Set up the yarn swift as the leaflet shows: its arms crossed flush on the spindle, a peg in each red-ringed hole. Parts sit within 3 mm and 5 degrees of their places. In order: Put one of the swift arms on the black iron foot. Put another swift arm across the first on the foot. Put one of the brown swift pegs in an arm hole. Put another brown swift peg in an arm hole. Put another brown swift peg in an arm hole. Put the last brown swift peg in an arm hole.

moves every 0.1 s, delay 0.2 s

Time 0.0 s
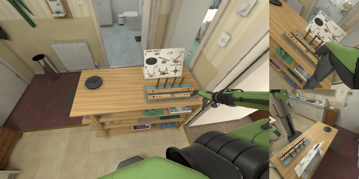C552 R615663349500600500468500595096t515488623i521606624m504606625r487607622e624558281 E482553

hold
B500500506
B500500521
R499500501 B500500539
R498499502 B500500548
B500500545
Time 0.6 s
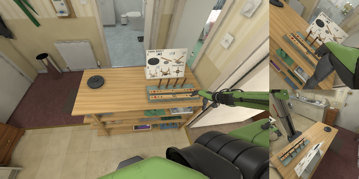C552 R614663349500600500468500595096t515488623i521606624m504606625r487607622e624559279 E482553

B500500532
R500500498 B502500513
R502500497 B509500501
B522500497
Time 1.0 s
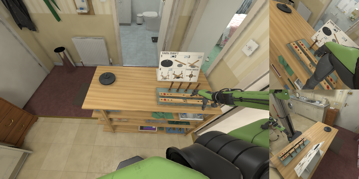C553 R615663349500600500468500595096t515488623i521606624m504606625r487607622e624558280 E482553

R500501502 B536500499
B548500500
B556500500
B561500500
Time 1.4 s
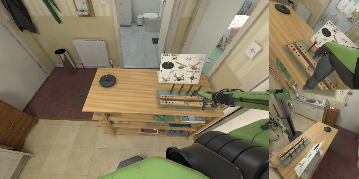C552 R614663349500600500468500595096t515488623i521606624m504606625r487607622e623559282 E482553

B562500500
B561500500
B555500500
B546500501
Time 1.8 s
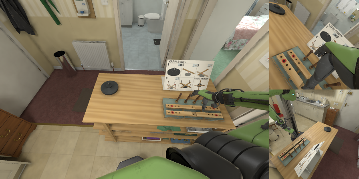C552 R615663349500600500468500595096t515488623i521606624m504606625r487607622e624559281 E482553

B534500501
B521500500
B508500498
B500500492
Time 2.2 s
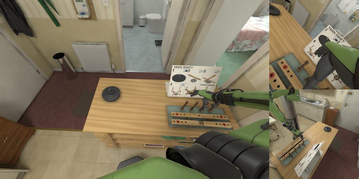C553 R615663348500600499468501595096t515488623i521606624m504606625r487607622e625558278 E482553

B498500481
B499500467
R501501501 B500500455
B501500445
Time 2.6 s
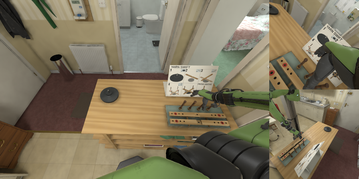C552 R615663349500600500468500595096t515488623i521606624m504606625r487607622e624558281 E482553

R501500499 B501500436
B500500430
B500500425
R500500499 B500500422
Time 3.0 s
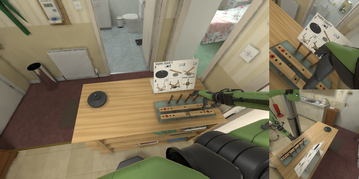C553 R615663348500600500468500595096t515488623i521606624m504606625r487607622e622559283 E482553

B500500421
B500500423
B500500426
B500500431
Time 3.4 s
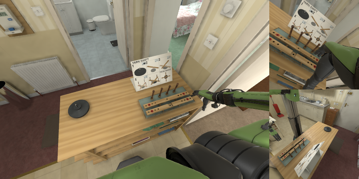C552 R615663348500600500468500595096t515488623i521606624m504606625r487607622e622559284 E482553

B500500439
B500500448
B500500459
R498500501 B500500470
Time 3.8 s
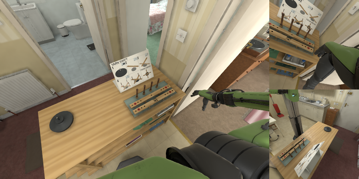C552 R615663349500600500468500595096t515488623i521606624m504606625r487607622e622559283 E482553

R498499501 B500500483
R498499501
hold
hold
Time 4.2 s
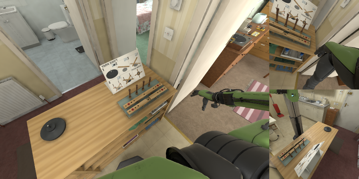C552 R615663349500600500468500595096t515488623i521606624m504606625r487607622e623559281 E482553

hold
hold
hold
R500502500
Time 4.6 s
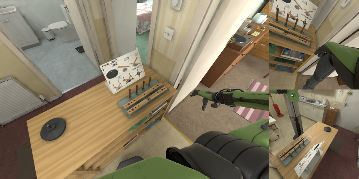C552 R615663349500600500468500595096t515488623i521606624m504606625r487607622e624559281 E482553

R500508500e500508500
R499515500e500515500
R500521500e500520499
R500526501e501524497
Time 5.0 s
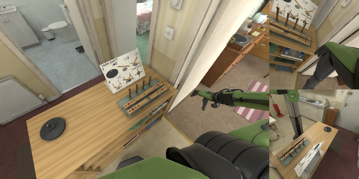C552 R615663349500600500468500595096t515488623i521606624m504606625r487607622e624558281 E482553

R500529501e501526496
R499528501e501525497
R499525502e500523499
R500525503e500522500
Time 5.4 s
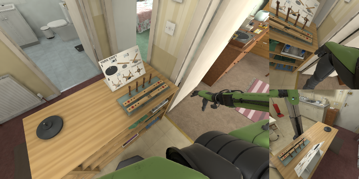C552 R615664348501600501469500595096t515488623i521606624m504606625r487607622e624559279 E482553

R500526503e500523499
R500527502e500523499
R500525502e500523500
R500525502e500522500
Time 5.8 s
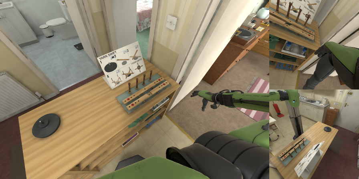C552 R615664348501600501469499595096t515488623i521606624m504606625r487607622e624558279 E482553

R500526503e500523500
R499524502e500522501
R499519502e499519504
R500512502e499512503
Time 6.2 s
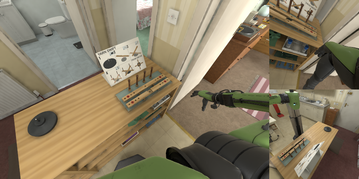C552 R615664348501600501469500595096t515488623i521606624m504606625r487607622e624558280 E482553

hold
hold
hold
hold
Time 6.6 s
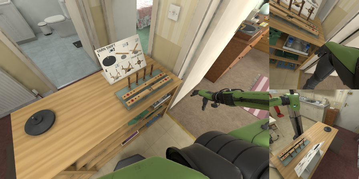C552 R615663349500600500468500595096t515488623i521606624m504606625r487607622e624558281 E482553

hold
E496499
E482494
E467489
E463488
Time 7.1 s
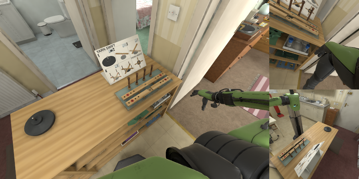C552 R614663350500600500467500595096t515488623i521606624m504606625r487607622e623559281 E481553

hold
hold
hold
hold
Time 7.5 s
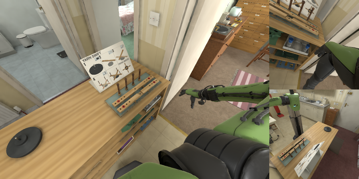C550 R597664362500600500455500589096t515488623i521606624m504606625r487607622e616559296 E474550

hold
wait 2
R493502497502500499500t500506501i500494501m500493500r500493500
R484505495505500498500t500512501i500488501m500488500r500488500
R474505497510500498500t500511501i500487501m500488500r500488500
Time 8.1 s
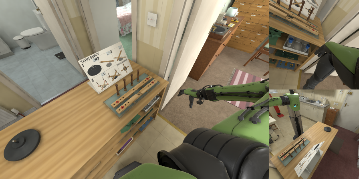C550 R595664363501600501454499589096t515489623i521604625m504605625r487605622e616560296 E473550

R467505500515501498500t500513500i500488500m500488500r500488500
R462504502516501497500t500512500i500489500m500488500r500488500
R461503503515501496500t500512500i500489500m500488500r500488500
R461503505513501496500t500512500i500489500m500488500r500488500
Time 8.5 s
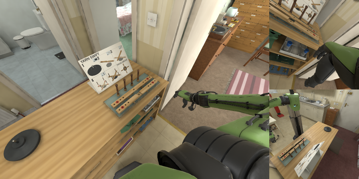C550 R585666363504599517455487588073t515503624i521590626m504591625r488591622e618568289 E473550

R461503507511501496500t500505500i500498500m500499500r500495500
R462503509509501495500t501517498i500492499m500496499r500496500
R462503511508500494500t500502500i500498500m500497500r500498500
R460502512506499494500t501511498i500491499m500494499
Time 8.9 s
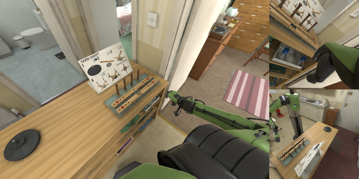C550 R569667366510594534455474586051t515515624i521580626m504581625r488579622e614592276 E473550

R460502514504499493500t499495500i500501500m500498500
R459502516503498492500t500496500
R459501518501497492500t499494501
R458501519500496491500t500497501
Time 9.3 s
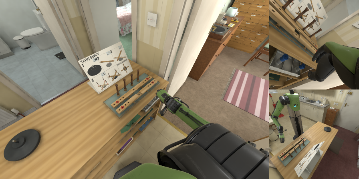C550 R552668371519589541452472583039t515522623i521574625m504576625r488577622e598614271 E473550

R457500520499494491500
R456501522497493490500
R456501523496491489500
R461503522495490488500
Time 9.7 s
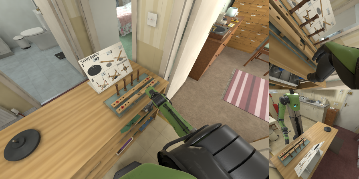C550 R532668381528586542442481579045t515517624i521577625m504577625r488577622e569629279 E473550

R468504520495490489500
R479505514496492491500
R490505508497495493500
R497504504
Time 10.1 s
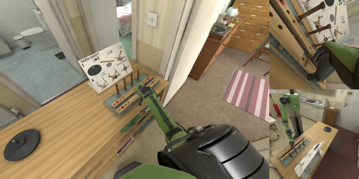C550 R520669389536584540431495572045t515517624i521577625m504577625r488577622e554631287 E473550

R499501501500499499500
hold
R499500500500500500500
hold
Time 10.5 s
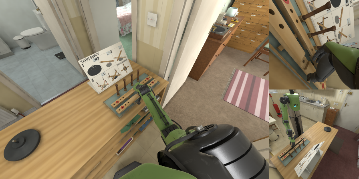C550 R518670390538583540428500570045t515517624i521577625m504577625r488577622e549630290 E473550

R500500500
R501501500
R504507503
R506513507
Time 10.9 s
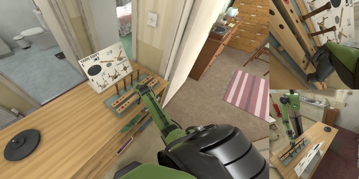C550 R518670390538583540428500570045t515517624i521577625m504577625r488577622e549630290 E473550

R506514509501500499500
R506513507
R505509502
R503505499
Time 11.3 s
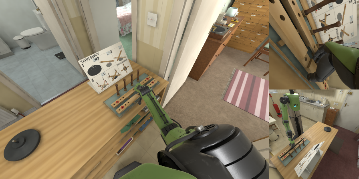C550 R521676393539583540428500570045t515517624i521577625m504577625r488577622e549629292 E473550

hold
hold
hold
Rt500505500i500496500m500496500r500495500
R499500500
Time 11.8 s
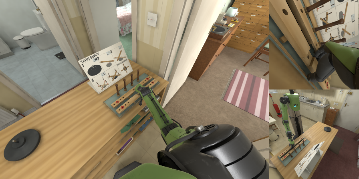C550 R522677393539582541428500570045t515517624i521577625m504577625r488577622e549629292 E473550

Rt500505500i500496500m500496500r500495500
Rt500505500i500496500m500496500r500495500
Rt500504500i500496500m500496500r500495500
R500499500t500504500i500496500m500496500r500495500
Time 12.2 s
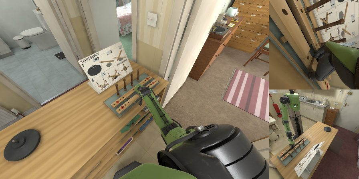C550 R521677393539583540428500570036t515522625i521573625m504573625r488572622e549629292 E473550

Rt500506499m500499500r500498500
Rt502521494i500490498m500495499r500499500
Rt503535487i499482495m500491497
Rt504538484i499479493m500489496
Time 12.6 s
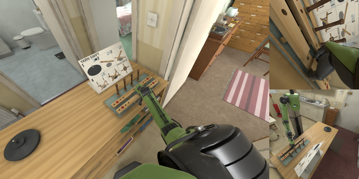C550 R521677393539583540428500570033t515523625i521571625m504571625r488567622e549629292 E473550

Rt504537484i499477492m500486495r500498500
Rt504536485
Ri500476493
Rr500494498
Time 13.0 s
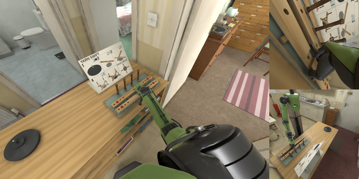C550 R521677393539583540428500570030t515527624i521571625m503571625r488567622e549629292 E473550

hold
R500499500
R500493500
R500486500
R500481499
R498479498500500500500t501537484m501488496
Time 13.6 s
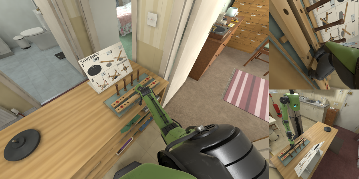C550 R521676393540582540428500570030t517526624i521571626m503570625r487566621e549629292 E473550

R493475494499501501500
R489473489498502502500
R488475487498502503500
R489479489498502502500
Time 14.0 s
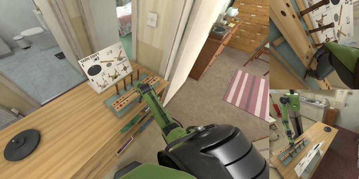C550 R520668392540582540429500570030t517526624i521571626m504570625r487566621e550629291 E473550

R493487494
hold
R499500500500500500500
hold
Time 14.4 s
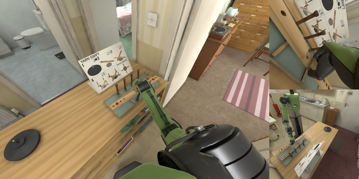C550 R516659388538585537431500572030t517526624i522571626m504570625r487566621e549629291 E473550

R499498499
R499489500499501501500t500537484
R498479501499503501500
R499467502499504501500
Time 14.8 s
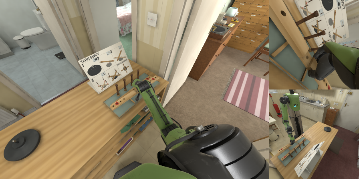C550 R516659388538585537431500572030t517526624i522571626m504570625r487566621e549629291 E473550

R499460502499504501500
R500457501500503500500
R501460501500502500500
R502468501500502499500
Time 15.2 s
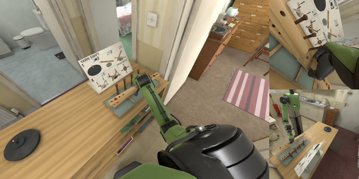C550 R516647389539586534434500575030t516526624i522571626m504570625r487566622e548627295 E473550

R502477501
R501488500
R500496500
hold
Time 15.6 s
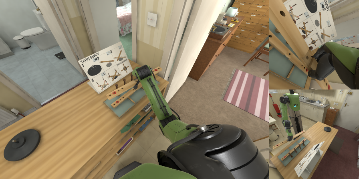C550 R517633389541585533436500577030t516526624i522571626m504570625r487566622e547624301 E473550

hold
hold
B500500504
B500500512
B500500522
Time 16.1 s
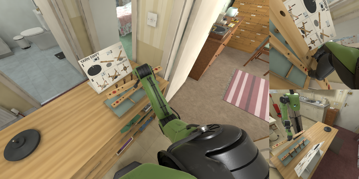C550 R517632389541585533436501577030t516526624i522571626m504570625r487566622e547624301 E473550

Rt500537484i499477492r501495499 B500500531
R497499500 B500500540
B500500547
B500500554
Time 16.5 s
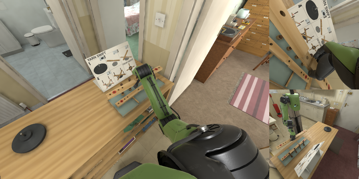C550 R517632389541585533436501577030t515526624i522571626m504571625r487566622e548624301 E473550

B500500561
R499499499 B500500568
B500500572
R498500499 B500500575
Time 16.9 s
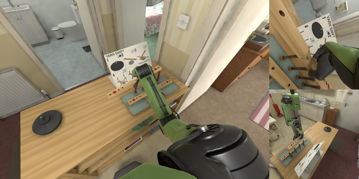C550 R517632389541585533436501577030t515526624i522570625m504571625r487567622e546624301 E473550

B500500579
R499499499501499500500 B500500582
B500500584
B500500584
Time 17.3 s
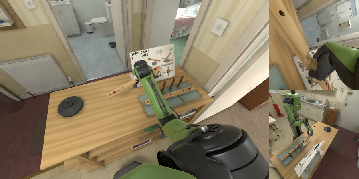C550 R517632389541585534436500577030t515526624i522570625m504571625r487567622e547624301 E473550

B500500583
B500500582
B500500580
B500500576
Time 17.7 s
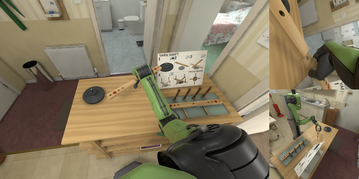C550 R517632389541585534436500577030t515526624i522570625m504571625r487567622e547624301 E473550

B500500571
B500500566
R499500499500500501500 B500500560
B500500553
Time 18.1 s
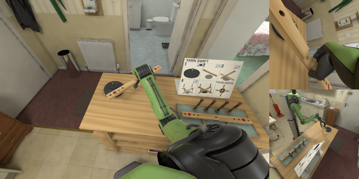C550 R517632389541585534436500577030t515526624i522570625m504571625r487567622e549624300 E473550

B500500545
R500499500 B500500537
B500500529
B500500521
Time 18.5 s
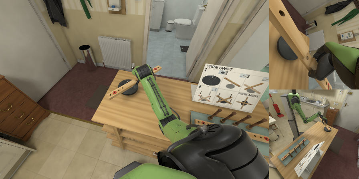C550 R517632389541585534436500577030t515526624i522570625m504571625r487567622e548624300 E473550

R500499499 B500500511
hold
Rt502537485i498477492r501493498
hold
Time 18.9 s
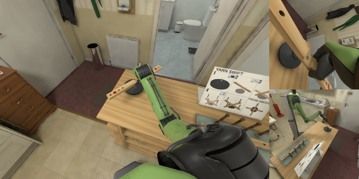C550 R517632389541585534436500577030t515526624i522570625m504571625r487567622e547624301 E473550

R500500499499500500500
hold
R499499500
R499499500500500501500
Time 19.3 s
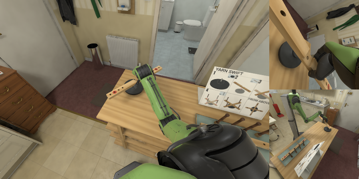C550 R517633389541585534436500577030t515526624i520570625m504571625r487566622e547624301 E473550

hold
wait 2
R497507509
R495515520500499500500
R492523530500498500500
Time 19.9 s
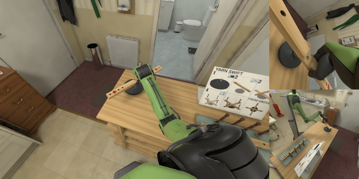C550 R517633390541585534436500577030t515526624i520570625m504570625r487566622e547624301 E473550

R490528536500498500500
R489530538500498500500
R490529536500498501500
R490527532501498501500
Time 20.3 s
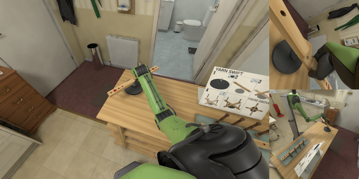C550 R514643403540585534434501576030t515526624i520570625m504571625r488566622e543621305 E473550

R491524527501498500500
R493519519501498500500
R495514511
R497508504500499500500
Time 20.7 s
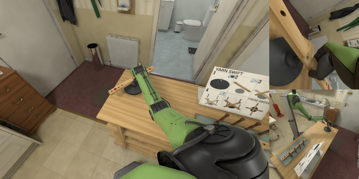C550 R511656417539585536432500573030t515526624i520570625m504571625r487566622e534613315 E473550

hold
hold
hold
hold
hold
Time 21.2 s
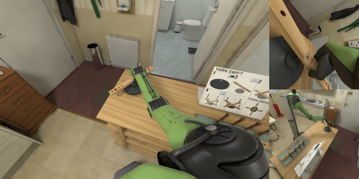C550 R510658418539585536432500573030t515526624i520570625m504570625r488566622e533612316 E473550

R499499500
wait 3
R499503499
R499508499
R499510499
R499510500501499500500
R499510500
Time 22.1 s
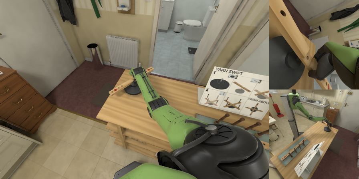C550 R510660418538585536431500573030t515526624i520570625m504570625r488566622e533612316 E473550

R499510499
R498509500
R498510500
R499509500500500500500
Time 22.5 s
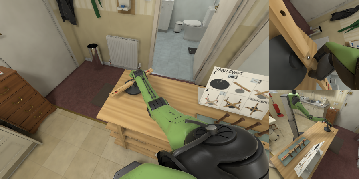C550 R510664418538585537431500572030t515526624i520570625m504570625r488566622e533612316 E473550

R499508500
R499504499500500500500
hold
R499500499
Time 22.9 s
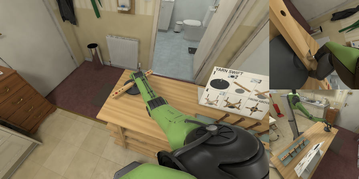C550 R510668418538585537430500572030t515526624i520570625m504570625r488566622e532611317 E473550

hold
hold
R500499500499502502500t501528490i501482495m501490497r501495499
R502499500498505504500t500510498i500494499m500497499r500498500
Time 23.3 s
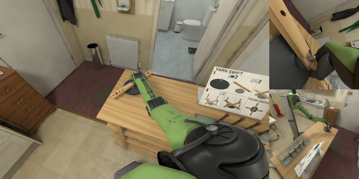C550 R510669418538585537430500572030t515526624i520570625m504570625r488566622e532611317 E473550

R507498499497507505500t500499500i500501500m500501500r500501500
R511498497497509505500t500498500i499502500m500502500r500503500
R515498494497511506500t499497500i499503500m500503500r500505500
R516498491496512507500t499496500i499503500m500504500r500505500
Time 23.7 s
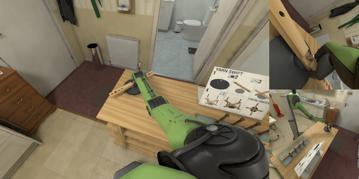C550 R511668418536588532436498577033t516524625i520572626m504572625r488566622e532611317 E473550

R515498489496513507500t499487500i500511500m500511500r500512500
R514498488496513507500t500481500i501521499m500518500r500517500
R512499485496514508500t500485500i501516500m500513500r500517500
R511500483496514508500i501506500
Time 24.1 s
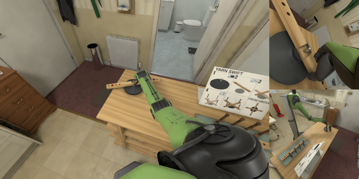C550 R517668414531593521451497587049t515516625i520580626m504579625r488576622e537614315 E473550

R510500481496514508500i501498500
R507499480496514508500i501496500
R504500479496513508500
R501500480496513508500
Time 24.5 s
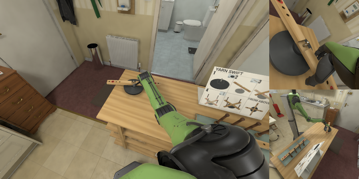C550 R522668406523597510471497596071t515504625i521591626m504590625r488590622e542618310 E473550

R499500482497513508500
R498500484498512508500
R497500486498512508500
R496499488498511508500
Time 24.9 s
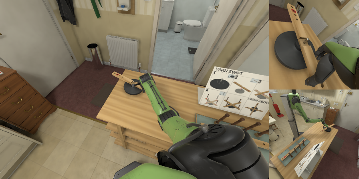C550 R521668396511599501492500600071t515504625i521589626m504590625r488590622e547623303 E473550

R495500490498510507500
R495500493499509506500
R497500495499508505500
R498499497500506505500
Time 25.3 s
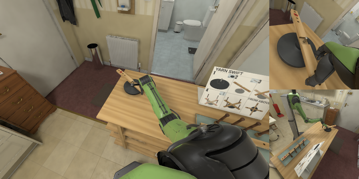C550 R519668392500600498507502600070t515504625i521589626m504590625r488590622e547624301 E473550

R499497499500505504500
R501494500501505503500
R501488502501504502500
R500483501502503502500
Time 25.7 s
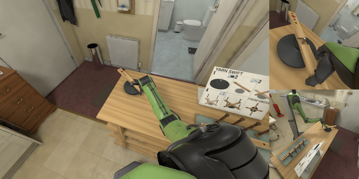C550 R519667391494600498515503599070t515504625i521589626m504590625r488590622e548625300 E473550

R500479502502503502500
R500479501502503501500
R500485501
hold
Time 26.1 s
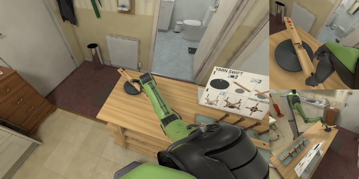C550 R519660392492600501520500598070t515504625i521589626m504590625r488590622e549624301 E473550

R500500500500500500500
hold
R500500500t500503500i500496500m500496500r500497500
R504495500500498497500t500511500i500489500m500488500r500489500
R510490500500495494500i500489500m500488500
R519485501501493490500t500510500i500495500m500495500r500495500
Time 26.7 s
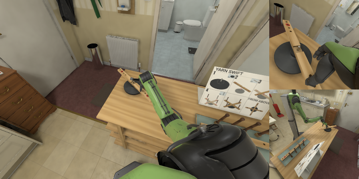C550 R519657392491600502521500598069t515504625i521588626m504589625r488589622e549624301 E473550

R529483502500492487500t500503500i500497500m500497500r500496499
R536483503500493485500t500502500
R540483503500493484500t500504499i500495499m500496499
R543484502499494484500t500501500i500499500m500499500r500499500
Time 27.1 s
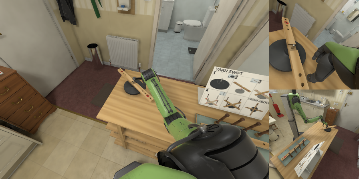C550 R529651393508600503510497599048t515516625i521578626m504579625r488579622e556621303 E473550

R544484502499495484500
R545484502499495484500
R546484502499495484500
R546483502499496484500
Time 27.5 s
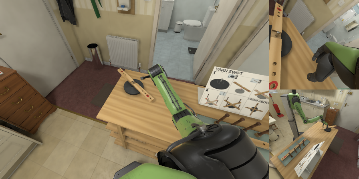C550 R548644394531595504501496600045t515517625i521577626m504577625r488577621e567617305 E473550

R545483503499496484500
R543484503499496485500
R540486502499497486500
R532488501499498489500
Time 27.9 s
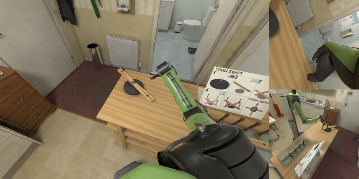C550 R566637395549587505494497600045t515517625i521577626m504577625r488577621e575613305 E473550

R523491500500498492500
R512495500500499496500
hold
hold
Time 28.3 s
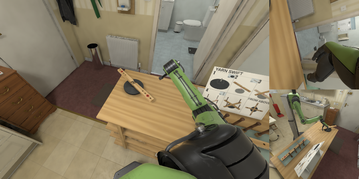C550 R581632396563577506490500600045t515517625i521577626m504577625r488577621e584608304 E473550

hold
B500500498
B500500490
B500500479
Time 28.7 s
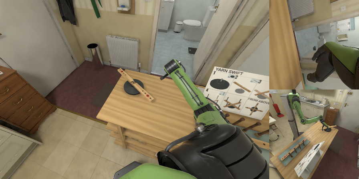C550 R581631396564577506490500600045t515517625i521577626m504577625r488577621e584608304 E473550

R501500499500500500500 B500500467
R502500499 B500500458
B500500448
R501500500500500500500 B500500440
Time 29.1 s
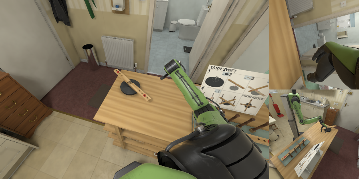C550 R581631396564577506490500600045t515517625i521577626m504577625r488577621e584608304 E473550

B500500433
B500500428
R500499499 B500500423
B500500420
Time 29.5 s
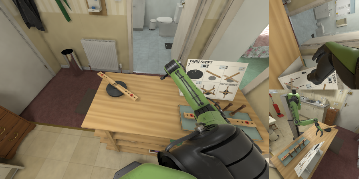C550 R582632396564577506491500600045t515517625i521577626m504577625r488577621e587607302 E473550

R500500499 B500500419
B500500419
B500500420
B500500424
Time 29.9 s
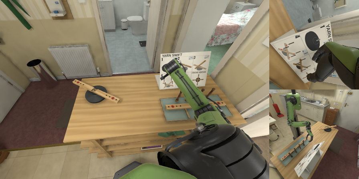C550 R581632396564577506491500600045t515517625i521577626m504577625r488577621e584608304 E473550

B500500429
B500500434
B500500442
B500500451
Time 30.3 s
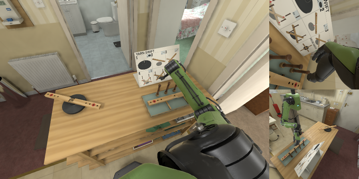C550 R581632396564577506491500600045t515517625i521577626m504577625r488577621e584608304 E473550

R499499500 B500500461
B500500471
B500500482
R499499500
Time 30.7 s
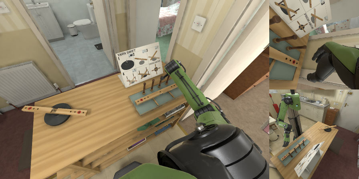C550 R581632396564577506491500600045t515517625i521577626m504577625r488577621e584608304 E473550

hold
R499500500
R499500500
hold
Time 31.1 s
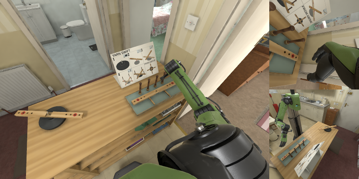C550 R581631396564577506490500600045t515517625i521577626m504577625r488577621e584608304 E473550

hold
R496510502500497500500
R491521504500493500500
R487533505499489500500
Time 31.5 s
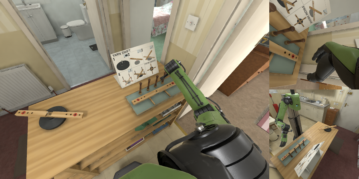C550 R580633397563577507489500599045t515517625i521577626m504577625r488577621e584608304 E473550

R484541507499486500500
R482545507500485501500
R481546506500485501500
R482545505501486500500
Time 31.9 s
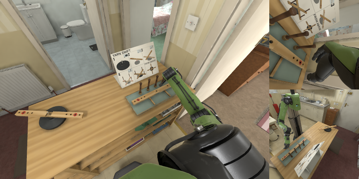C550 R575646399561577516473501596045t515517625i521577626m504577625r488577621e581612301 E473550

R483542504501487500500
R487533503502489500500
R491523502502492500500
R495512501
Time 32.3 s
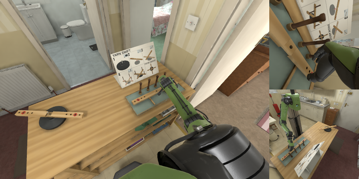C550 R568665402557577528455501589045t515517625i521577626m504577625r488577621e575618298 E473550

hold
hold
R499500500500500500500
R500502500
R500509501
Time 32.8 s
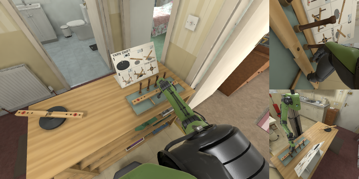C550 R566669402555577532450499587045t515517625i521577626m504577625r488577621e572620297 E473550

R499516502499500501500
R498519502499500501500
R498517502499500501500
R499510501
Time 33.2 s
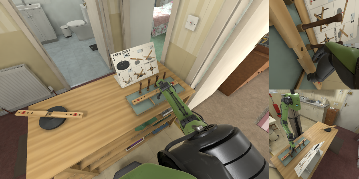C550 R566674403554578532450500586045t515517625i521577626m504577625r488577621e571620298 E473550

R500503500500500500500
hold
hold
R500501500t501504500i500495500m500496500r500496500
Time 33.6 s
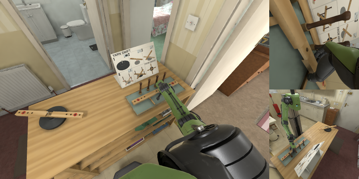C550 R566677404554578531449500586045t514517625i521577626m504577625r488577621e568621299 E473550

R500501501t501505500m500495500r500495500
Ri500494500m500495500
Rt501505500i499500500m500495500r500496500
Rt501505500m500495500r500496500
Rt501505500m500495500r500496500
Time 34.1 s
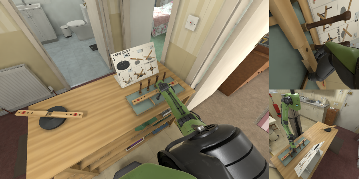C550 R566677404554578531449500586039t514520625i521574626m504573625r488573621e568620299 E473550

Rt502501500i500498500m500499500r500495500
Rt503515496i500490498m500496498
Rt504530490i500482495m500491496
Rt506540484i500476493m500487495
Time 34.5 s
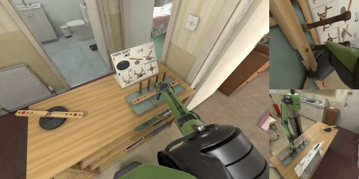C550 R566677404554578531449500586036t513522625i521575626m504570626r488568621e568620299 E473550

Rt505535486m501484495
R500499499m501483494r500499500
R500493499
R500485499501500499500t504531488i499480494m500484494
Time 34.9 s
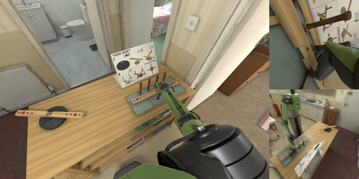C550 R566677404554578531449500586030t514527624i521572625m504572626r488566621e568620299 E473550

R503479498t502524492i499485496m500487496
R507477497501502498500
R514475496501505499500t502526491i499484496
R521475495501508500500t502530489i499482495m500486495
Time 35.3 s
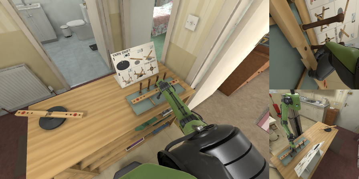C550 R567671403555577532450500587030t515526624i521571625m504571625r488565621e572620297 E473550

R523477495501509500500t502534487i499479494m501485495
R520481495500508500500t503535485m501484494
R511489497
R503496499500501500500
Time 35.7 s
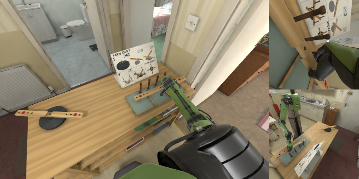C550 R576661401559576527460499591030t515526624i521571625m504571625r488565621e580616297 E473550

R499500499500500500500
hold
R497500498
R489499493499502503500t502535485i499478493
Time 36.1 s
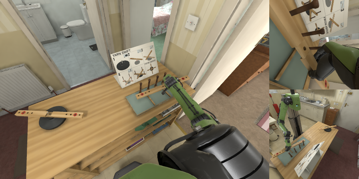C550 R578659400560576526462499592030t515526624i521571625m505571625r488565621e581615296 E473550

R478498486498503506500
R467494481497504507500
R460488479497504508500
R458478483497502506500
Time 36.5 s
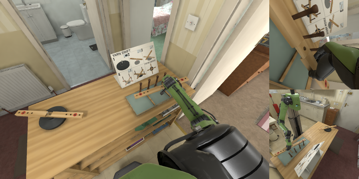C550 R572659396557579522465499594030t514526624i521571625m505571625r488565621e580617294 E473550

R460470489498500504500
R463463495499497502500
R469461498499495499500
R477466499500494498500
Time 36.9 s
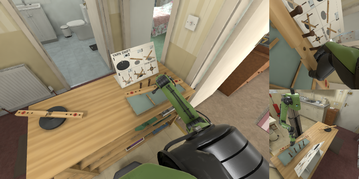C550 R557651390552584519467499594030t514526624i521571625m505571625r488565621e576620295 E473550

R486474499500495497500
R493486499500497498500t502534486r500499500
hold
hold
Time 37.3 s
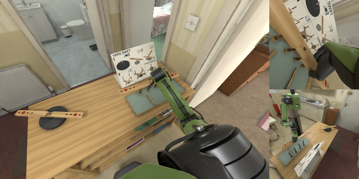C550 R548636389553582523460500592030t514526624i521571625m505571625r488565621e570620299 E473550

hold
hold
hold
R498501500
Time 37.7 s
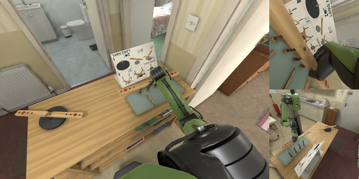C550 R547635389553581523459501591030t514526624i521571625m505571625r487565621e570619299 E473550

hold
hold
hold
B500500502
B500500509
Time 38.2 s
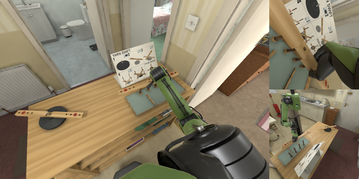C550 R547636390553582523459501591030t514526624i521571625m505571625r487565621e570620299 E473550

B500500520
R497499500 B500500532
B500500542
R497500500500499500500 B500500551
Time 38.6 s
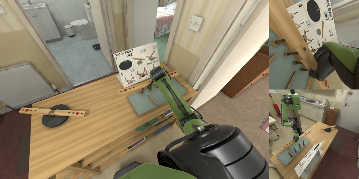C550 R547636390553582523459501591030t514526624i521571625m505571625r487565621e569620299 E473550

B500500559
B500500565
R498499499 B500500572
B500500576
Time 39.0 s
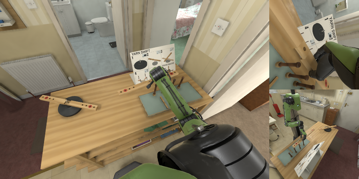C550 R547636390553581524458501591030t514526624i521571625m505571625r487565621e571620298 E473550

R497499500 B500500580
B500500581
B500500581
B500500580
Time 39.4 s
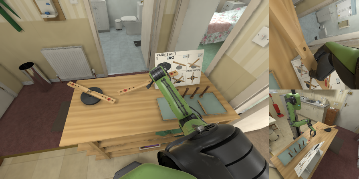C550 R547636390553581524458501591030t514526624i521571625m505571625r487565621e572620297 E473550

B500500578
Rt502534486r501498500 B500500574
B500500568
B500500561
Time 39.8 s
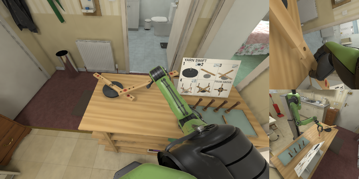C550 R547635390553581523458501591030t514526624i521571625m505571625r487565621e571620298 E473550

R499500499500500501500 B500500553
B500500544
R500500499 B500500534
B500500524
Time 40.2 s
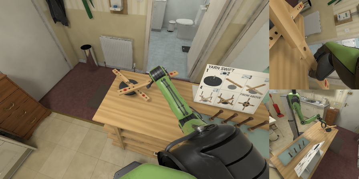C550 R547636390553582523459501591030t514526624i521571625m505571625r488565621e571620298 E473550

B500500513
R500500499
hold
hold
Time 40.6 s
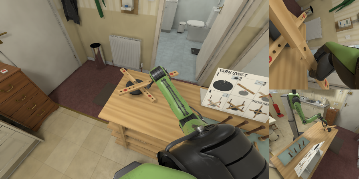C550 R547636390553581524459501591030t514526624i521571625m505571625r488565621e570620299 E473550

R498499500499500501500
hold
hold
hold
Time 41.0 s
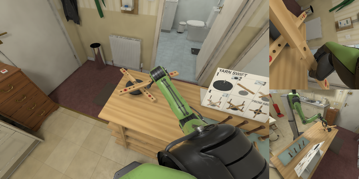C550 R547636390553582523459501591030t514526624i521571625m505571625r488565621e570620299 E473550

R494504507500499502500
R487509516499498503500
R479515526499495503500
R474520532499493503500
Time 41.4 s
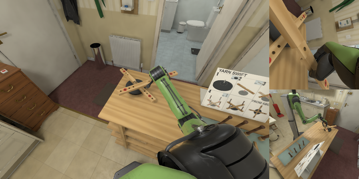C550 R546637392552582523458501591030t514526624i521571625m505571625r488565621e568620300 E473550

R472522535500492503500
R471522535500491502500
R471522534500491501500
R472521532500492501500
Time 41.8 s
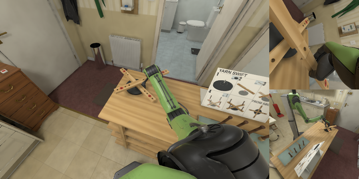C550 R536645405547584527450500587030t514526624i521571625m505571625r488564621e556619306 E473550

R474520528500493501500
R477518523500494502500
R483515515
R489511509500498502500
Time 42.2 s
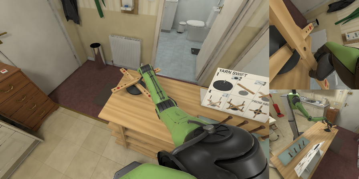C550 R525655418543585531441501581030t514526624i521571625m505571625r488564621e543614314 E473550

R494507504
hold
R498500499
hold
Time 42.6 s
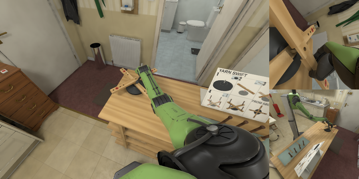C550 R522659422541585532439500579030t514526624i521571625m505571625r488564621e538609319 E473550

hold
R498504500
R498508500
R498510499
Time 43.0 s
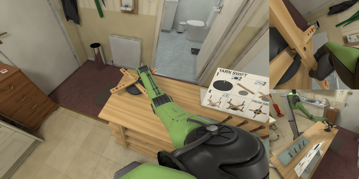C550 R521659422541585532439499579030t514526624i521571625m505571625r488564621e538609319 E473550

R498510499500500501500
R498511499
R498510500
R498508500499500501500
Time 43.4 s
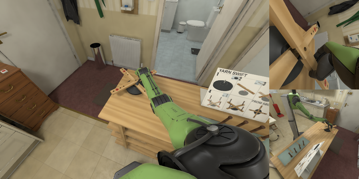C550 R521664422540586532439499579030t513526624i521571625m505571625r488564621e537609319 E473550

R497505499
R498503498
R500502498
R500501499
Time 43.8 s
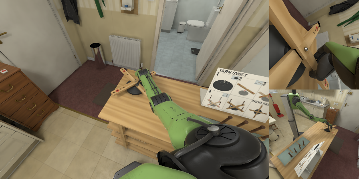C550 R521667422540586532439499579030t513526624i521571625m505571625r488564621e536608320 E473550

R500501500
R499501501500499500500
R498502501t504533487i499479494m500483494r501499499
R497502500
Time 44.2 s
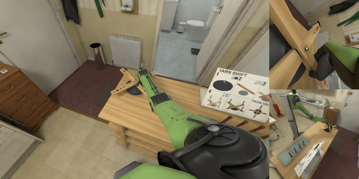C550 R521667422540586532439499579030t513526624i521571625m505571625r488563621e536608320 E473550

R498502499t505534487i499480494r499502501
R498502499
R499502499
R500502499
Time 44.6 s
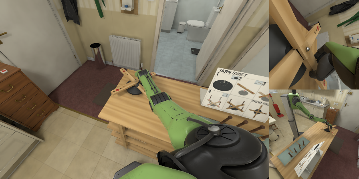C550 R521668422540586532438499579030t513526624i520570625m504571625r488564621e535607321 E473550

R500503499
hold
hold
R500498500
R500495500499501500500
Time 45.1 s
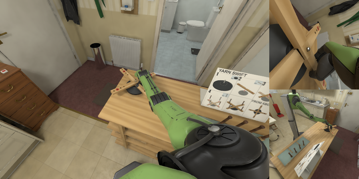C550 R521668423539586533438498579030t513526624i520570625m504571625r487565622e535607321 E473550

hold
R499498500
hold
R499500499
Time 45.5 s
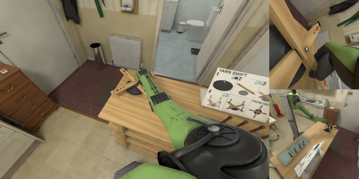C550 R521667422540586532439499579030t513526624i520570625m504571625r487565622e535607320 E473550

R500500499
hold
R501500500
hold
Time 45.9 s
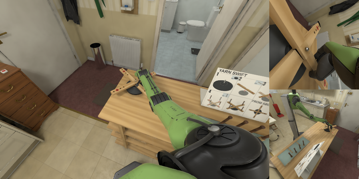C550 R521667422540586532439499579030t513526624i520570625m504571625r487565622e535608320 E473550

R500500501
R498501502
R498501501500500501500
R498499500
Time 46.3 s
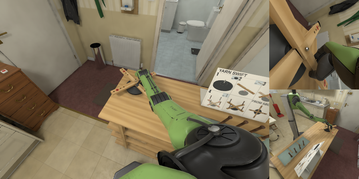C550 R521668422540586531439499579030t513526624i520570625m504570625r487565622e535607321 E473550

R499500499
R500501499
R500502499
R500502500
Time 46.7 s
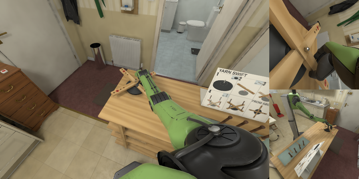C550 R521668422539586532439499579030t513525624i520570625m504570625r487565622e535607321 E473550

R499501500
hold
hold
R499500500500500500500t502519495i500490498m500492497
Rt500501500i500499500m500499500
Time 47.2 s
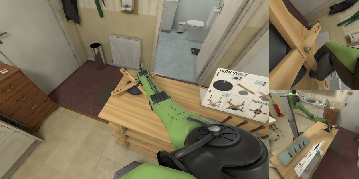C550 R521669422539586532439499579030t514525624i520570625m504570625r487565622e535607321 E473550

Rt500498500i500501500m500501500r500502500
R499500499t500498500i500503500m500503500r500503500
Rt500497500i500504500m500504500r500505500
Rt501491500i500508500m500508500r500511500
Rt501490500i500508500m500508500r501512500
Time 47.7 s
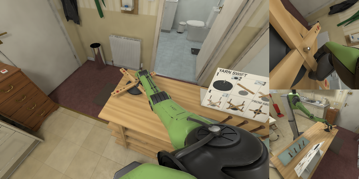C550 R521669423539586532439498579035t513522624i521573625m504573626r487566621e535607321 E473550

Rt501493500i500504500m500504500r500513500
Rt501498500r500506500
hold
R500498500
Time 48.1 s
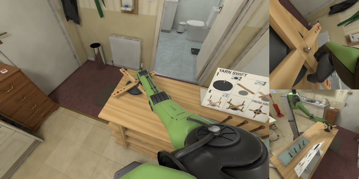C550 R521669422539586532439499579052t514514624i521580626m504580626r488578621e535607321 E473550

R500495500r500499500
R500489500500500499500
R500481500
R500475500501500499500
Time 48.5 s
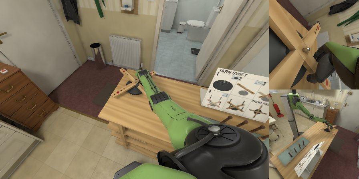C550 R521668422539586532439499579051t515514624i521580626m504580626r487580621e535607321 E473550

R500472499
R500472500500501499500
R501477500
R500485500
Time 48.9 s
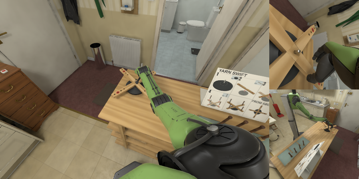C550 R521657422541585533439499579051t515514624i521580626m504580626r487580621e537609319 E473550

R500494500
hold
hold
hold
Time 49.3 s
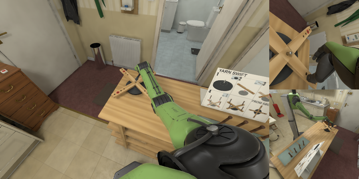C550 R521652422541585532440499580051t515514624i521580626m504580626r487580621e538609319 E473550

hold
hold
R500499500
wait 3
Ri500501500m500499499
Rt500494501i499508501m500489495r500494498
Rt500485501i497517501m501474480r501474487
Rt500478499i495521499m501467462r502463468
Rt500480498i495518497m502477457r502468453
Ri497510497m501489470r502486460
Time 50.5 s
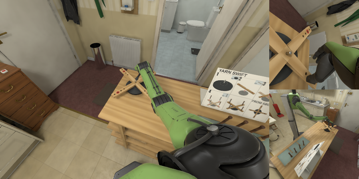C550 R521652422541585532440499580057t515504626i519592627m505561614r488563615e538609319 E473550

Rr501497476
Rm500499495
Rr500500496
Rr500500498
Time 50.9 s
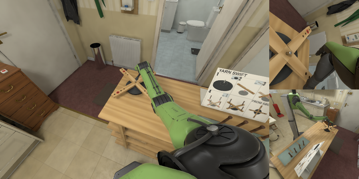C550 R521652422541585532440499580071t515489623i515604624m506544577r490541570e538609319 E473550

hold
B500500497
B500500487
B500500472
R502500500 B500500456
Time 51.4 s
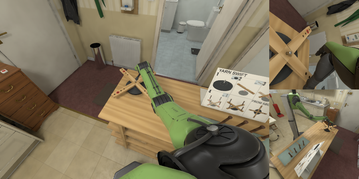C550 R521652422541585532440499580070t515488623i515604624m506544575r490540566e539609319 E473550

R503500500 B500500444
B500500434
R501500499500500500500 B500500429
B500500426
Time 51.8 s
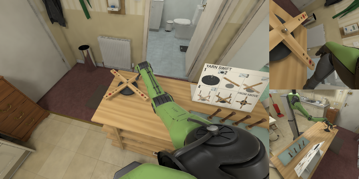C550 R522652423542585532440500580070t515488623i515604624m506544575r490540566e541609319 E473550

B500500428
B500500433
B500500442
B500500454
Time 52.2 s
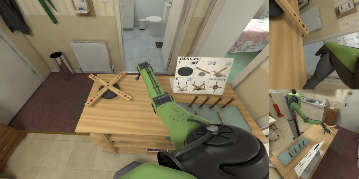C550 R522652422542585532440500580071t515488623i515604624m506544575r490540566e538609319 E473550

R499499500 B500500468
R498499500 B500500483
R498500500
R498500500
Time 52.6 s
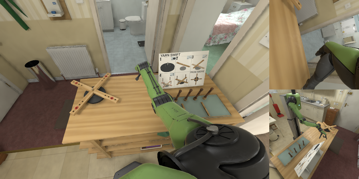C550 R521652422542585532440499580071t515488623i515604624m506544575r490540566e538609319 E473550

hold
hold
hold
R507500498502503502500t500504501i500495501
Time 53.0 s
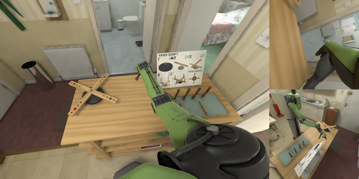C550 R521652422541585532440500580071t515488623i515604624m506544575r490540566e538609319 E473550

R515500495505506505500t500511501i500488501
R524500492508509508500t500513501i500488501
R530498491509511510500t500513500
R533498489509511512500t500511500i500492499
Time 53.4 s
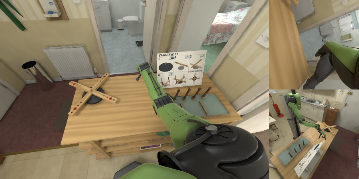C550 R524652421540586533443495582063t515492624i515598626m506544575r490540566e541611317 E473550

R534498489510511513500t500512500i500490500
R535498487509511513500t500513500i500490500
R536497486508510514500t500511500i500489500
R537497486508510515500i500492499m500500499r500500499
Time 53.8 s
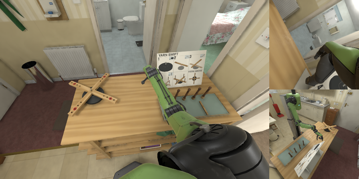C550 R538651417530587540462472588039t515510624i515583626m506544575r490540566e560618306 E473550

R537498488507509515500t500499500i500498500m500500499r500500501
R536499491505509515500t500502500i500498500m501500500r500500501
R536500493504510516500t501511498i501486498m500500499r500500499
R536500494504509517500t500502500i500498500m500500501r500500499
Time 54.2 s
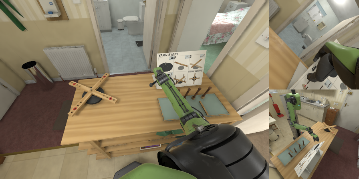C550 R553650412517587546482457589028t515517624i515576625m506544574r490540566e577617298 E473550

R537500493503509517500r500500499
R537499492502509517500m500500501r500500501
R536499492502509517500t500498500
R536500491501508517500
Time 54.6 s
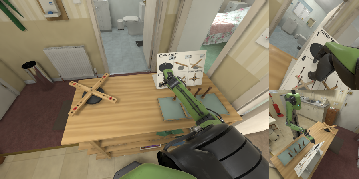C550 R566650409504587549503451587021t515521624i516571625m506543574r490540565e587612294 E473550

R536500491501508517500
R536499491500508517500
R537499491500508517500
R538499491499508517500
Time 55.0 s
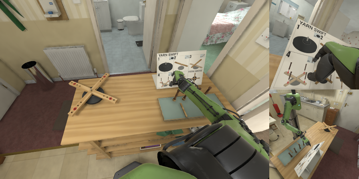C550 R583650405486585551528454584024t515519624i515574626m506543574r490540566e601602290 E473550

R540498491499508517500
R542496491498508516500
R544494490498508516500
R546493490497509517500
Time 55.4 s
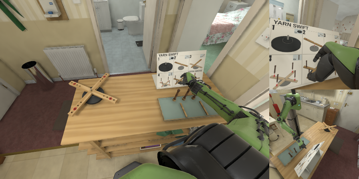C550 R599649401471580552547465581025t515519624i515574626m506543574r490540566e609591288 E473550

R548492489497509517500
R551492487497508517500
R553492483497508516500
R552494479497507514500
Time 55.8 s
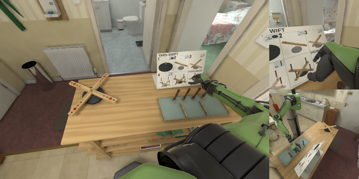C550 R616646398460575553562479576025t515519624i515574626m506543574r490540566e613583289 E473550

R549496474497506513500
R543502470496506511500
R536506469496506508500
R524514473496506505500
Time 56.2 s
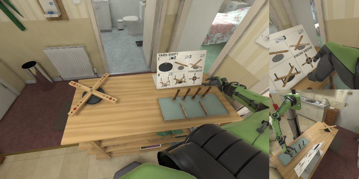C550 R638643389450567554572497570025t515519624i515574626m506543574r490540566e615579288 E473550

R513521480497507502500
R503524489498507500500
R497522497500507499500
R496514500
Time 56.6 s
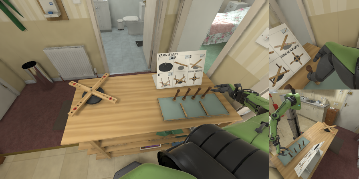C550 R649650377450566556578507562025t515519624i515574626m506543574r490540566e615582285 E473550

hold
hold
hold
hold
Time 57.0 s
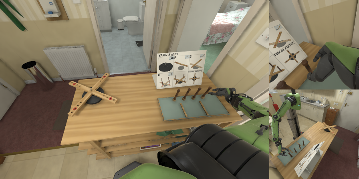C550 R648655377453566558581507558025t515519624i515574626m506543574r490540566e614585284 E473550

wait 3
R496506505502503499500t500505500i500495500
R493512510504505498500
R491513512504504497500t500505500i500495500
R492510511503503497500t500504500i500494500
R495506506t500504500i500495500
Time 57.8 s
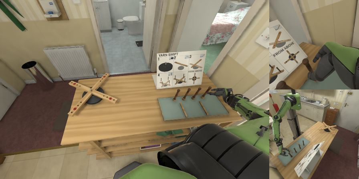C550 R647657379456565562583504555020t515522624i515571626m506543574r490540566e612588285 E473550

R499502501501501500500i500494500
Rt500504500i500494500
R500500500t500504500i500494500
Rt500504500i501494500
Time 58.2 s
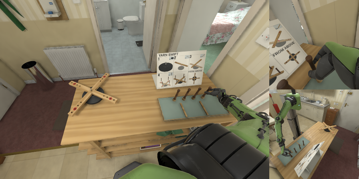C550 R645660382459564565585500553012t515527624i516565626m506543574r490540566e610593286 E473550

Rt500504500i501494500
Rt500504500i501494500
Rt500501500i500497499
Rt500505498i500494497m500500498r500500498
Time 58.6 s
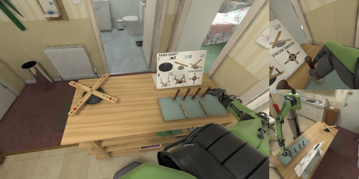C550 R645660382460564565585500553005t515531624i516558626m506543574r490540566e609593286 E473550

Rt500506498m500500497r500500497
Rt500508498i501493498m500500497
Rm500500497r500500497
R500498500m500500497r500500497
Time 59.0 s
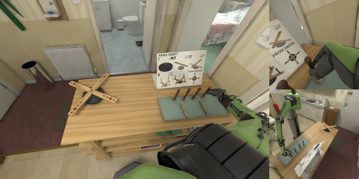C550 R645660382459564565585500553004t515531624i516557625m506544572r490540564e609593286 E473550

R500490500499497500500m500500497
R500481501499494500500m500500497r500501498
R496480507499497500500
R490484514499502501500
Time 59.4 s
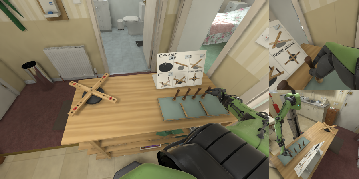C550 R645659382458564564584501554004t515532624i516557626m506544569r490540561e610592285 E473550

R482486520499507501500
R475485523499510500500
R469485521500511499500
R467485516501510499500
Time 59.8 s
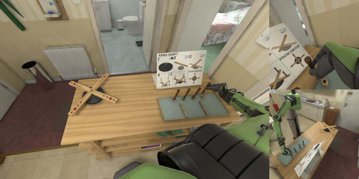C550 R640651389460565565586502551004t515532624i516557626m506544567r490541560e614583287 E473550

R465486511502510499500
R464487505502511499500
R464489498502511499500
R463490494502511499500
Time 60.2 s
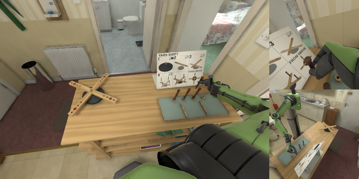C550 R626645395472564571593500537004t515532624i516557626m506544567r490541560e615578288 E473550

R464489491502510500500
R466488489502509500500
R473489490501508499500
R481492493501506500500
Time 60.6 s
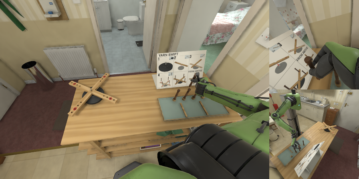C550 R613641393483563576597499523004t515532624i516557626m506544567r490541560e615579288 E473550

R490495496500503500500
hold
hold
hold
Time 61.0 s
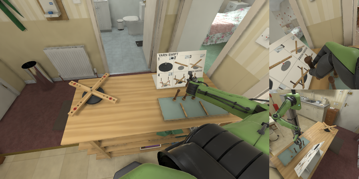C550 R604637390490562578599498514004t515532624i516556626m506544567r490541560e614582288 E473550

Rt502507498m500500499r500500499
hold
R501500501
hold
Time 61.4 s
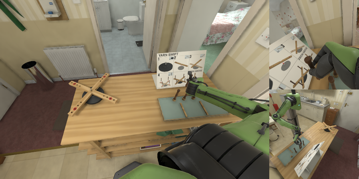C550 R604637390490562578599498515004t515532624i516557626m506544567r490541560e614582288 E473550

R500500500
hold
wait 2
B500500504
B500500512
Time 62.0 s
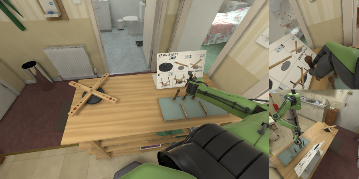C550 R605637390490562578599498515004t516532624i516557626m506544567r490541559e614582288 E473550

B500500523
R498500501 B500500532
B500500540
B500500548
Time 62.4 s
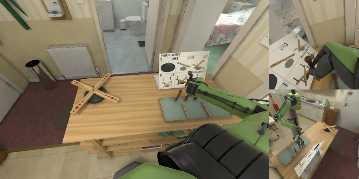C550 R605637390490562578599498515004t516532624i516557626m506544567r490541559e614582288 E473550

R499499500t500506499 B500500556
B500500562
B500500567
B500500573
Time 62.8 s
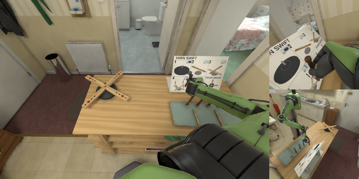C550 R604637390490562578599498515004t516532624i516557626m506544567r490541559e614583288 E473550

R499500500 B500500577
B500500580
R499499500 B500500582
R499499500 B500500584
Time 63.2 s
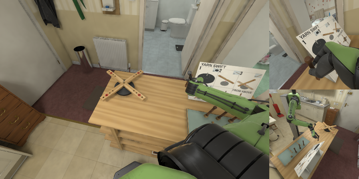C550 R604637390490562578599498515004t515531625i516556626m506544567r490541559e611583291 E473550

B500500584
B500500583
B500500581
B500500578
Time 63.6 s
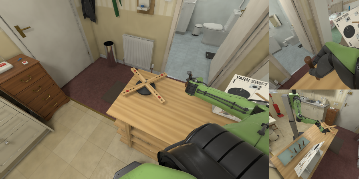C550 R604637391490562578599498515004t515531625i516556626m506544567r490541559e613583288 E473550

B500500575
B500500569
B500500563
B500500557
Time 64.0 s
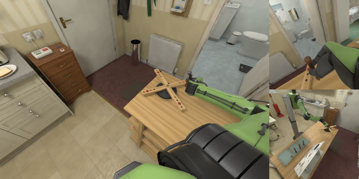C550 R604637391490562578599498515004t515531625i516556626m506544567r490541559e614583288 E473550

R501500499 B500500550
B500500541
B500500533
R501499499 B500500524
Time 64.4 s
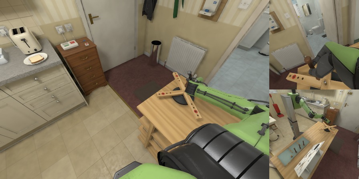C550 R604637390490562578599498514004t515531625i516556626m506544567r490541559e613583289 E473550

B500500515
R501500499
R501500499
hold
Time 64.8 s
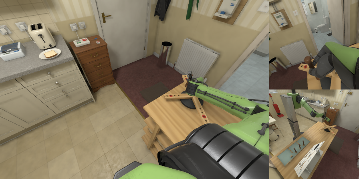C550 R604637390490562578599498515004t515531625i516556626m506544567r490541559e614583288 E473550

hold
hold
R503503508500501501500
R507506516500502502500
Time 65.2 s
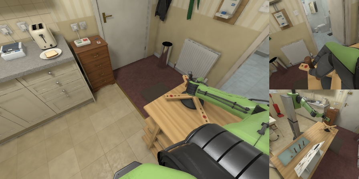C550 R605637390490562578599498515004t515531625i516556626m506544567r490541559e614582288 E473550

R510507526500503503500
R514506533500503502500
R516505537500502502500
R518502537499502501500
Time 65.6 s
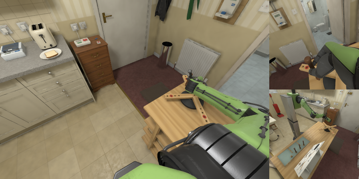C550 R607639397490562578599500512004t515531625i516556626m506544567r490541559e609591289 E473550

R519500535
R518500531500500500500
R517501525500499500500
R515502519500499500500
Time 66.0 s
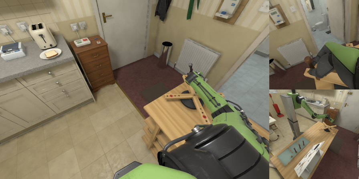C550 R615641414491563577600503510004t515531625i516556626m506544567r490541559e593601303 E473550

R512503512500499500500
R507503507500499500500
R503502503
hold
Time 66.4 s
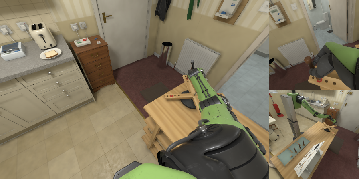C550 R620643421489563577599503511004t515531625i516556626m506544567r490541559e587599310 E473550

hold
R501499499
hold
hold
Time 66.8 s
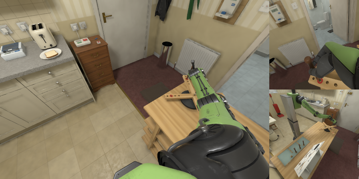C550 R621644422488563577599504512004t515531625i516556626m506544567r490541559e586599311 E473550

R499501500
R499503500499500500500
R499505500t500507498i501494498
R500505500500499500500
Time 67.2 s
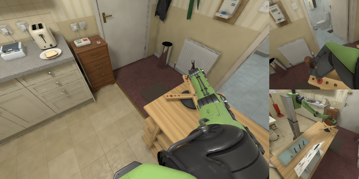C550 R621644422488563577599504512004t515531625i516556626m506544567r490541559e586599311 E473550

R500506500500498500500
R500508500
R500509500500498500500
R500510500500498500500
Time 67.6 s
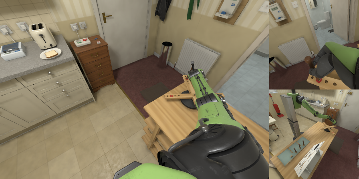C550 R621647422487564576599504514004t515532624i516557626m506544567r490541559e584599313 E473550

R500506500
R500502500
hold
hold
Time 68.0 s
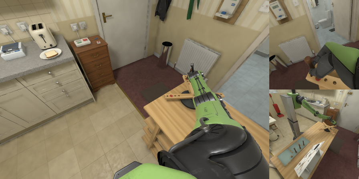C550 R621650422485564576599504516004t515532624i516557626m506544567r490541559e583599314 E473550

hold
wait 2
R499500499
hold
hold
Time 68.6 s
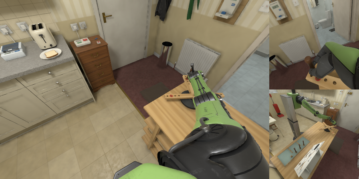C550 R621650422485564576599504516004t515532624i516557626m506544567r490541559e583599314 E473550

hold
R499499500t501505499i501495499
R499498499t500502500i500498500
R501497498t500499500i500501500
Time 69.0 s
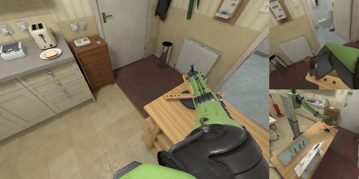C550 R621650422485564576599504516004t515532624i516557626m506544567r490541559e583599313 E473550

R502496496t500498500i500502500
R502494493501501499500t500497499i500503499
R501492489501501499500t500496500i499504500
R501490487501501498500t500489500i499514500m500500502r500499503
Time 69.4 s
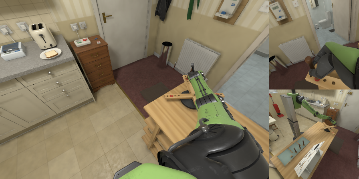C550 R621649421486564576599503515006t515530625i516558626m506544567r490541559e584600312 E473550

R501489486501501498500i499515500m500501504r500499505
R500488486502500498500t500493500r500499505
R495488486502499498500m500501503r500500504
R486485485502498498500m500500502
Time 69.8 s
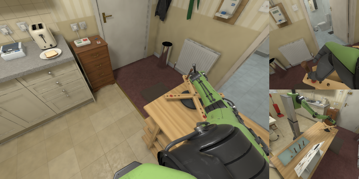C550 R622644414489562578599500514024t515520624i515573626m507544570r490540563e595600302 E473550

R476483483502496498500m500499504
R468481481502495499500r500500501
R464480479502494499500m500500502
R464481479501494499500m500500501
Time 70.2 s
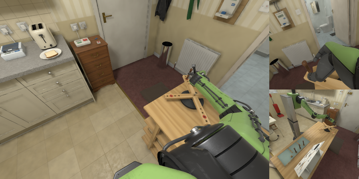C550 R615637408488561579598497517025t515519624i515575626m507544573r490541565e602596295 E473550

R466483480501494499500
R473486485501496499500
R480490489500497499500
R489495494
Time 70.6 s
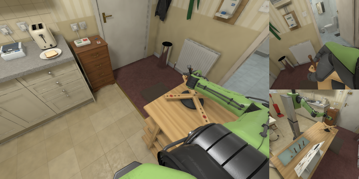C550 R600629400483559579597495525025t515519624i515575626m507544574r490540566e612585291 E473550

hold
hold
hold
hold
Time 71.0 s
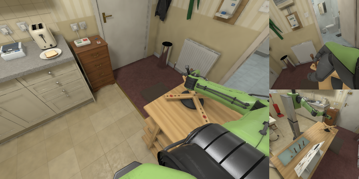C550 R596627397482559578596494527025t515519624i515575626m507544574r490540566e613580291 E473550

hold
B500500499
B500500494
B500500485
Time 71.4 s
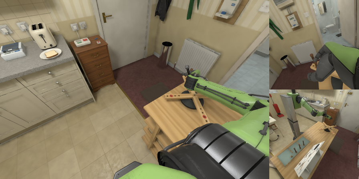C550 R596627397482559578596495527025t515519624i515575626m507544574r490540566e613580291 E473550

B500500475
R501499499 B500500466
R502499499 B500500458
B500500450
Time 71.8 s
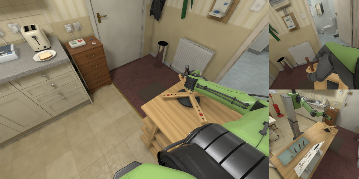C550 R596627397482559578596494527025t515519624i515575626m507544574r490540566e614580291 E473550

R501500499500500500500 B500500443
B500500436
B500500431
B500500426
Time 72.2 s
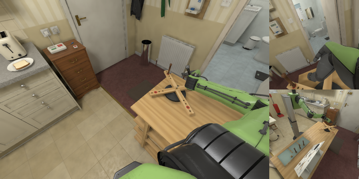C550 R597627397482559578596494527025t515519624i515575626m507544574r490540566e614579291 E473550

B500500422
R500500499 B500500419
B500500417
B500500416
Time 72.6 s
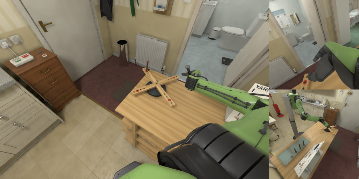C550 R597627397482559578596495527025t515519624i515575626m507544574r490540566e612579294 E473550

R500499500 B500500416
B500500417
B500500419
B500500422
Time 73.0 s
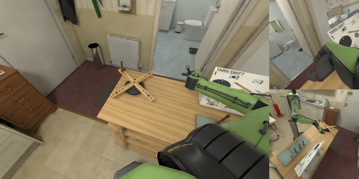C550 R597627397482559578596495527025t515519624i515575626m507544574r490540566e614579291 E473550

B500500426
B500500431
B500500437
R499499500 B500500444
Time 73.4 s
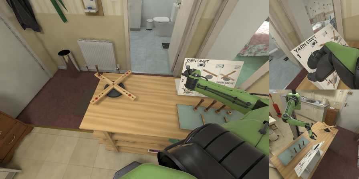C550 R597627397481559578596495527025t515519624i515575626m507544574r490540566e612579294 E473550

B500500451
R498500501 B500500458
B500500467
B500500476
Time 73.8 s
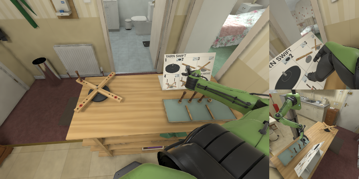C550 R597627397481559578596495527025t515519624i515575626m507544574r490540566e614579291 E473550

R499499500 B500500485
R498499501
hold
R499500500
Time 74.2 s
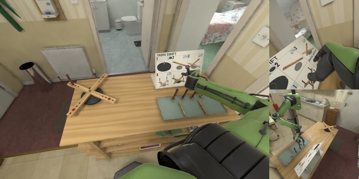C550 R597627397482559578596495527025t515519624i515575626m507544574r490540566e613580291 E473550

hold
hold
R509506502499498500500
R518513505499496500500
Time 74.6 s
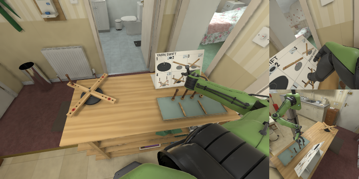C550 R596627397482559578596495527025t515519624i515575626m507544574r490540566e613580291 E473550

R527519507498494500500
R533522507498492501500
R537521504497491501500
R537519500497491501500
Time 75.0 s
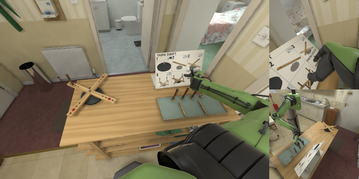C550 R605633400476561576594495533025t515519624i515575626m507544574r490540566e614579291 E473550

R536515497498491501500
R535513494498490501500
R534510490498490500500
R533509486498490500500
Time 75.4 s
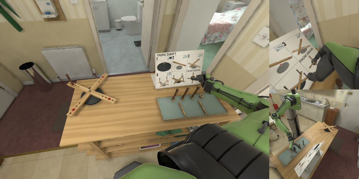C550 R620641399465563569589498546025t515519624i515575626m507544574r490540566e615579289 E473550

R530507482497489501500
R526507477497489501500
R517509475497488501500
R507513474498487501500
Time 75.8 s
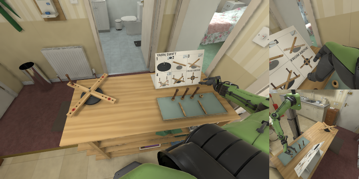C550 R634645391453565559579502561025t515519624i515575626m507544574r490540566e615579288 E473550

R493516476499487502500
R483517479499487502500
R479515485500489502500
R481511491501492501500
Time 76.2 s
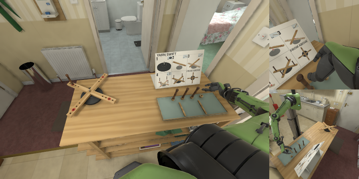C550 R634651382442565549568505573025t515519624i515575626m507544574r490540566e615581286 E473550

R488506496501496500500
hold
R499500500
R500500499500500500500
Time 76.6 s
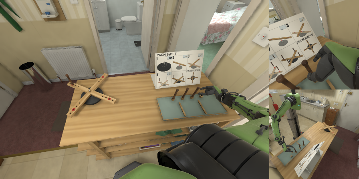C550 R628655378437564544560504580025t515519624i515575626m507544574r490540566e615585284 E473550

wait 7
R495505504501502499500t500505500i500494500
R490511507502504498500
R488513508503504498500t500505500i500494500
R490510507502504499500t500504500i500494500
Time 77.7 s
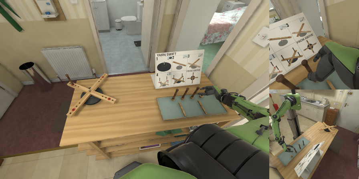C550 R626656379439564545562503579022t515521624i515572626m507544574r490540566e614587283 E473550

R494506504t500504500i500494500
Rt500504500i500494500
Rt500504500i500493500
R500500500t500505500i501493500
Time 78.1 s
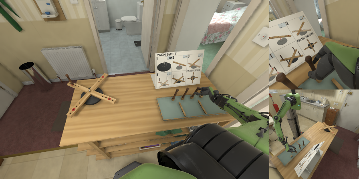C550 R623660382441564550565501576013t515526624i515565626m507544574r490540566e612591283 E473550

Rt500505500i501493500
Rt500505500i501493500
Rt500502500i500496500
Rt500504499i501494498m500500499r500500499
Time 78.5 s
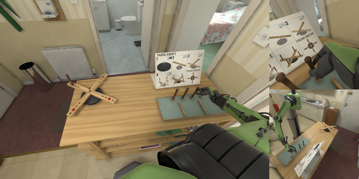C550 R623660382441564550565501576006t515531625i516558626m507544575r490540566e612591283 E473550

Rt500506498i501493497m500500497r500500497
Rt501509497i501493497
Rt501510498i501492498m500500497r500500497
Rt501508498m500500497r500500497
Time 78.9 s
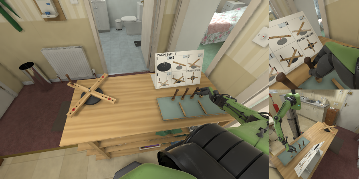C550 R623660382441564550565501576004t515531625i516556626m507544574r490540565e612591283 E473550

R500499500500499500500m500500497
R500492500500497500500
R500484502500494500500t501508498i502491497m500500497r500501498
R496481506
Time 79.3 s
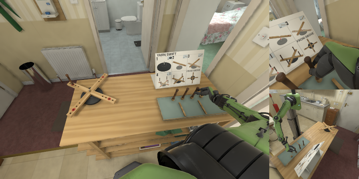C550 R623660382441564549565500576003t515532625i516557627m507544570r490540561e612591283 E473550

R491482511499499500500
R482484519499503500500
R473485524500507500500
R467487524500509500500
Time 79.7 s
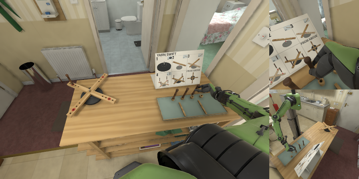C550 R621653384439564546561501579003t515532625i517556626m507544567r490541559e614585285 E473550

R464489519501509500500
R461491514501509500500
R458493509502509500500
R456494507502509500500
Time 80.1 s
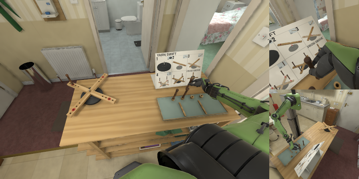C550 R609648393444564552569501572003t515532625i517556626m507544567r490541559e615581287 E473550

R455493507503509500500
R456491509503508499500
R458489511502506498500
R466490511502504499500
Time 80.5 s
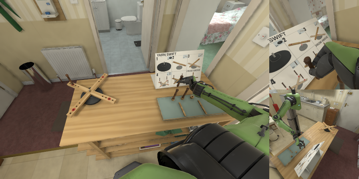C550 R591645397452563562578499562003t515532625i517556626m507544567r490541559e612588287 E473550

R477492509501502499500
R489495505
hold
hold
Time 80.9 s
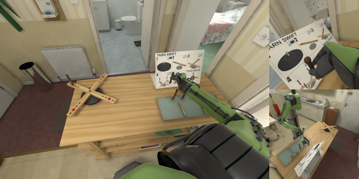C550 R576640402458562566582496557003t515532625i517556626m507544567r490541559e603601289 E473550

R500500500
hold
B500500507
Rt502508498 B500500519
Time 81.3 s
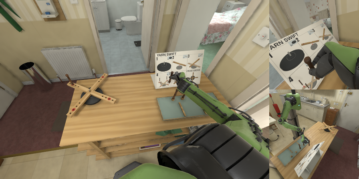C550 R576640402458562566582496557003t515532625i517556626m507544567r490541559e603601289 E473550

R499499500 B500500535
R498500501 B500500548
R497500501 B500500559
B500500567
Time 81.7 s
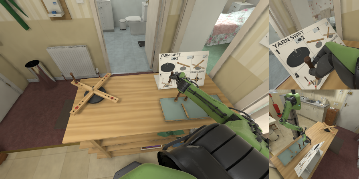C550 R575640402458562566582496557004t516531625i517556626m507544567r490541559e601601291 E473550

R498499500 B500500572
B500500576
B500500576
B500500574
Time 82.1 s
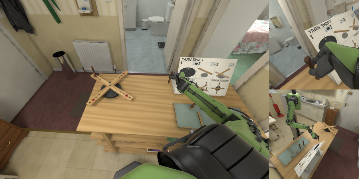C550 R575640402458562566582496557004t516531625i517556626m507544567r490541559e600601291 E473550

B500500567
B500500560
R501500499 B500500549
B500500538
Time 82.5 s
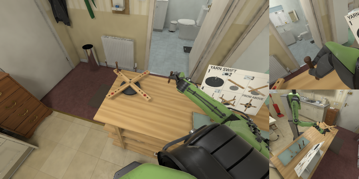C550 R575640402458562566582496557004t516531625i517556626m507544567r490541559e601601291 E473550

B500500524
R502499499
hold
hold
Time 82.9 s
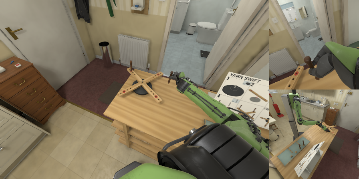C550 R575640402458562566582496557004t516531625i517556626m507544567r490541559e602601289 E473550

hold
R500500500
hold
hold
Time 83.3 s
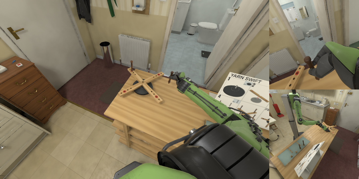C550 R575640402458562566582496557004t516531625i517556626m507544567r490541559e603601289 E473550

R495503508499503501500
R489506517498507503500
R483507530497508503500
R481504540496507503500
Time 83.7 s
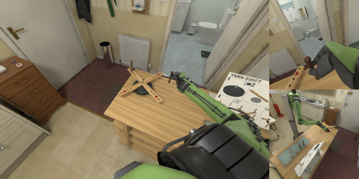C550 R575641404459562567583496555004t516531625i517556626m507544567r490541559e601603290 E473550

R481500546497504502500
R483497547497501501500
R486496543498499501500
R488497536499498501500
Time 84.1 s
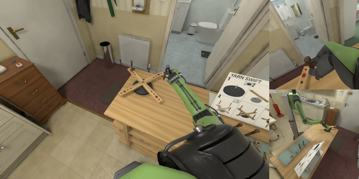C550 R567643421462564567588502547004t516531625i517556626m507544567r490541559e575611307 E473550

R493501525500498500500
R497503514500498500500
R500502506
hold
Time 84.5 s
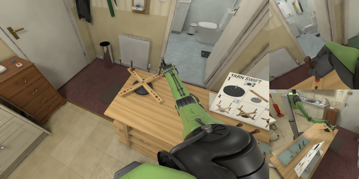C550 R562643434460564565587504549004t516531625i517556626m507544567r490541559e565607316 E473550

hold
hold
R501502500500500499500
R501504500500499499500
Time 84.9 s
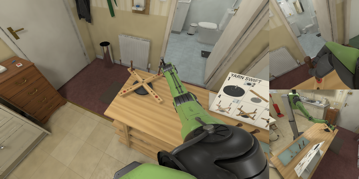C550 R561643436460564565587504550004t516531625i517556626m507544567r490541559e563606318 E473550

R501505500
R500505499
R500506500500499500500
R500508500
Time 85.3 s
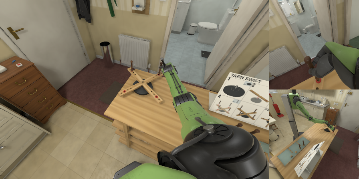C550 R562645436459565565586503551004t516531625i517556626m507544567r490541559e563606318 E473550

R500510500500499500500
R500510500
R500506500
hold
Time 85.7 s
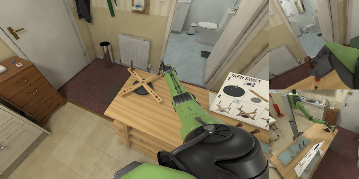C550 R562649436459565564585503552004t516531625i517556626m507544567r490541559e562606319 E473550

hold
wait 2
Rt501504499i500496499
R501499499t499500500i500499500
R502497497t500498500i500501500
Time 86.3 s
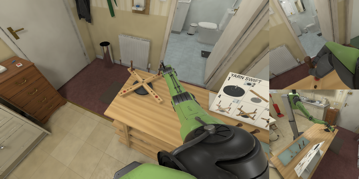C550 R562650436458565564585503552004t516531625i517556626m507544567r490541559e561605319 E473550

R503495494t500497500i500502500
R505492491501501499500t501496500i500504500
R507489488501502499500t500493500i499511499m500500502r500500502
R508487486501502499500t500487500i499517499m500500505r500499504
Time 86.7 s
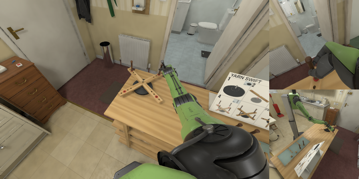C550 R563648434459565565586503551007t516529625i516558627m507544567r490541559e563607318 E473550

R509487484502502499500t499491500i499514499m500500505r500499505
R510493476502500499500t499496500m500500505r500499504
R512500468502499498500r500500503
R514505459502497498500
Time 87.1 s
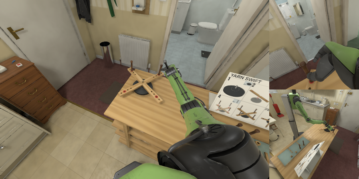C550 R567643428462564567587500549026t515518625i515574626m507544571r490540564e571610311 E473550

R516506454502496499500r500500501
R515507453500496500500m500500501
R513507456499496500500
R510506465498496500500
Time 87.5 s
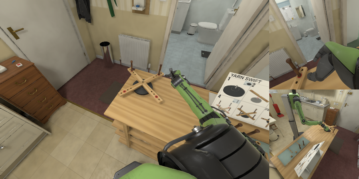C550 R573645410461563567585497553026t515519625i515575625m507544573r490540566e589610296 E473550

R507504475498497500500
R504503487
hold
R499501499
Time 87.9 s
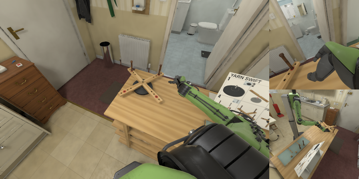C550 R577646397458565563582498557026t515519625i515575625m507544574r490540566e604601286 E473550

hold
hold
B500500498
B500500489
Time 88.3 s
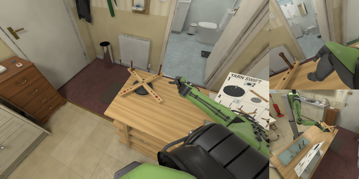C550 R577647397458565563582499557026t515519625i515575625m507544574r490540566e605600286 E473550

B500500474
R502500499 B500500457
B500500444
R502499499 B500500435
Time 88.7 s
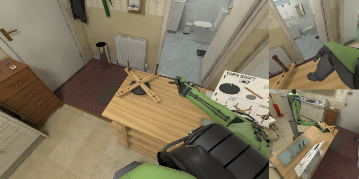C550 R578647396458565563582499557026t515519625i515575625m507544574r490540566e605600285 E473550

R501499499 B500500430
B500500427
B500500428
B500500432
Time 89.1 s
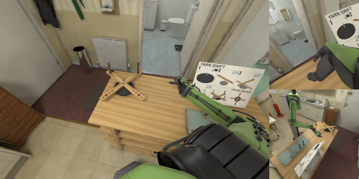C550 R578647396458565563582499557026t515519625i515575625m507544574r490540566e603600288 E473550

B500500440
B500500451
B500500465
R498500501 B500500481
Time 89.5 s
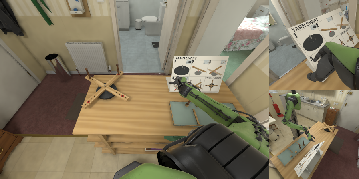C550 R578647396457565563582499557026t515519625i515575625m507544574r490540566e605599286 E473550

hold
R497500501
R498500500500500500500
hold
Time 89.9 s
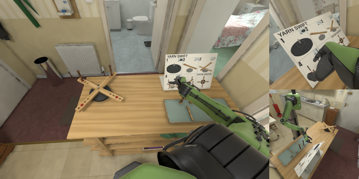C550 R578647397458565563582499557026t515519625i515575625m507544574r490540566e605600286 E473550

hold
hold
hold
R506501499501497500500
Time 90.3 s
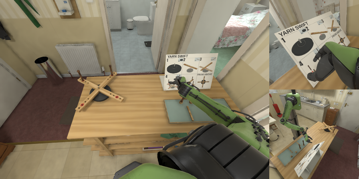C550 R577647397457565563582499557026t515519625i515575625m507544574r490540566e605600286 E473550

R513502498501494501500
R521503497501491502500
R525504496501488503500
R527502495500487503500
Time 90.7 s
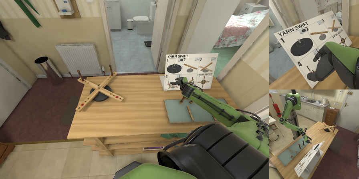C550 R581647396453564561579499561026t515519625i515575625m507544574r490540566e607597285 E473550

R527501494499487503500
R527499492499487503500
R527498491499488503500
R528496489499488503500
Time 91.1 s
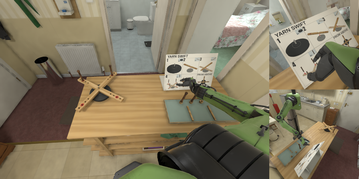C550 R593648393438561550564503577026t515519625i515575625m507544574r490540566e614585286 E473550

R528495486499488504500
R528493483499488504500
R528492480499489504500
R530491476499489503500
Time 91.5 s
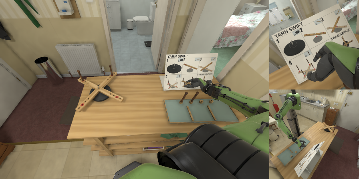C550 R605646387427558537549507587026t515519625i515575625m507544574r490540566e615580287 E473550

R530492473499490502500
R528496472499492501500
R525502472500495499500
R519514476501498496500
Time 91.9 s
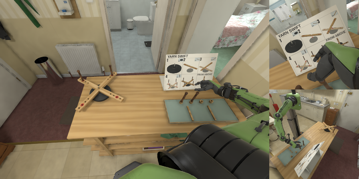C550 R616643377422556527538509592026t515519625i515575625m507544574r490540566e616578287 E473550

R512523482502501494500
R504525490502503493500
R499523496503503494500
R498514499
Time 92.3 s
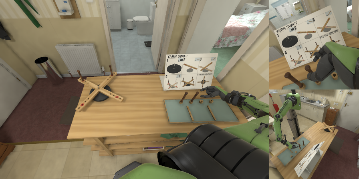C550 R624650368425561526537505593026t515519625i515575625m507544574r490540566e616582284 E473550

hold
hold
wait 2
R499500500
hold
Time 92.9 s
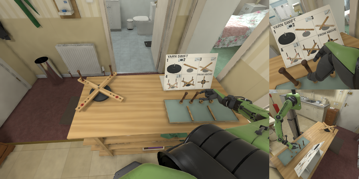C550 R623655368428563529539502592026t515519625i515575625m507544574r490540566e615586282 E473550

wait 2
R493505503500501499500t500507500i499495500
R487511506500502498500
R486513507500503498500i500495500
R489511506501503499500t500506500i500494500
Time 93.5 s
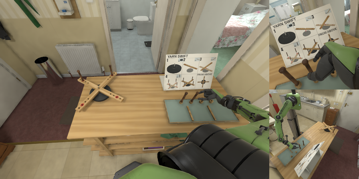C550 R622656368429564530540501592022t515522625i515573625m507544574r490540566e615586282 E473550

R493507503t500506500i500494500
R497503501500501500500i500494500
Rt500505500i501494500
Rt500506500i501494500
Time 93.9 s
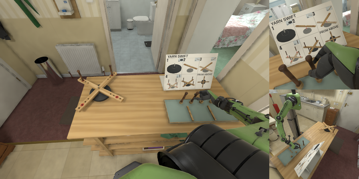C550 R618660370431564533543500590011t515529625i515566626m507544574r490540566e614589281 E473550

Rt500506500i501494500
Rt500506500i500494500
Rt500503499i500497499
Rt501507497i501493497m500500498r500500498
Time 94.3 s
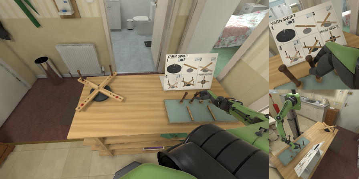C550 R618660371431564533543500590003t515534625i516560626m507544574r490540566e614589281 E473550

Rm500500497r500500497
Rt500509497i501492498
Rt500509498m500500497r500500497
hold
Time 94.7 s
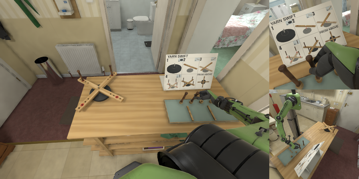C550 R618660370431564533543500590002t515535624i516559625m507544572r490540564e614589281 E473550

R500498500500499500500m500500497r500500497
R500491500500496500500
R500483502500494500500m500500497r500501498
R496481507499495500500
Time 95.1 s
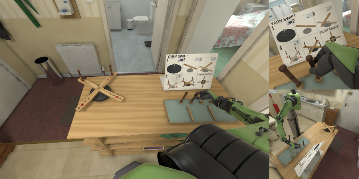C550 R618660370431564532542500591002t515535625i515560626m507544569r490540561e614589281 E473550

R490482513
R480484522499500500500
R470486528500503500500
R461490528500505500500
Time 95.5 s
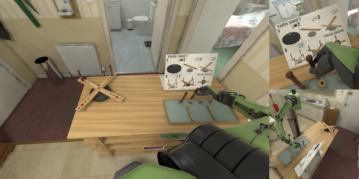C550 R613651376429565528537501593002t515535625i515560626m507544567r490541559e616581285 E473550

R455493524500506500500
R450497517500507500500
R448500509501507500500
R447502502501507500500
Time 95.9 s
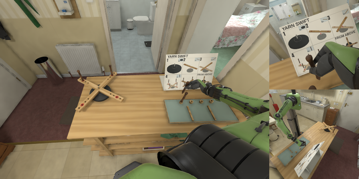C550 R598648385431565532544501590002t515535625i515560626m507544567r490541559e616579286 E473550

R446501496501507500500
R447502491501506500500
R448501489501506500500
R448501487501506500500
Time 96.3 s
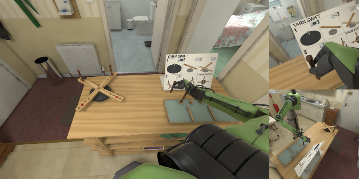C550 R572649385435564541553500585002t515535625i515560626m507544567r490541559e614586284 E473550

R448500487501505500500
R448499488
R447497489500501500500
R447496491
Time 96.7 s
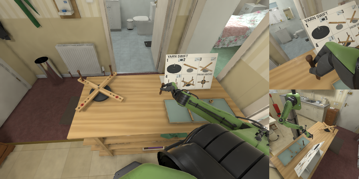C550 R550649380438564546559499581002t515535625i515560626m507544567r490541559e605604278 E473550

R448495492499499500500
R448494493499497500500
R447493495499496500500
R447492496499494500500
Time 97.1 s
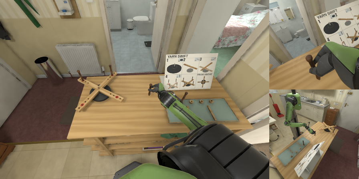C550 R528647377438564545558500581002t515535625i515560626m507544567r490541559e586622274 E473550

R447492496499493500500
R447491496500492501500
R448491497500492501500
R448493497500491500500
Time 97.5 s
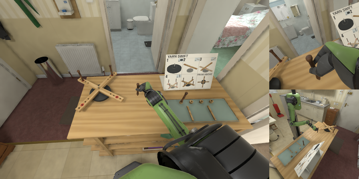C550 R509644375435565540552500585002t515535625i515560626m507544567r490541559e569630274 E473550

R447494497499491500500
R448497497499491501500
R452500497500491501500
R463505497500492500500
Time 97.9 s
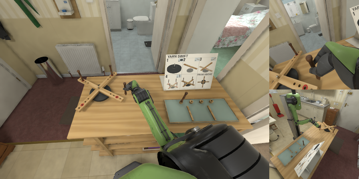C550 R486641374430564531541501591002t515535625i515560626m507544567r490541559e547635275 E473550

R475508497500495500500
R488506498500497500500
R496502499
hold
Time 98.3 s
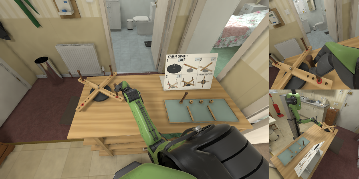C550 R472643373428565524532501595002t515535625i515560626m507544567r490541559e532635275 E473550

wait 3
R501501500
hold
R501501500500500500500
hold
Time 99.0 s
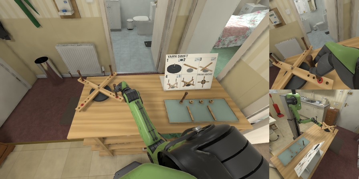C550 R472643373428565524532501595002t515535625i515560626m507544567r490541559e532635275 E473550

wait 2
R499502500
R499504500t501508498i501491497
R499505500501500500500
R500505500
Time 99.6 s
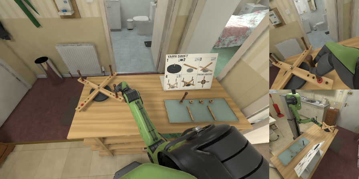C550 R472644373428565524532501595002t515535625i515560626m507544567r490541559e532635274 E473550

R500506499
R500508499
R500510500
R500510500
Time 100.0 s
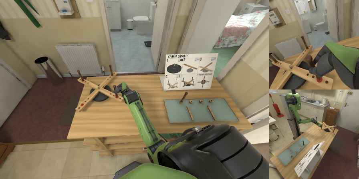C550 R472646373427564525532500595002t515535625i516559626m507544567r490541559e533635274 E473550

R500506500
hold
R500500500
hold
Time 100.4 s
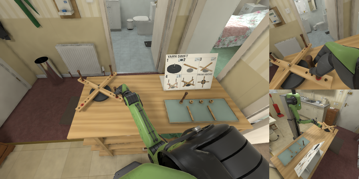C550 R472650373427564525532500595002t515535625i516559626m507544567r490541559e533635273 E473550

Rt501506498i501494498
Rt500502500i500498500
R502498499t500499500i500501500
R506495498t500498500i500502500
R510491496500501500500t500497500i500503500
R516485494500502500500t500496500i499504500
R523482493502503499500t500489500i499511500m500500502r500499503
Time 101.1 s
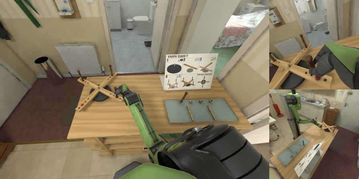C550 R474649372428564525533500594005t515533625i516561626m507544567r490541559e535635272 E473550

R532486494505503500500t500488499i499512499r500499505
R539493496509503501500r500499505
R546499499510503501500i500505500m499500502r500500504
R552502501509502500500m499500505
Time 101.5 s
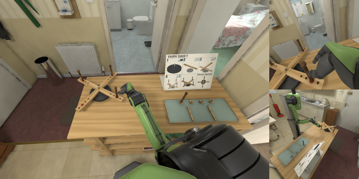C550 R485642370429563531537495593021t515522625i515572625m507544569r490540563e548636269 E473550

R555504503508500500500
R554504504507498501500m500500502
R554504506505497501500m500500502
R554504508503496501500
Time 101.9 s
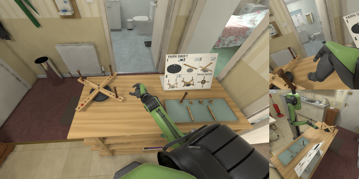C550 R504643370429559540538484591025t515519624i515575626m506544573r490540566e569632268 E473550

R554504509501494501500
R553503509499493501500
R554501510498492501500
R553500510497492502500
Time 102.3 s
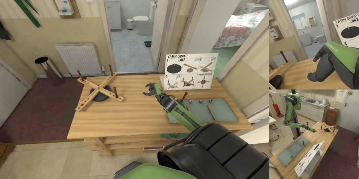C550 R527645373426555538532480593025t515519624i515575626m506543574r490540566e596615272 E473550

R553499509495492502500
R553498506495492502500
R554496504494492502500
R554495501494494502500
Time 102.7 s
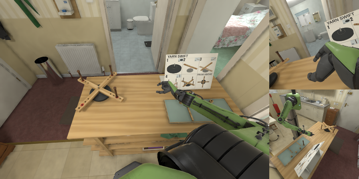C550 R550645377421555526521486597025t515519624i515575626m506543574r490540566e611594280 E473550

R553494498494495502500
R553494495495496502500
R553496491495498502500
R552499488496500502500
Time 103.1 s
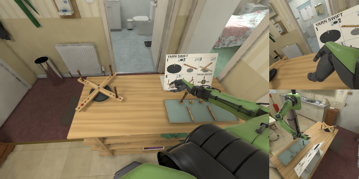C550 R573643377417554513512495599025t515519624i515575626m506543574r490540566e615581286 E473550

R547505486497503502500
R542511484497506501500
R531520485498508500500
R520526488500509500500
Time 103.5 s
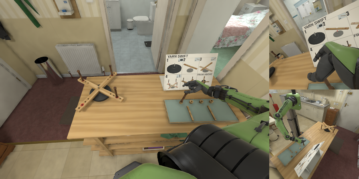C550 R597643372415552510513502599025t515519624i515575626m506543574r490540566e616580285 E473550

R508527492501509500500
R501523496502507500500
R498514499501504500500
hold
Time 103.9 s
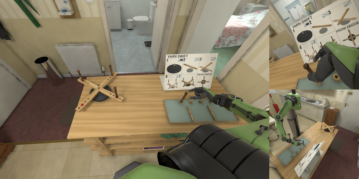C550 R605652368417552519524502597025t515519624i515575626m506543574r490540566e614587282 E473550

hold
R500500500
R499501501500500500500t500504500i500495500
R493505503500502499500t500505500i500494500
R487509505501503499500i500494500
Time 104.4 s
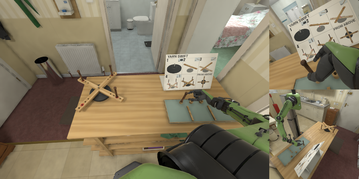C550 R604656367418552523528501596025t515519624i515575626m506543574r490540566e613590280 E473550

R485510505501503499500t500504500i500494500
R486509504501503499500t500504500i500494500
R492506502i500493500
R497502501t500504500i500493500
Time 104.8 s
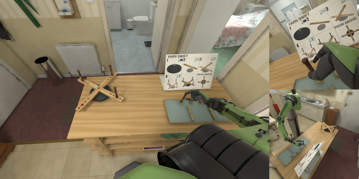C550 R600659369419553526531500595017t515524624i515569626m506543574r490540566e612592279 E473550

Rt500504500i500493500
Rt500504500i501493500
Rt500504500i501493500
Rt500504500i501493499
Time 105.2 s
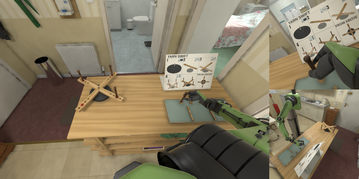C550 R598661370420553528532500595009t515528624i515561626m506544574r490540566e612593279 E473550

Rt500502500i500496499
Rt501506498i501493497m500500498r500500499
Rt501507498m500500497r500500497
Rt501509498i501492498
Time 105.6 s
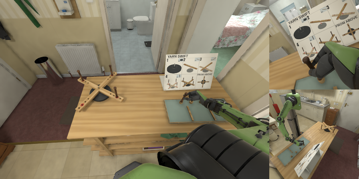C550 R598661370420553528532500595005t515530625i516556626m506544574r490540566e612593279 E473550

Rt500508498m500500497r500500497
hold
Rm500500497r500500497
hold
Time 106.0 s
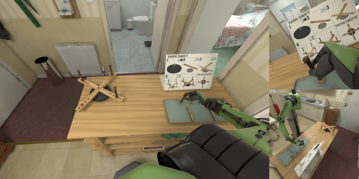C550 R598661370420553528532500595004t515531624i516556626m506544571r490541562e612593279 E473550

R500495500500498500500t501507498m500500497r500501498
R500487500500495500500
R497482502500494500500
R491484505499495500500
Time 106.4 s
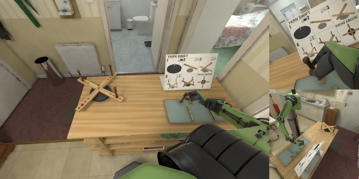C550 R598660370419553527531500595004t514531624i516556626m506544568r490541560e612593279 E473550

R481487509500496500500
R471488512502497500500
R469490513503498500500
R473492511504499500500
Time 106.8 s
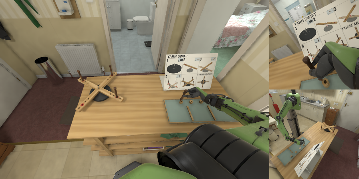C550 R593653372418553520524500597004t515530624i516555626m506544567r490541559e614587282 E473550

R482494508504499500500
R492497503
hold
hold
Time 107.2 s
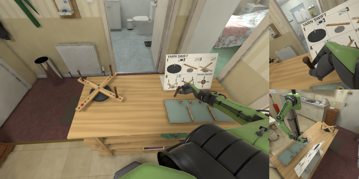C550 R583650376417552521522495597004t515530624i516555626m506544567r490541559e614588282 E473550

hold
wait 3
B500500503
B500500512
B500500525
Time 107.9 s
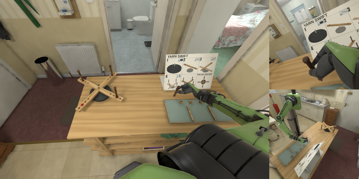C550 R583650377417552521521495598004t515530624i516555626m506544567r490541559e613588282 E473550

R498500500 B500500539
B500500551
R498499501 B500500561
R498499500 B500500568
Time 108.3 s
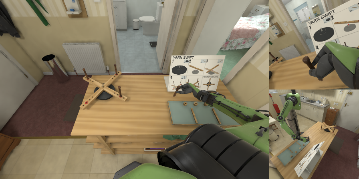C550 R583650377417552521522495598004t515530624i516555626m506544567r490541559e613588283 E473550

B500500574
B500500577
R499499500 B500500577
B500500576
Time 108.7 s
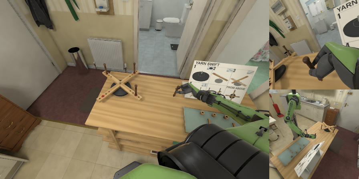C550 R582650377417552521521495598004t515530624i516555626m506544567r490541559e613588282 E473550

Rt502507499m500500499r500500499 B500500571
B500500564
B500500555
R501500499 B500500544
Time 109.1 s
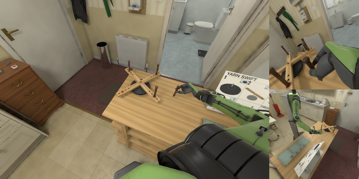C550 R582650377417552521521495598004t515530625i516555626m506544567r490541559e612588285 E473550

B500500531
R501500499 B500500518
R501500499
R502500499
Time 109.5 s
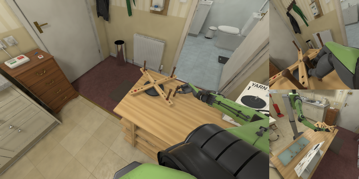C550 R582650376417552521521495598004t516530625i516555626m506544566r490541559e614588282 E473550

hold
hold
hold
R492493508499502501500
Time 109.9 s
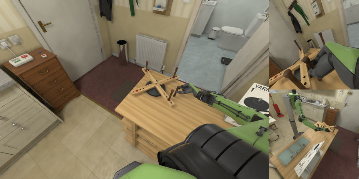C550 R583650376417552521521495598004t516530625i516555626m506544566r490541559e613588283 E473550

R484486515497504501500
R474481520496506500500
R467480520497508500500
R462482516498509500500
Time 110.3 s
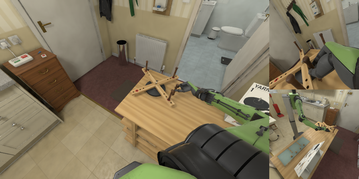C550 R580647380417551522524497597004t516530625i516555626m506544566r490541559e614586284 E473550

R461485510499510500500
R462488505500510500500
R462491500501510500500
R461492497502510500500
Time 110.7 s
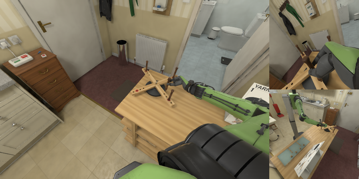C550 R565640386421552531536500593004t516530625i516555626m506544566r490541559e614584286 E473550

R460495495502511500500
R456499495502510501500
R451504496501509501500
R448507500500506501500
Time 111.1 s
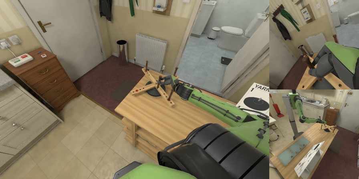C550 R546636386427551546552498585004t516530625i516555626m506544566r490541558e605601282 E473550

R448509504499503500500t500508498
R451510506498500500500
R456510507
R466511506499498500500
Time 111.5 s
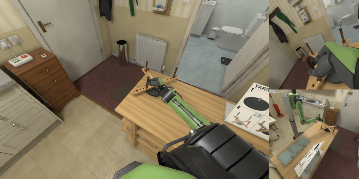C550 R528639386430550551558498581004t516530625i516555626m506544566r490541558e587620280 E473550

R477511503499497499500
R489507501
R497502500
hold
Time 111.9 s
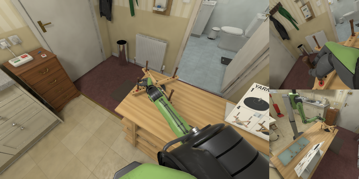C550 R512643389429552548556500583004t515530625i516555626m506544566r490541559e567629281 E473550

hold
R500502500499500501500
R500504501499501501500
R500505501
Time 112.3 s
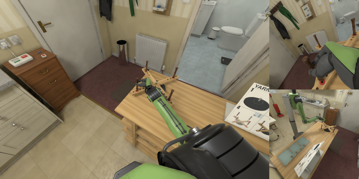C550 R512644389429552548556500583004t515530625i516555626m506544566r490541558e567629281 E473550

R500506500
R500507500
R500509500500500500500
R499510500500499500500
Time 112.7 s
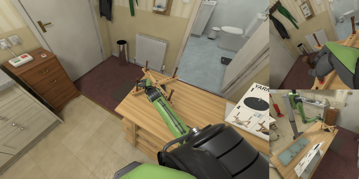C550 R512646389429552548556501583004t515530625i516555626m506544566r490541558e567629281 E473550

R499510500
R500506500
hold
hold
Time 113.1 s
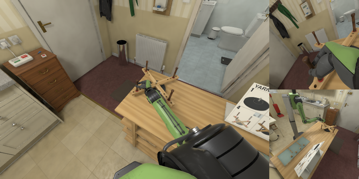C550 R511650389429552547556501583004t515530625i516555626m506544566r490541558e566630280 E473550

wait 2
R499500501
R499500502
R499500502
hold
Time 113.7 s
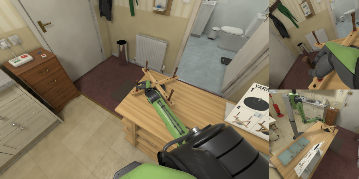C550 R511650389429552547556501583004t515530625i516555626m506544566r490541558e565630280 E473550

hold
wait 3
R499500501
hold
hold
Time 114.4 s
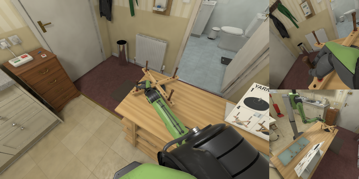C550 R511650390429552547556501583004t515530625i516555626m506544566r490541558e565630280 E473550

hold
hold
Rt500504499i501496499
R502499499t501500500i500499500
R505496497t500498500i500501500
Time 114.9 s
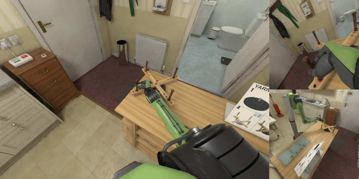C550 R511650390429552547556501583004t515530625i516555626m506544566r490541558e565630281 E473550

R509493494500501500500t500497500i500502500
R514489490t500496500i500504500
R517487487t500493500i499512499m500500502r500500502
R512486484500500499500t500487500i499518499m500501503r500499504
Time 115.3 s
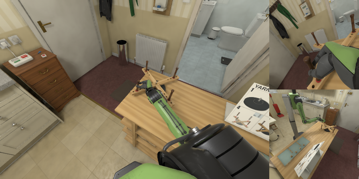C550 R514648388429552548556501583008t515528625i516557627m506544566r490541558e568629280 E473550

R504487481499498497500t500481500i499523499m500501504r500499505
R494486474499497496500t500485499i500519499m500501504r500499505
R487484466498496495500t500493499m500499505
R483482460497496495500i500504500r500500502
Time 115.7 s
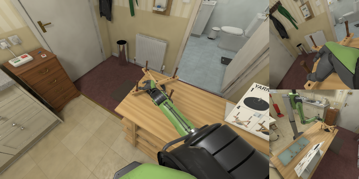C550 R518643381430554547556500583033t515513625i515577626m506545569r490540563e577627276 E473550

R481482458497495495500r500500501
R482483459498495496500m500500501
R484484463498495497500
R487488470498496497500
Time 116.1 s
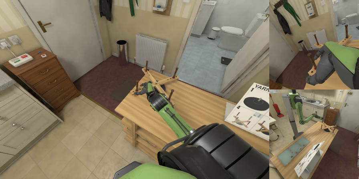C550 R511635364431561540550499587040t515509624i515585625m506543574r490540565e578628270 E473550

R491492478498497498500
R495496488
hold
R499501499
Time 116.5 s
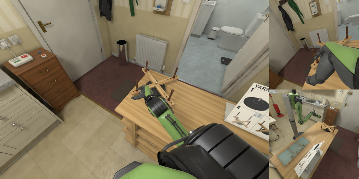C550 R507630353432564536546500589040t515509624i515584626m506544574r490540566e574630263 E473550

hold
hold
hold
hold
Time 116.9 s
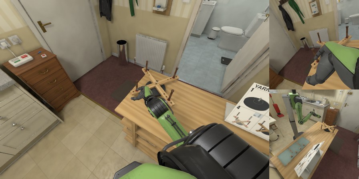C550 R507630352432564535546500589040t515509624i515584626m506544574r490540566e574630262 E473550

hold
hold
hold
hold
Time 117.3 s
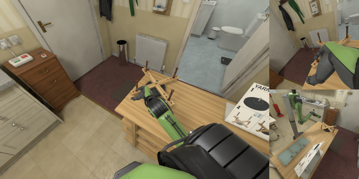C550 R507630352432564535546500589040t515509624i515584626m506544574r490540566e574630262 E473550

hold
hold
hold
hold
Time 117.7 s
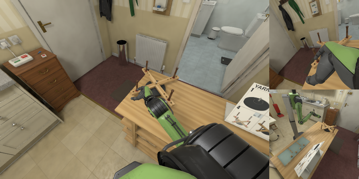C550 R507630352432564535546500589040t515509624i515584626m506544574r490540566e574630262 E473550

hold
hold
hold
hold
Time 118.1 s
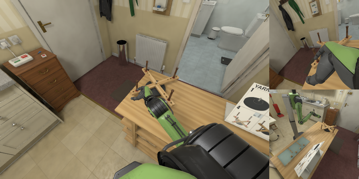C550 R507630352432564535546500589040t515509624i515584626m506544574r490540566e574630262 E473550

hold
hold
hold
hold
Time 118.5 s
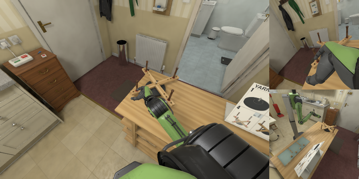C550 R507630352432564535546500589040t515509624i515584626m506544574r490540566e574630262 E473550

done
